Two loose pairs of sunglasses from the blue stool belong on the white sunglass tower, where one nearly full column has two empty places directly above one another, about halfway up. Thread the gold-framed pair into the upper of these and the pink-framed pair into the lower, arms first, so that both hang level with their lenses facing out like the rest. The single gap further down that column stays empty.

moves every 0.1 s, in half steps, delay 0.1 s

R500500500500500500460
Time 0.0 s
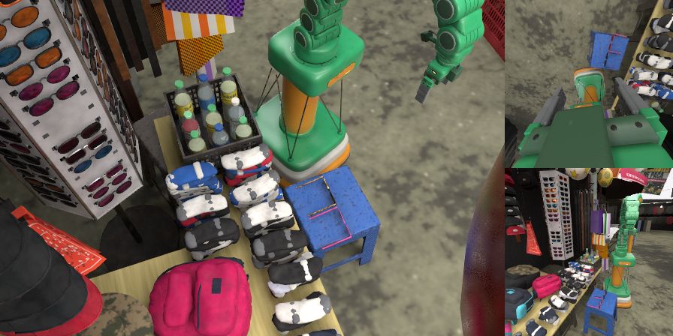C561 R622771462500600500424500435094e586685516

R497506500500500500460
R494516500497502500460
R490534498496504498460
R483554500494506497473
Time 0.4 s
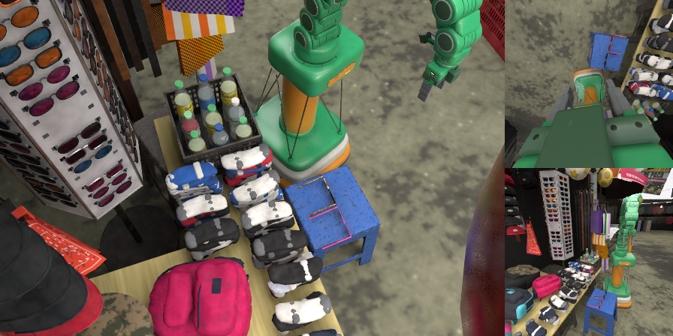C561 R621776461500600499423499436048e585686516

R477570497490508496500
R472586496489510497500
R470594495487510495500
R470598495489508494500
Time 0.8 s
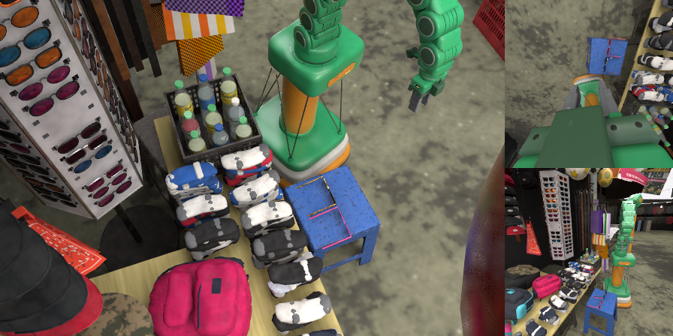C561 R615794460503600491419497441035e583691517

R469600494489508494500
R472600491489510494500
R473600492489510494500
R473600489489508494500
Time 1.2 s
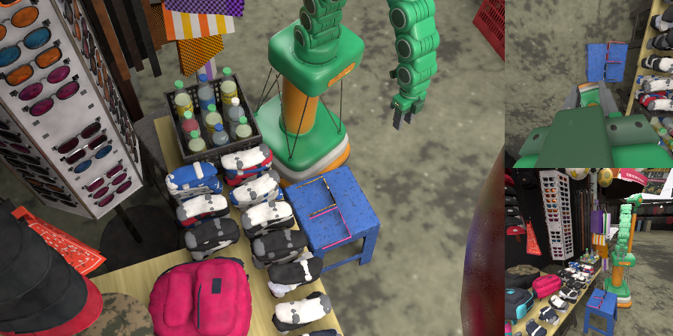C561 R609817459506598483415496447035e583701512

R475600488490508493500
R475600488490508493500
R476602487492506494500
R476602487492506494500
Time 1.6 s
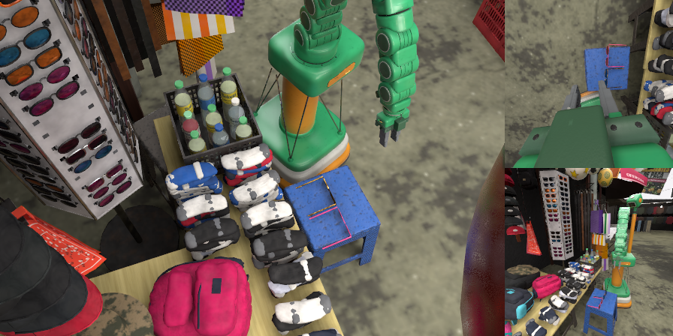C561 R604839456509597477412497452035e584714502

R478600485490506493500
R479600484492506491500
R479602484493506493500
R479602484493506493500
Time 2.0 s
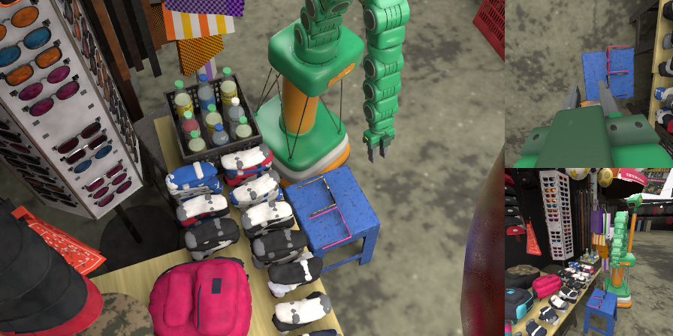C561 R599861453513595471410499456035e583731488

R481602483493506493500
R481602483493506493500
R479602484492504491500
R476604487492504491500
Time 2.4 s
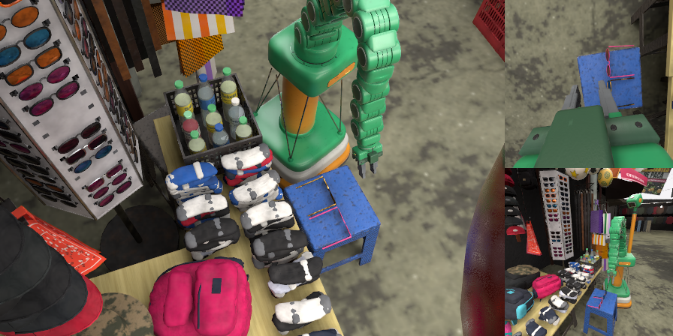C561 R594884450517593467409502460035e579753473

R475600491490506490500
R473598495492506488500
R469594499490506487500
R467586503488504487500
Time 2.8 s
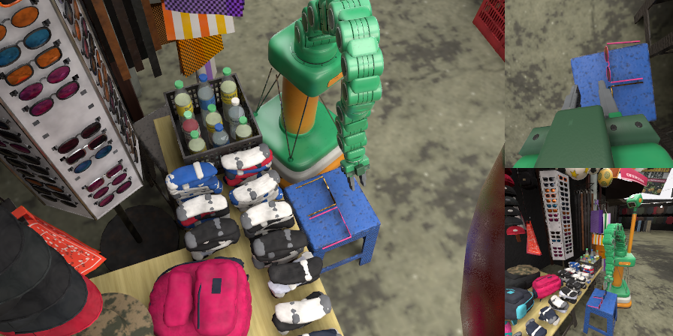C561 R588905449523589460407508463035e568779463

R464582509488504487500
R461578515486506486500e445622486
R460572519485508484500e446624493
R457566527483506483500
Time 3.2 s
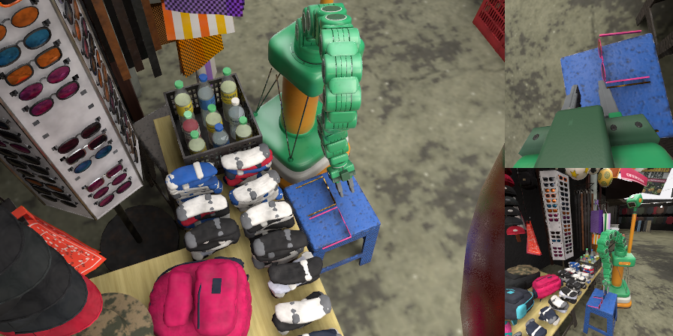C561 R581922452530582451407514466035e556804459

R454558533483506483500
R454548538483506483500
R455540543483506483500
R462528539485506484500
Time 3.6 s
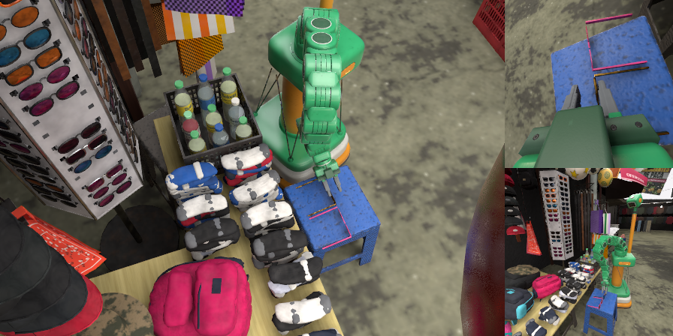C561 R571933460538570440408522468035e539829463

R472516529489504488500
R484508518494502494500
R493504507
hold
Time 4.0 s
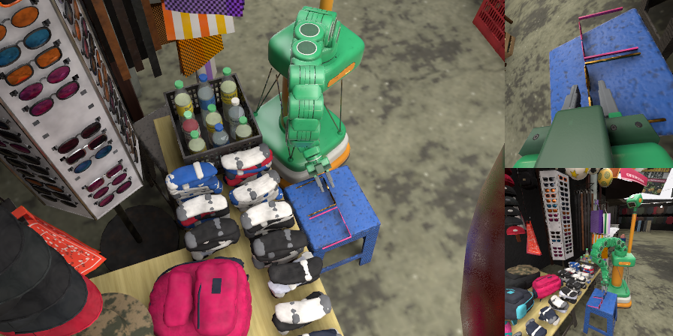C561 R567935465541565436409526468035e532837467

hold
R501506507
R502514517499502501491
R504524521
R504530521500500500500
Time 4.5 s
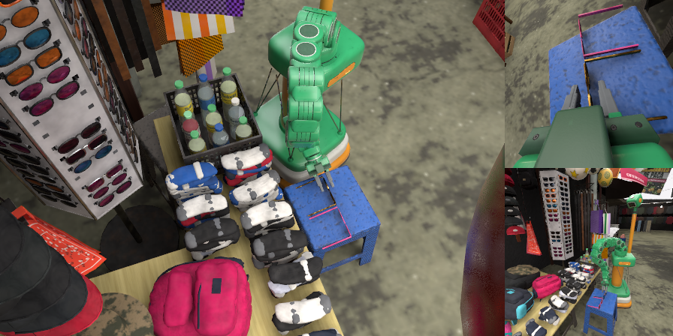C561 R567937467540565435408525469028e533842469

R504530518
R504522513
R503512506
hold
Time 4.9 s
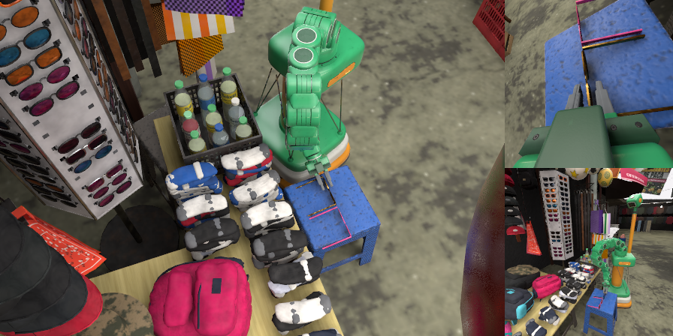C561 R568943470540565435409525468026e533848470

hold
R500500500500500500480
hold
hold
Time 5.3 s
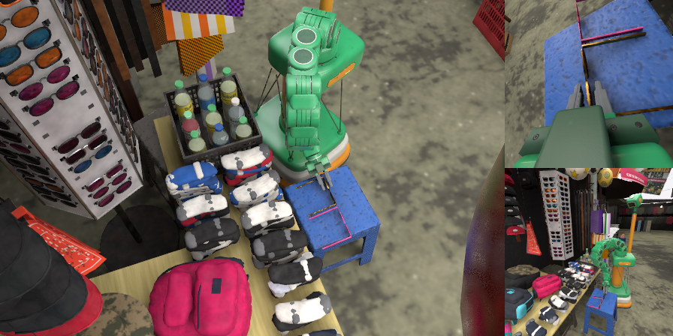C561 R568943470540565435408525468009e533848470

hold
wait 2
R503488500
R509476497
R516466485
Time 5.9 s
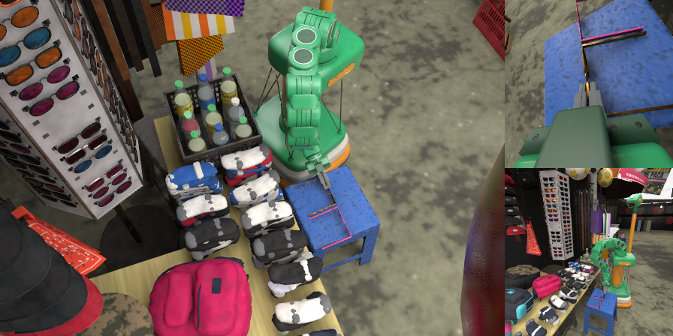C561 R569941470540565435408525468007e534845470

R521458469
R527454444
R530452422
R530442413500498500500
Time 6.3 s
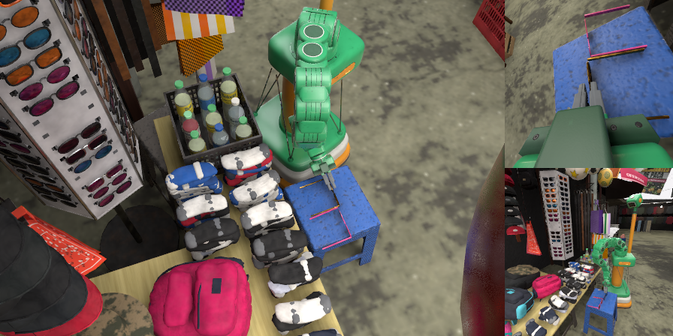C561 R574932461540565435408525468004e540831464

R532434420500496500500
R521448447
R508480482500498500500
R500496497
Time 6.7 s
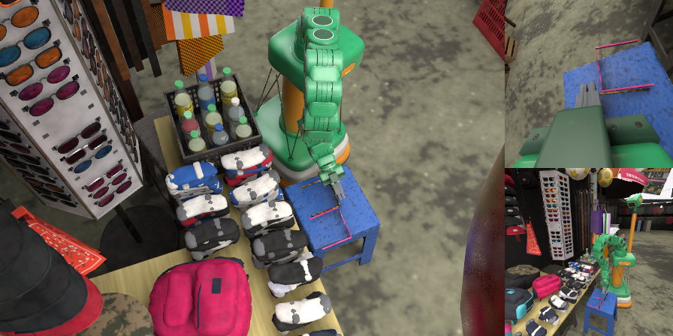C561 R579921447541565436409525467003e544816460

hold
R499500501500500500532
R497504506
R495510513500502500500
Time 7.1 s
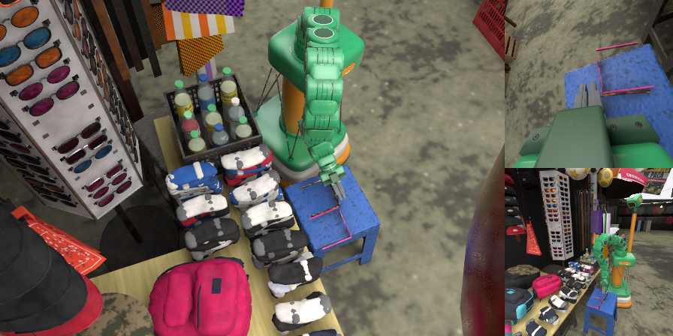C561 R579921447541565436409525467020e544817460

R490520524500504500500
R485528534500504500500
R482532539500504500500
R481534543500504500500
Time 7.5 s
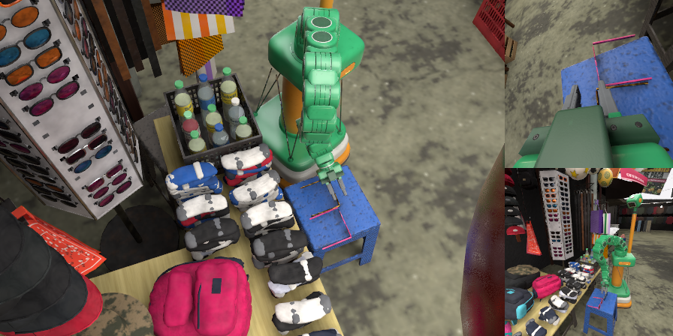C561 R576926453540565435408525469035e542825462

R482534542499506499500
R484530538
R487524529500504500500
R492514518
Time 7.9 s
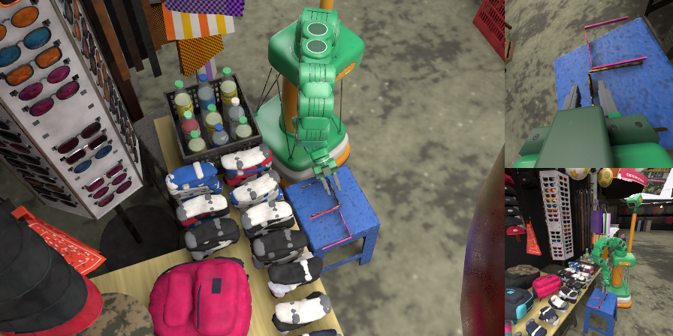C561 R572933461538565434408525472035e539836466

R497506508
hold
hold
R500508508
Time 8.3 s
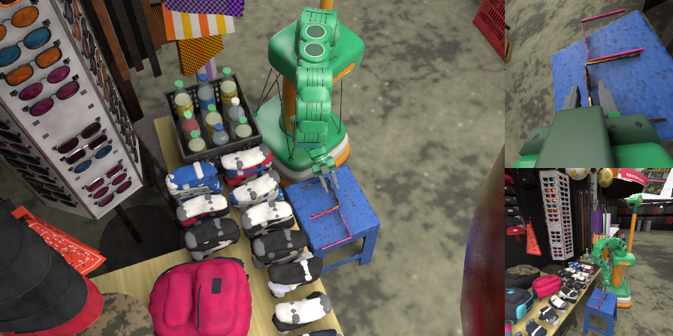C561 R572935463537565433407525473035e539838466

R501516516500500500491
R502526520
R505532520
R505530520
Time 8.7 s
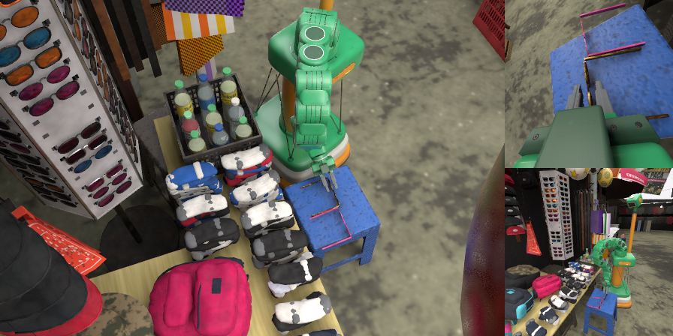C561 R572939466537564433407525473026e539845468

R504522513
R501512504
hold
hold
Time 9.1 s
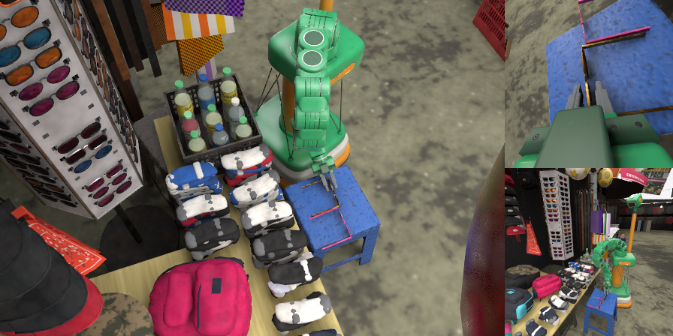C561 R573943469537565433407525473026e539849469

R500498500500500500481
hold
hold
hold
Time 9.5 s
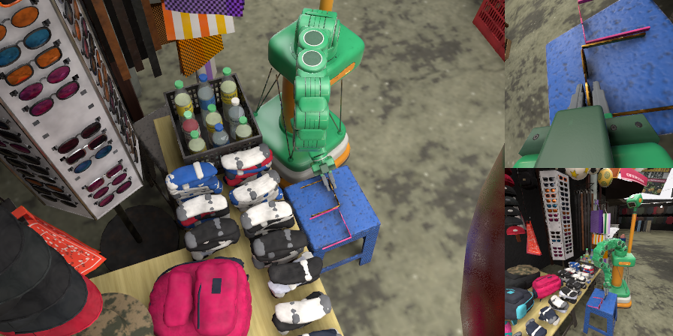C561 R573943469537565433407525473007e539848469

hold
hold
R501490501500500500497
R501476499
R506464480
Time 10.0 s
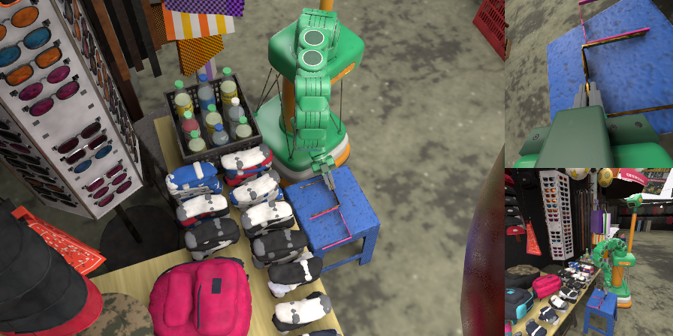C561 R573941469537565433407525473007e540846469

R511458459
R519456435
R525452419
R526440414501498501500
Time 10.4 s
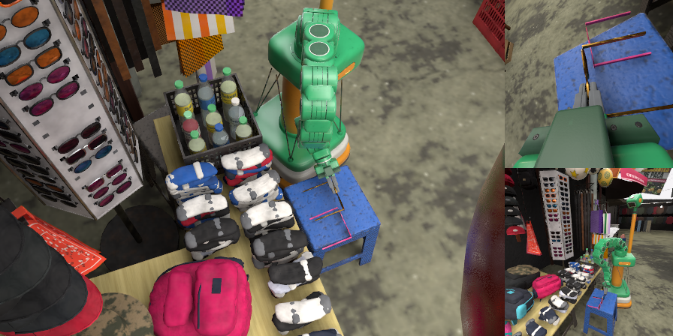C561 R577931455537565433407525473007e544831463

R527430424504494502500e511390473
R524418433504494502500e474386484
R521410441503494503500e455386496
R517406448503494503500e457388505
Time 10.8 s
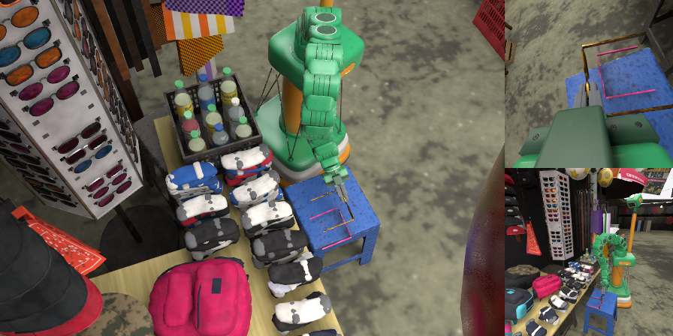C561 R582914441538567437408524470007e540807459

R511404451503494503500
R503404453503496503500
R493402455503498503500
R483400456503500503500
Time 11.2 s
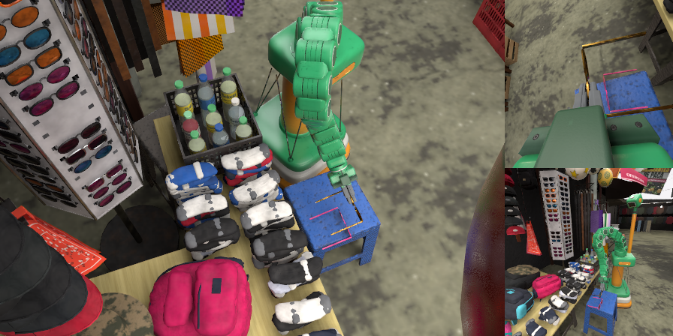C561 R582893430538570439408523468007e537781462

R474402458503504503500
R466402461500506503500
R460402464500508503500
R450408470501510504500
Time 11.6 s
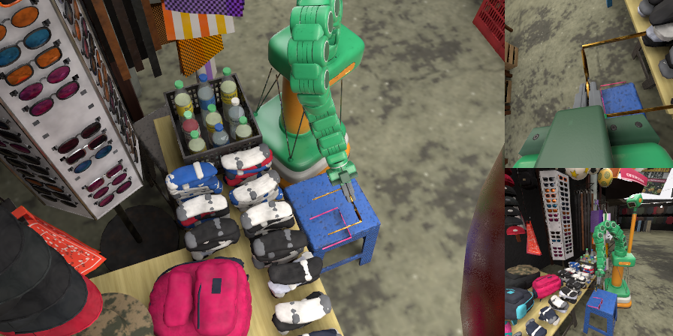C561 R575872422534571439406521472007e532759470

R441408473500512506500
R434412474498514504500
R428416480498516504500
R424420484498518504500
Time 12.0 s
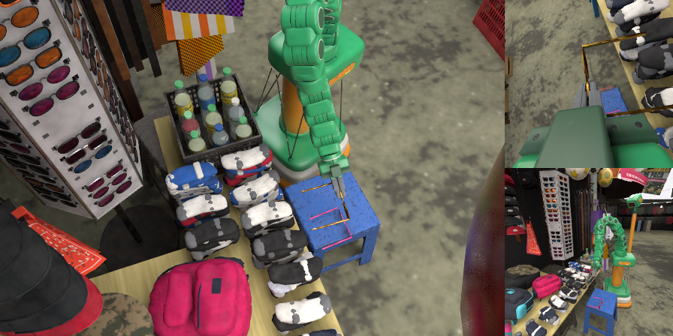C561 R561852417526572436403518482007e527741480

R420424488498518504500
R414428491497520506500
R411428494497522506500
R410434495498522504500
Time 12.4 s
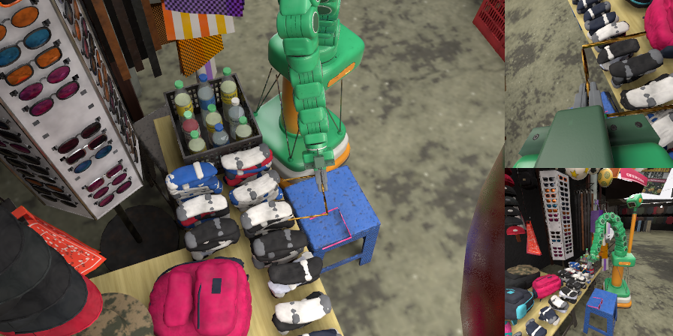C561 R543836415514572432401514496007e523727491

R407436495498522504500
R407434495497522506500
R405434493497522506500
R404434492497522506500
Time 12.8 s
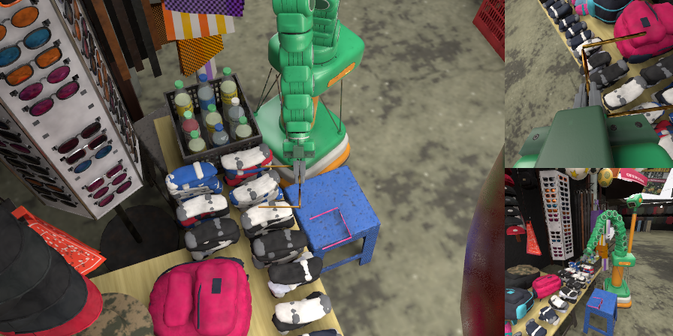C561 R523821415501571429401512511007e520717500

R405434491497522506500
R405436491500520506500
R405434491500520506500
R406434488498520504500
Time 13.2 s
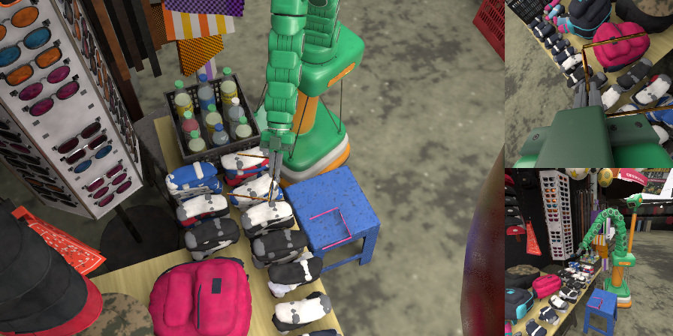C561 R503807413488570430404509525007e518709505

R407434486498520504500
R407436486498520504500
R406436485497520506500
R407438484500520506500
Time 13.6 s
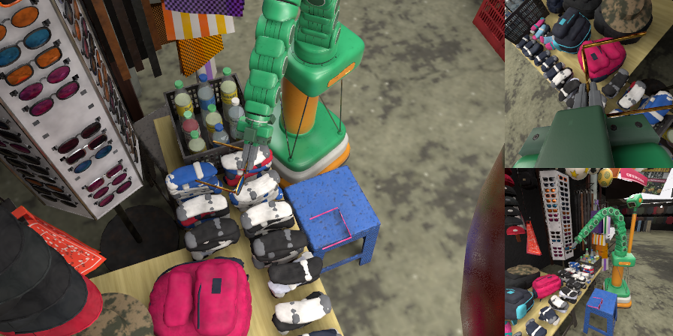C561 R483792410476569431408507539007e516703507

R407436484500518506500
R406434482498518504500
R407436481498518504500
R409436479500518506500
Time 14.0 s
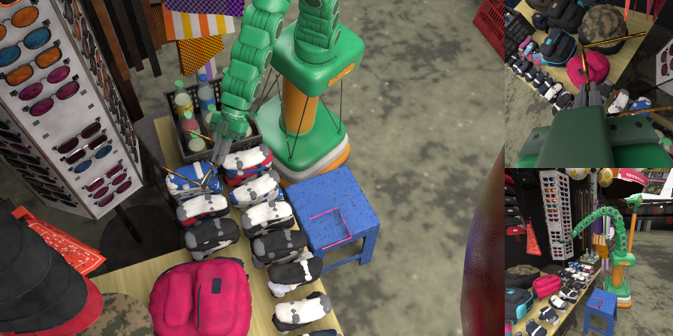C561 R463778407466568435414505550007e512699504

R407436478500518506500
R407438478500518503500
R407436478498518504500
R409436477498516504500
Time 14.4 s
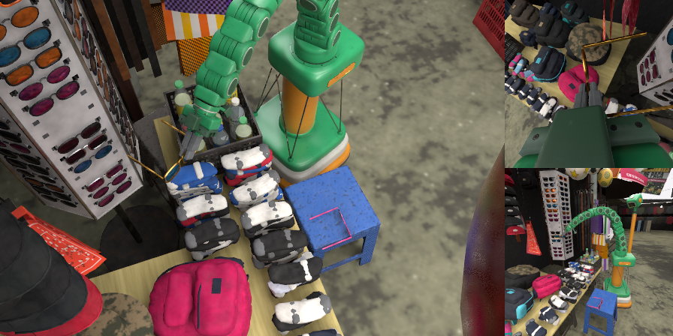C561 R443764403457568441421503561007e507698498

R410440475500516503500
R413438475500516503500
R417440477501514504500
R423446480501512504500
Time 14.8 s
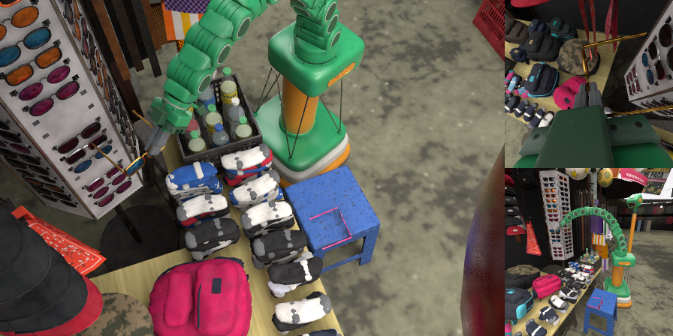C561 R425750398450568447428501569007e497701490

R425448485498510504500
R432454487497506503500
R438456493499504501500
R448468497
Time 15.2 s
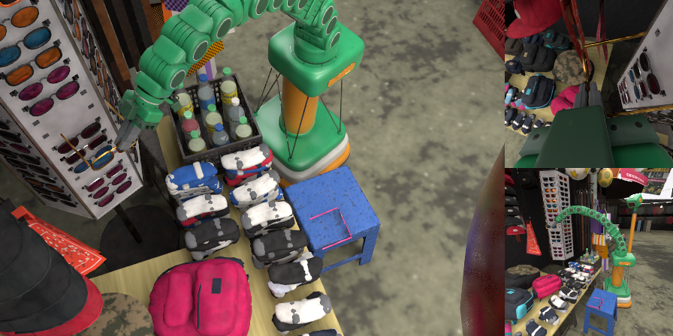C561 R410740396447568449432501573007e487706484

R463476499
R477490497
hold
R497498500
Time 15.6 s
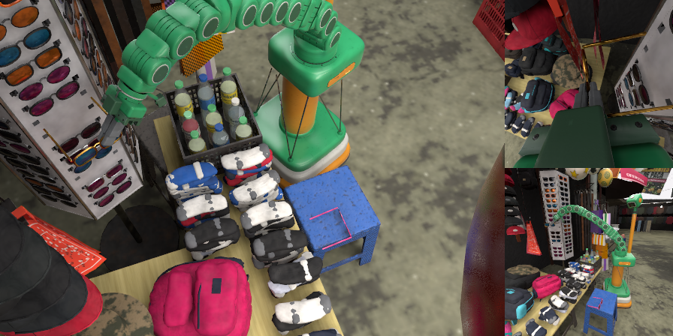C561 R404737396446567449432501573007e482710481

R500498500
hold
R497500503499500501500
R490502507
R481502512
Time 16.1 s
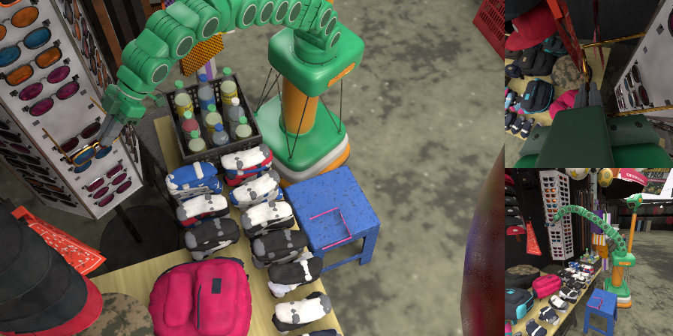C561 R403736397446567449432500573007e481710482

R477502516
R478502518
R481500518
R483500517
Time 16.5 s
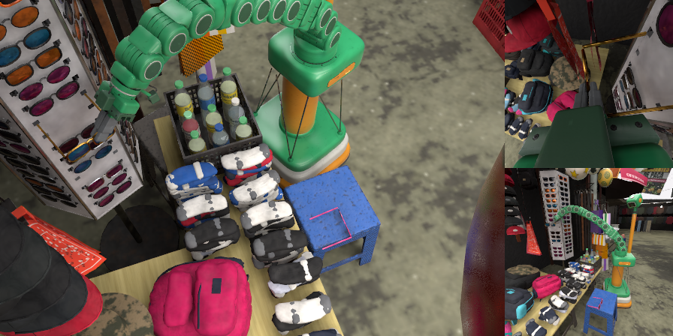C561 R398737401446567449432501573007e479710484

R484500518
R481500521
R475500526501500501500
R472502529504500504500
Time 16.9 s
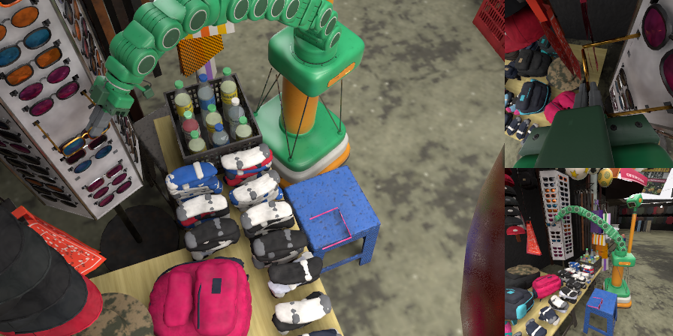C561 R395737405446567449432500573007e476709487

R472506529508500509500
R477508525510500510500
R481508521507500507500
R488506514504500504500
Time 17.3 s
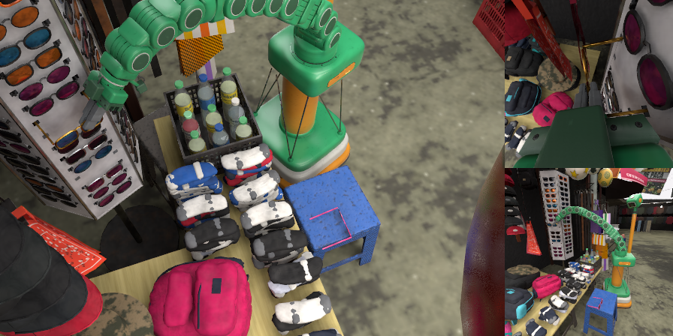C561 R389739410442566453432492573007e475708490

hold
R499502501
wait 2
R500500500500500500519
hold
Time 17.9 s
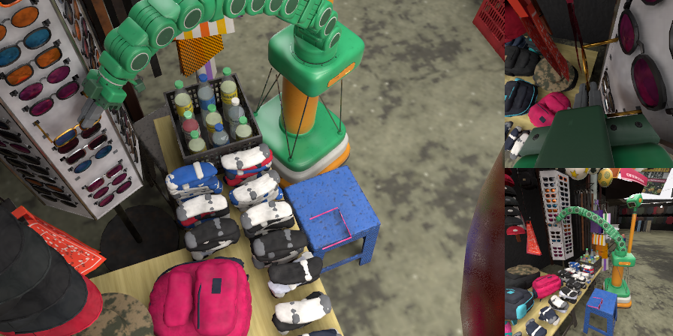C561 R389739411441566453432491573007e475708490

hold
hold
R501494501500500500509
R503484500
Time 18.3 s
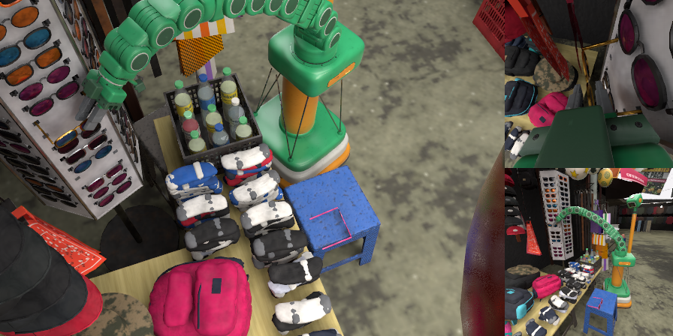C561 R389739411441566453432491573033e475708490

R504476496501504501500
R504470490501510507500
R505470482498516513500
R505486470498524518500
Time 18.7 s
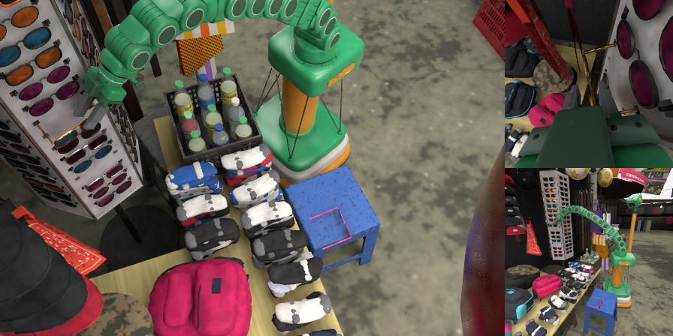C561 R389734410437564457436488576035e478709486

R504498466501528521500
R507502461501530524500
R504510466498528521500
R503526475500522517500e512554455
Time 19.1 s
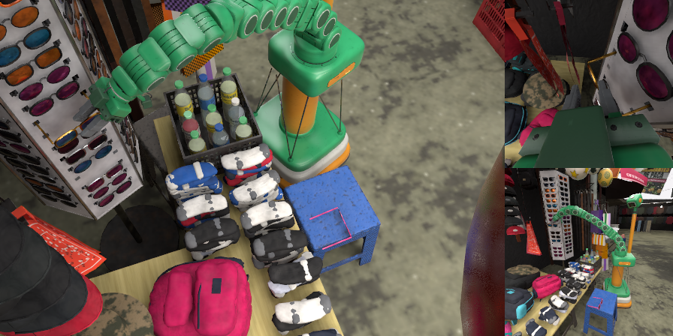C561 R391734402420553472455480587035e484718472

R499534490500514511500
R490540504
R483528517
R480508522
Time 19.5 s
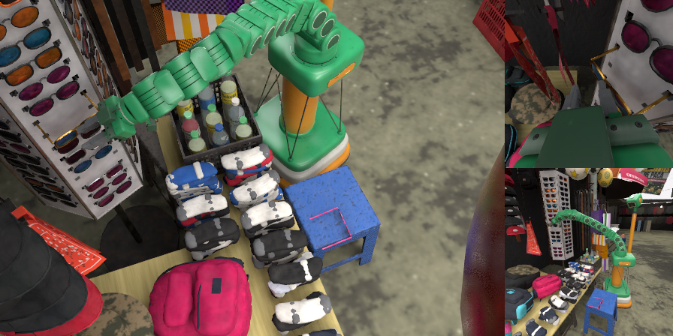C561 R389741401415548479465477591035e485722471

R478498524
R477494525
R475492526
R475494526
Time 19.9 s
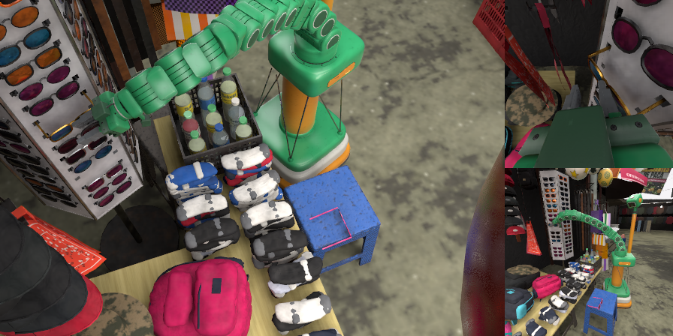C561 R384741406415548478464478591035e483719475

R478496524
R483496519
R485498517
R487498515
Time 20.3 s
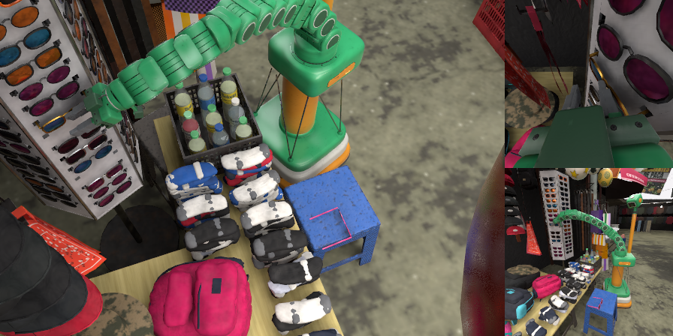C561 R380740411415548478464478591035e480717478

R491498511
hold
hold
hold
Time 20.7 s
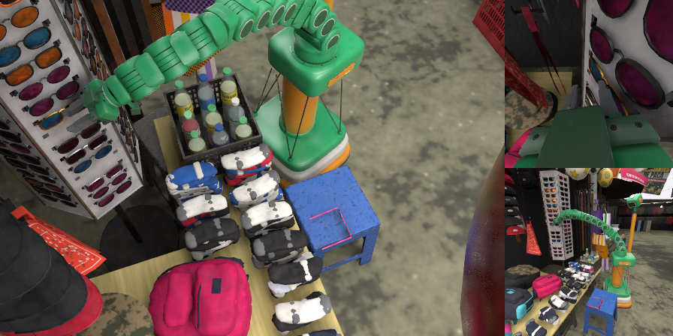C561 R378740413415548478464478591035e480717479

R510500499
R524504494
R546510490
R568518488501496499500
R584536492503490494500
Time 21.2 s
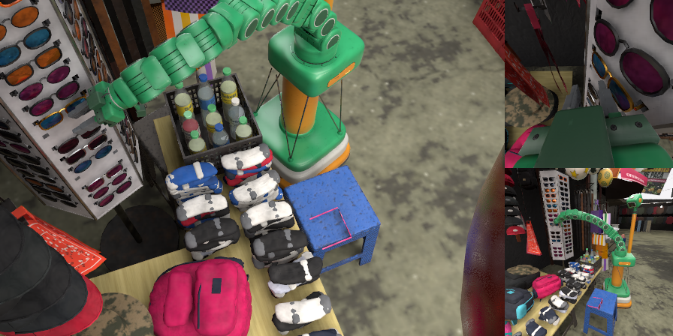C561 R386741411415547478464477591035e488713479

R588552499502486490500e570472524
R589564512502482487500e570478533
R587576516503478486500e567484533
R584576519503476486500
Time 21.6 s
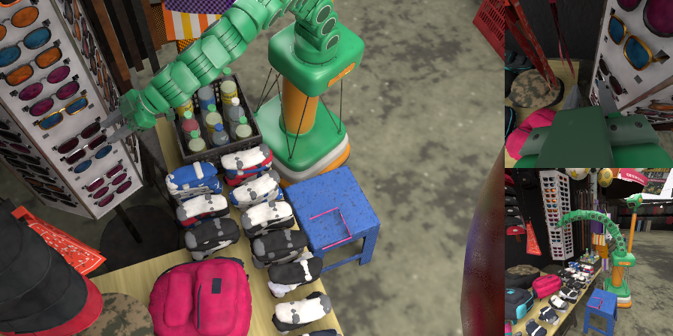C561 R405753412421553469452479585035e504709485

R586576518503474486500
R590578516505474485500
R592574515505476485500
R592572512503478486500
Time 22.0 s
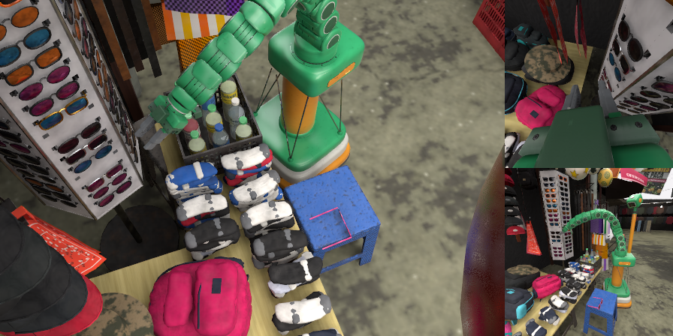C561 R423770416433560457436482575035e513705493

R593572508503478486500
R595572509503476486500
R596570508503476486500
R596570505503478486500
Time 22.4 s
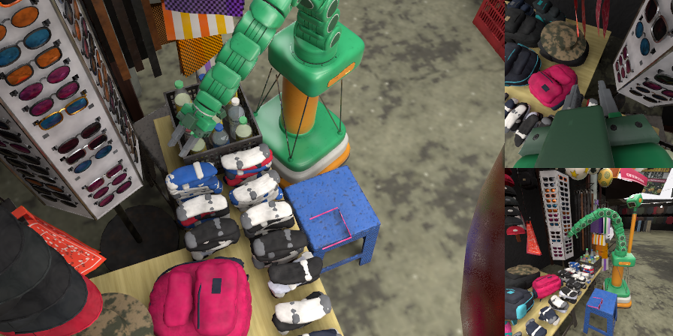C561 R444786419447567448423487563035e516704499

R598570504503478486500
R598568504502478487500
R596566502503478489500
R598564501503480489500
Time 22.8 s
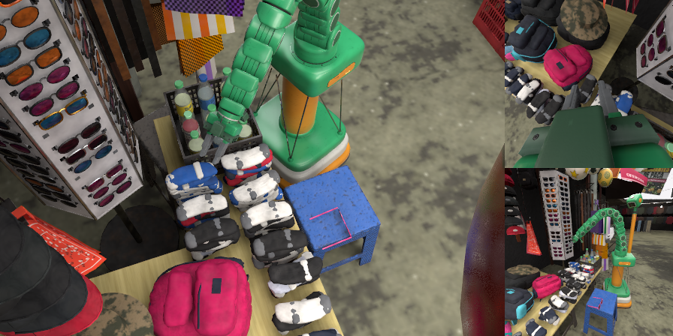C561 R465801420461571442413493550035e518707502

R599564500502480487500
R599562497502478487500
R598562498502478487500
R599564500500480489500
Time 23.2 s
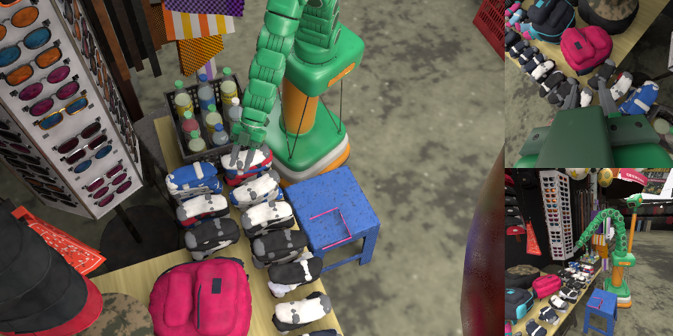C561 R487815420476575438407500536035e519712501

R598562498500480489500
R595566498502480490500
R592570498500480492500
R589576501500482492500
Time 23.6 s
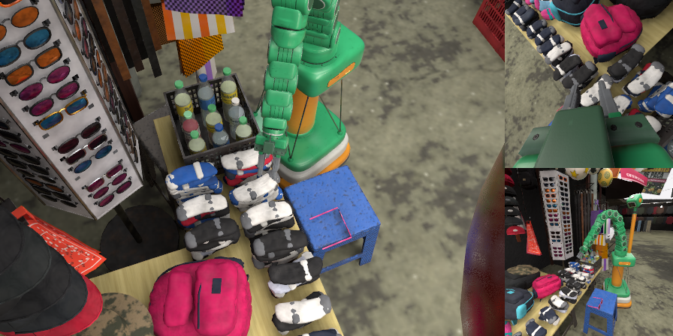C561 R508829420490576436403506523035e521720496

R586576501499482490500
R583580501499482490500
R579582502500482492500
R578588506500482492500
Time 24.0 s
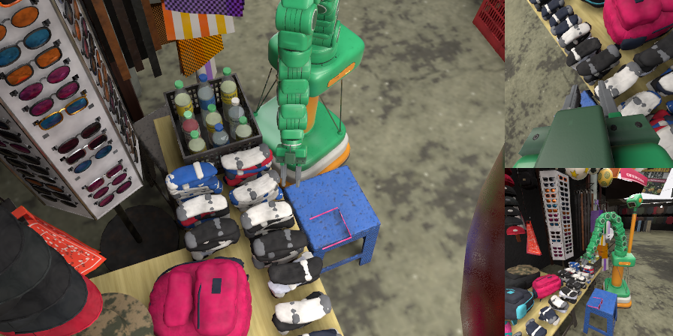C561 R527846421503576435401513510035e523732486

R575586503497484491500e517576445
R571590505497484494500e523582443
R568592505497484494500e521588444
R565594504497486494500e520594445
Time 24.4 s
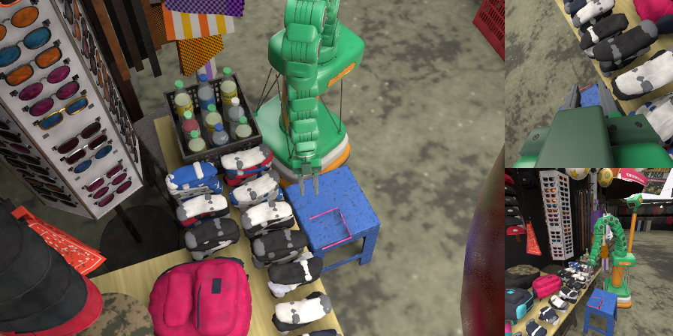C561 R543865422514575435402517498035e529749474

R561596506497486494500e521600447
R558596506496486496500
R556598507496486496500
R555602508497486494500
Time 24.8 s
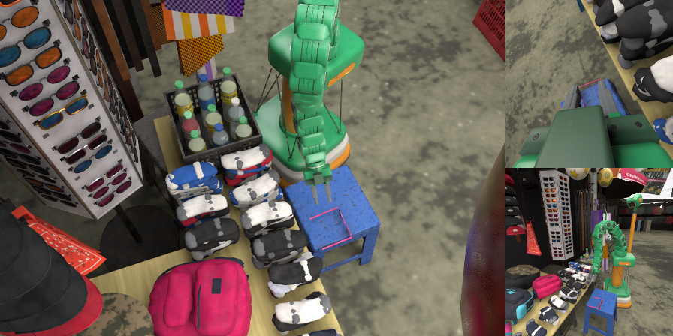C561 R557885424524573436403521488035e535771463

R551600507496488496500
R548604510496488496500
R548604510496488496500
R545604512497488497500
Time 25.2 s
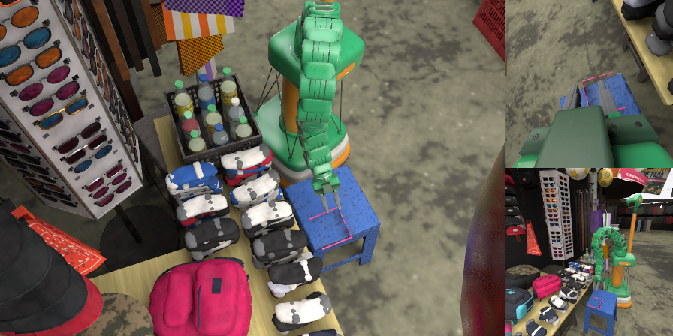C561 R568907426532570437405524478035e541796456

R544602511496488498500
R537594509496490498500
R531580509497492497500
R521558508
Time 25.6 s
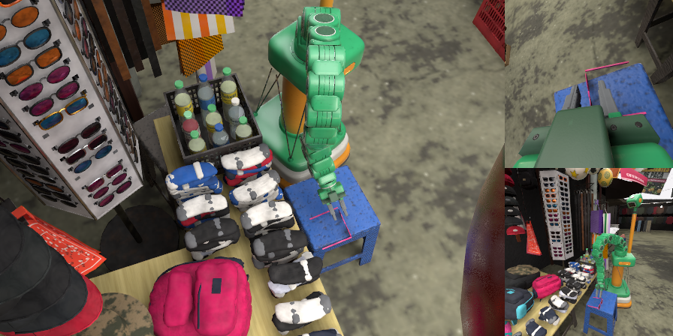C561 R577928429538568438408525470035e547818453

R511534500497498500500
R504518502
R501508501500498500500
hold
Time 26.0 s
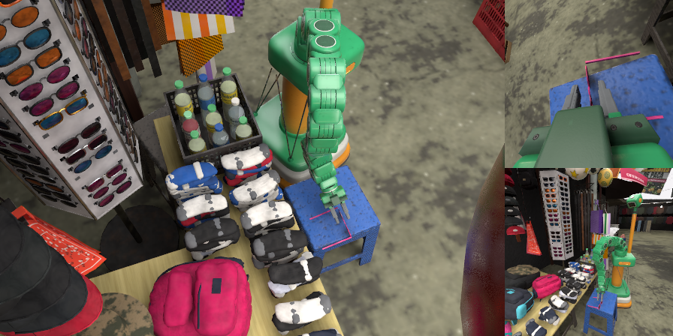C561 R580935430540567438409525469035e548824453

hold
R500508506
R501516513500500500491
R504526518
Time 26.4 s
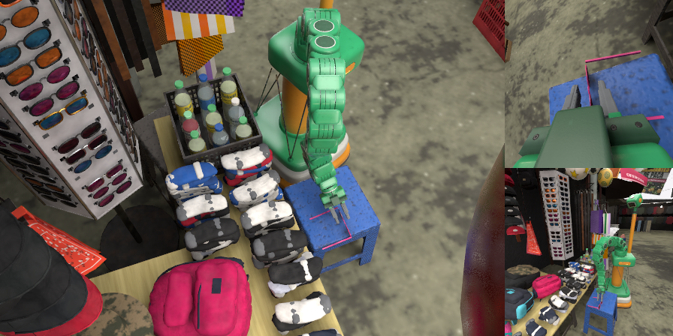C561 R580936430540567438409525468035e548826453

R504532518
R504532516
R502524514
R501512507
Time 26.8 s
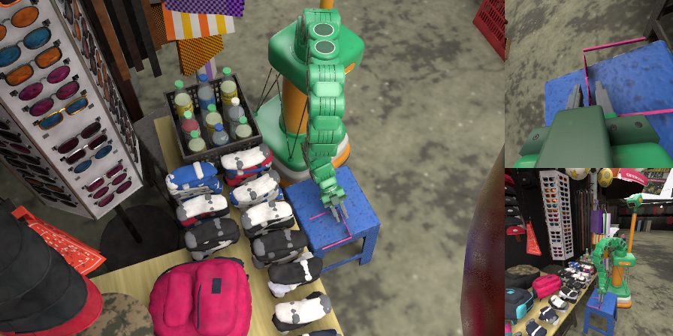C561 R581942434540567438409525468026e548833454

hold
R500500500500502500481
hold
hold
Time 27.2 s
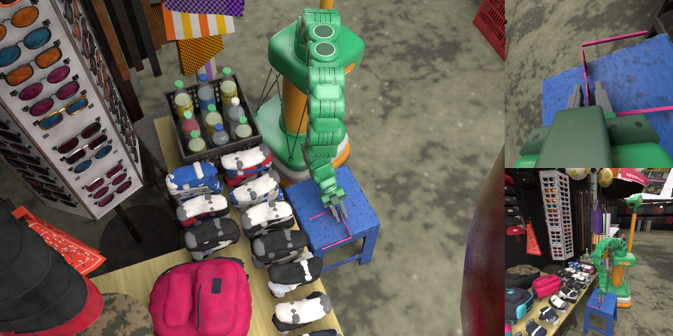C561 R581943435540567438408525469010e549833454

hold
hold
R500498500499500499497
hold
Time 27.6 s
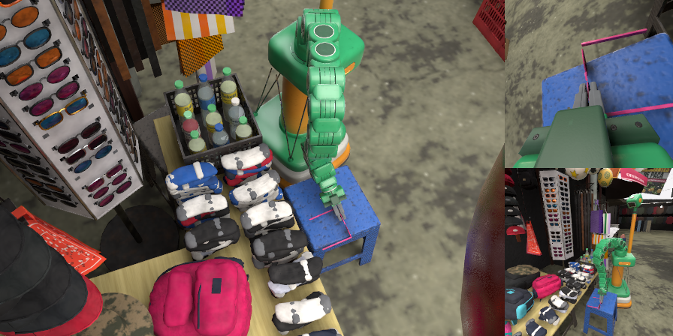C561 R581943434540567438409526469007e549834454

hold
hold
R500488497
R503476494
R504456490
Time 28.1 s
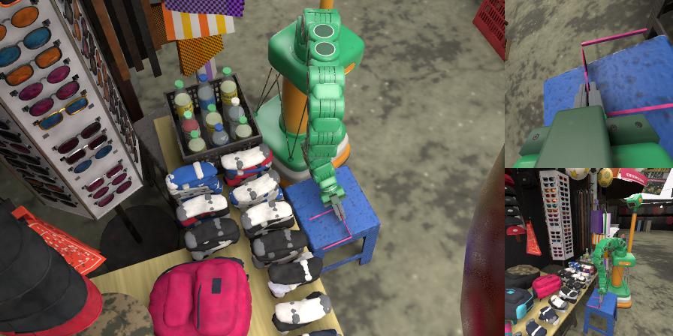C561 R581941434540567437409526469007e549831454

R507436487501500501500
R510416485
R510402482501502501500
R507398485503502503500
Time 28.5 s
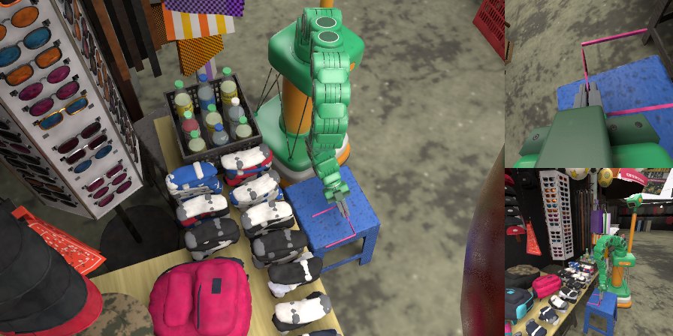C561 R582923431539568438408525470007e552812454

R507396485503502503500
R503396480503504503500
R499398482503506503500
R492396483503506503500
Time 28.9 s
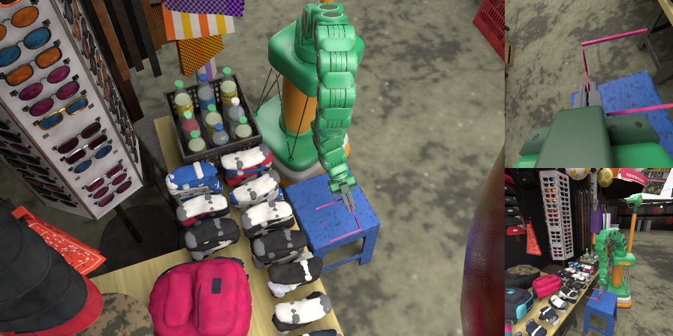C561 R583901427535570438406523473007e553787458

R488392481503506503500
R481394480501506504500
R474394481501508504500
R465394478501510504500
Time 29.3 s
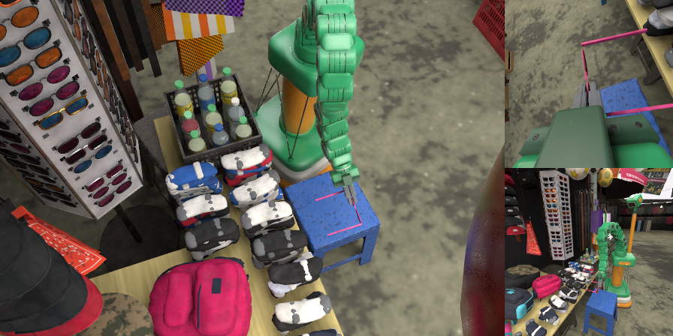C561 R579878424530572437405521478007e551762466

R457400481503512503500
R447402479501512504500
R440406480501514504500
R431412480501514504500
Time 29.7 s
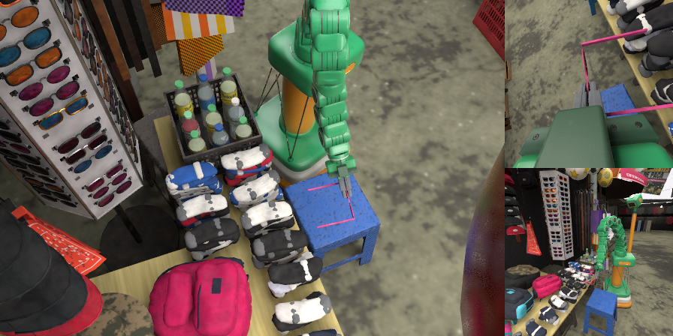C561 R568857420522574436403519488007e544741477

R424416478498516504500
R416424481500516506500
R408430482501518504500
R404438483500518503500
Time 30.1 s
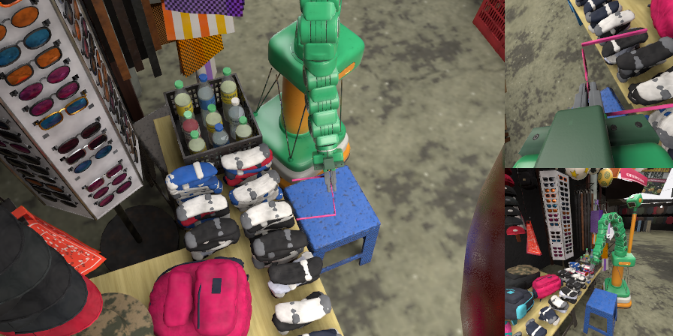C561 R551840416513574434401516499007e535728486

R400446488500518503500
R396450486500518506500
R394450485500520506500
R394450485498520504500
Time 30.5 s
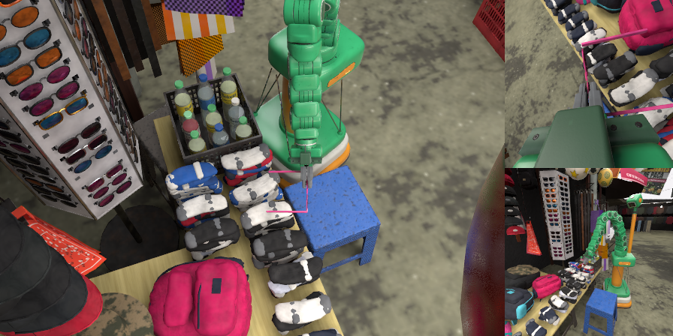C561 R529830414502574433402514512007e526720493

R394448485497520506500
R396450486500518506500
R396450486500518506500
R396446483500518506500
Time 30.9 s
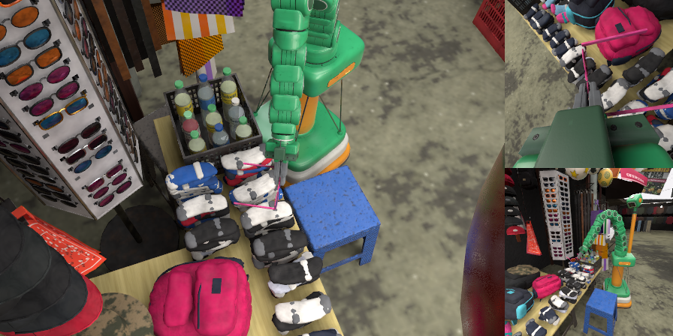C561 R507818411491573433404511525007e518715497

R398446486500520506500
R400446485498520504500
R399444483498518504500
R399442483500518506500
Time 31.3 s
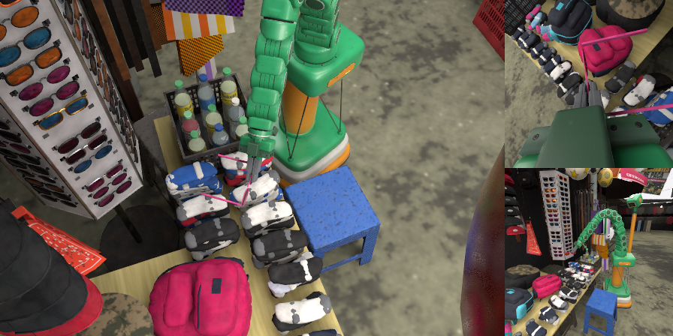C561 R485807408481573434408509537007e512710499

R400440485500518506500
R403440485500518506500
R403438485500518506500
R403434482500518506500
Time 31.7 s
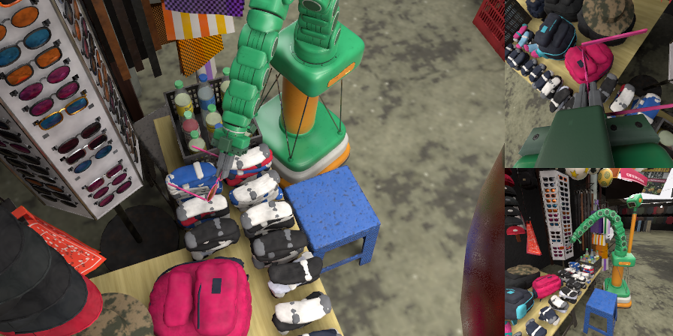C561 R465794405470572438413506548007e507707498

R404436483498518504500
R404436483498518504500
R404436483500518506500
R406436482500518506500
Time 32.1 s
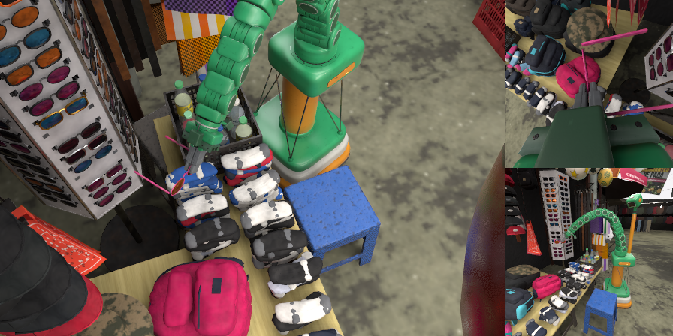C561 R442778401460572443420504560007e501705495

R408432482500518506500
R407432484500518506500
R408434482500518506500
R413434487500516506500
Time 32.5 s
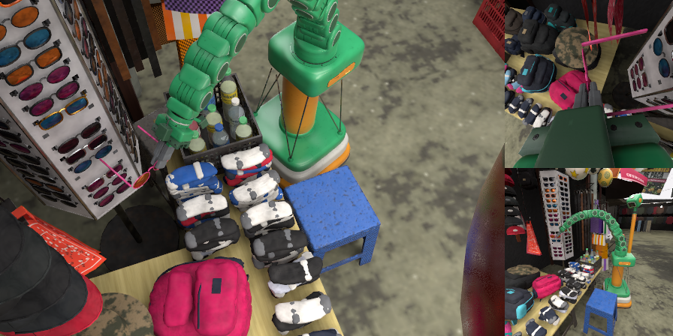C561 R422764398451570449428501570007e494706489

R417440488498512504500
R427446493498508504500
R438454498
R453470500
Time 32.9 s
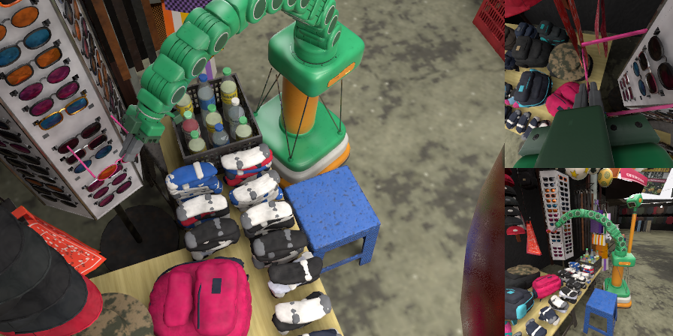C561 R409754396448570451432500573007e486709484

R469478502
R486488500
R494500500
hold
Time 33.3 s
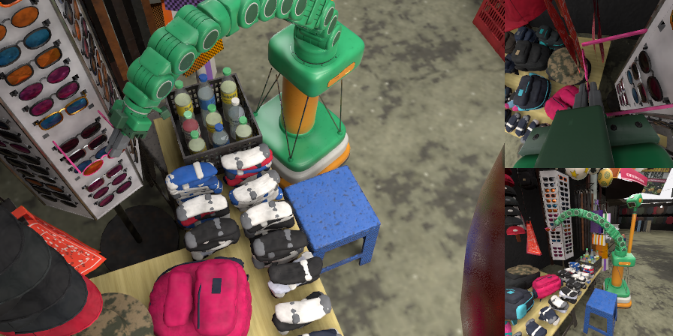C561 R405751397447569451432500573007e483711483

hold
R493500504
R483500508
R477502514
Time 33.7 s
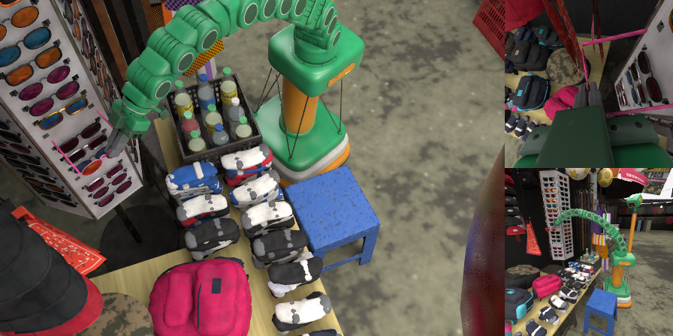C561 R403752398447569451432500573007e482711483

R477500516
R480498516499502499500
R483500517
R483500519500500500500
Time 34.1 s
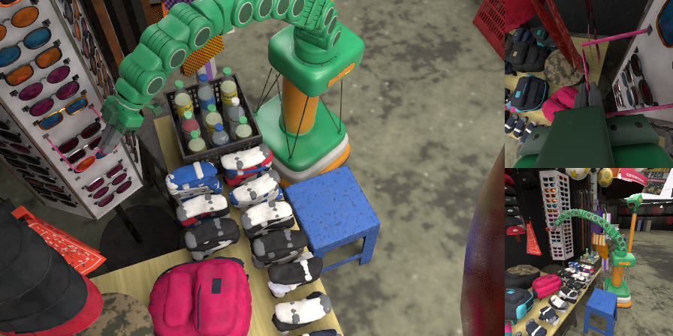C561 R399752401448570451432501574007e479712485

R481498521
R478500524501500501500
R474504528504500504500
R472508529507500507500
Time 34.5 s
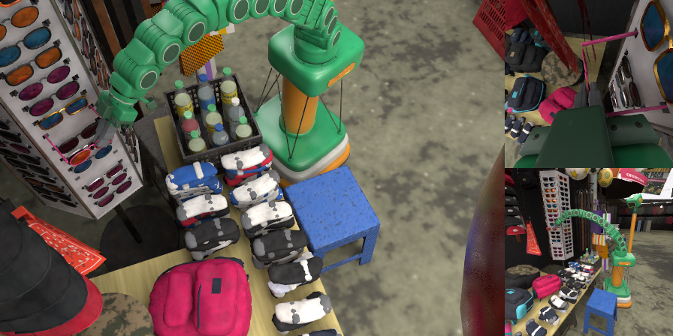C561 R394752406447569452432499573007e476711488

R474510528510500507500
R480508522510500507500
R485506517507500507500
hold
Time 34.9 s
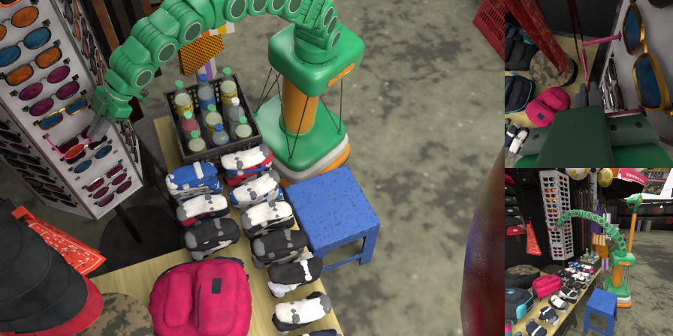C561 R389754411443569456432491573007e475711490

R497498503
hold
hold
hold
hold
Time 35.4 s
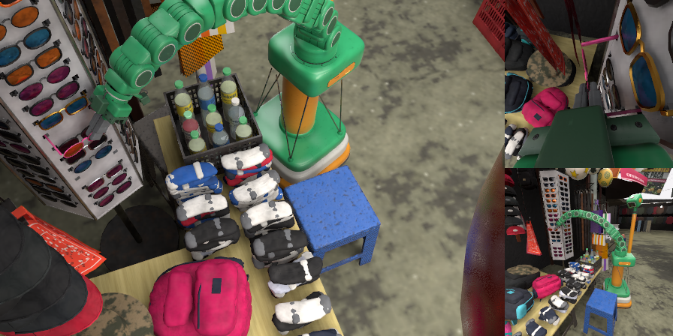C561 R389754412443569456432490573007e475711490

R500500500500500500519
hold
hold
hold
R501492499500500500509
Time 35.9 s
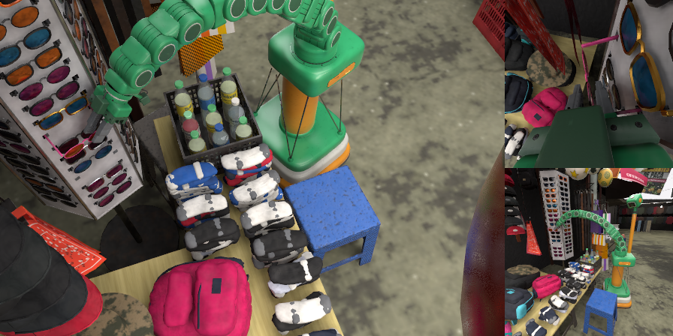C561 R389754412443569456432490573026e475711490

R503482500
R504476496500504503500
R504472490498510507500
R506478480498516513500
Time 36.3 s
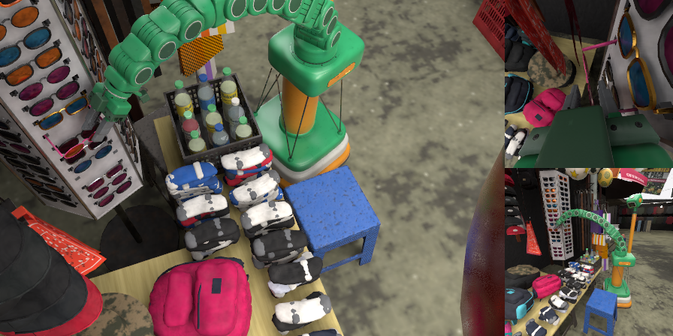C561 R389750411441568457434489574035e477710488

R504490472500522520500
R504500463498528524500
R502500465497530525500
R502508468498526524500
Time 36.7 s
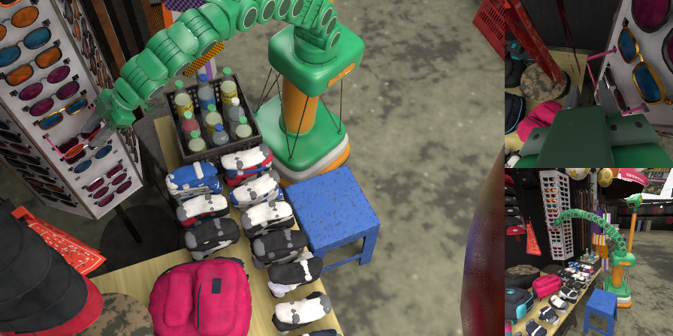C561 R390748404425558469450482585035e485715476

R502522476498520518500
R497534489498514513500
R490538504
R483530517
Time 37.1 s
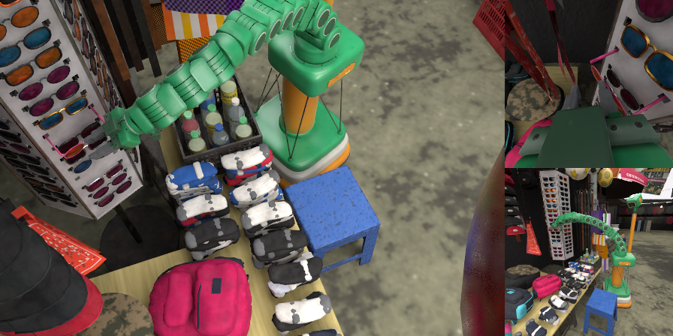C561 R390754400415548479465478591035e488723470

R480508522
R477494525
R477494528
R477494528
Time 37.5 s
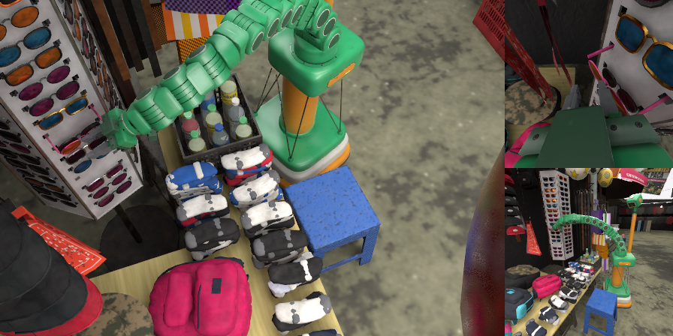C561 R385756405415548479465478591035e485721473

R475492526
R478494524
R483496519
R485496517
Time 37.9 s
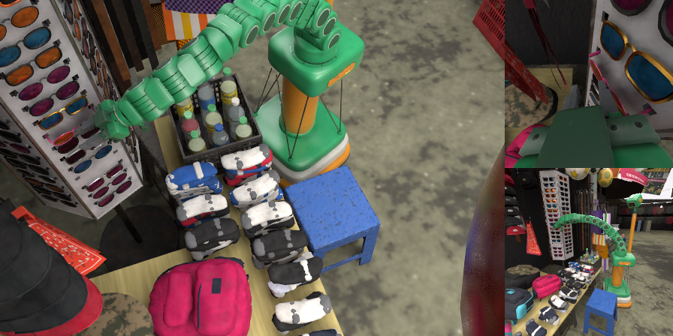C561 R381755410415548479465477591035e482720477

R487496515
R490496510
hold
hold
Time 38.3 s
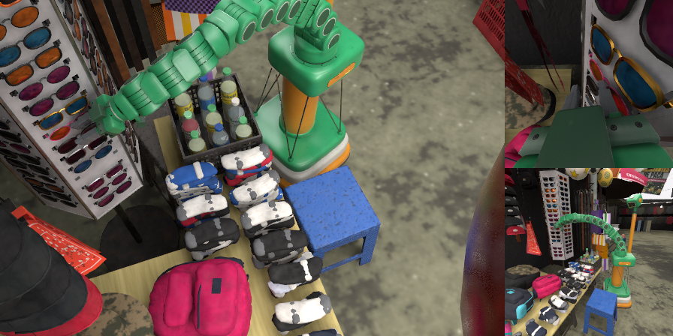C561 R378754413415548479465478591035e481719478

hold
R509500495
R519500491
R536500482
R551500481500500500540
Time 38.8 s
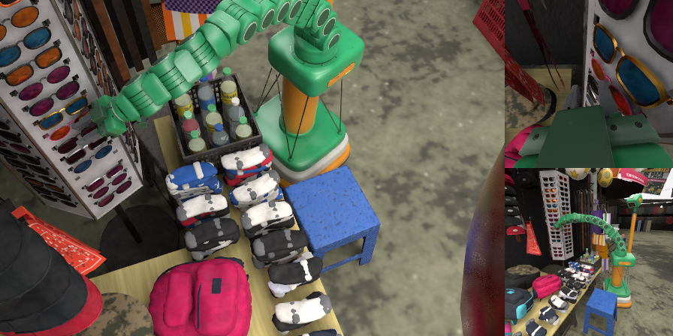C561 R381754412415548479465478591035e484718477

R572498492500500500540
R588500508500500500540
R593500522501500499540
R591498529
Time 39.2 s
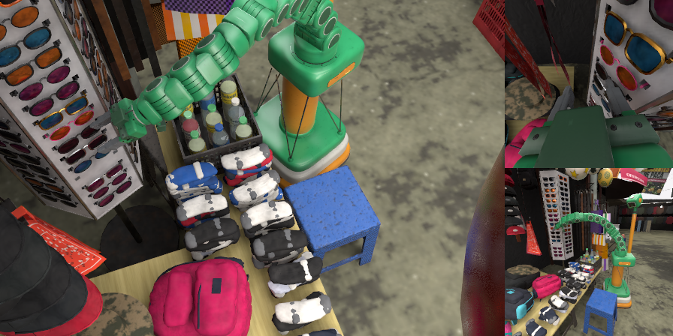C561 R397754411414547478464478591075e499712479

R577500529
R563502523
R544500514
R527500511
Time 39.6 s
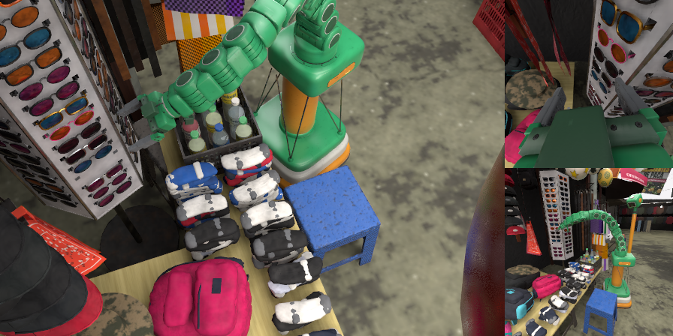C561 R413754416415547478464477591093e513707483

R513502505
hold
hold
hold
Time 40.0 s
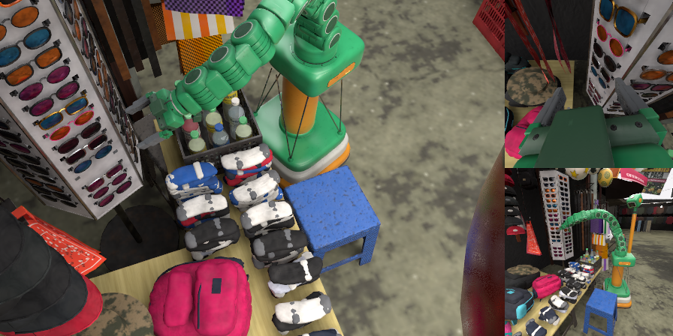C561 R415754417415548479464477591093e514706484

hold
hold
hold
hold
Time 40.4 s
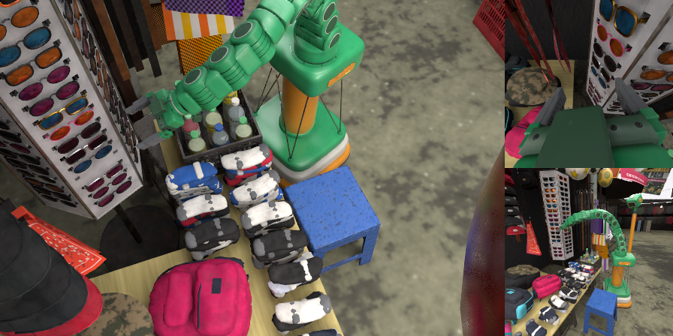C561 R415754417415548479464477591093e514706484

hold
hold
hold
hold
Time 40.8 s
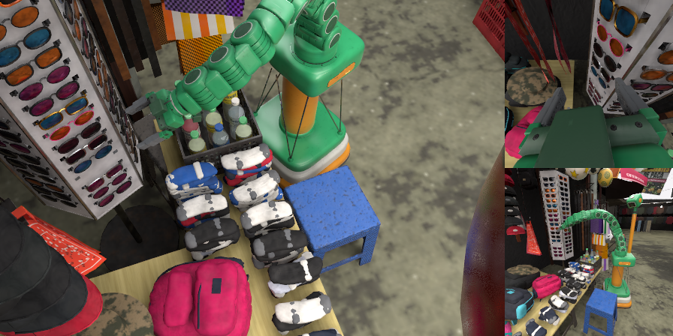C561 R415754417415548479464477591093e514706484

done
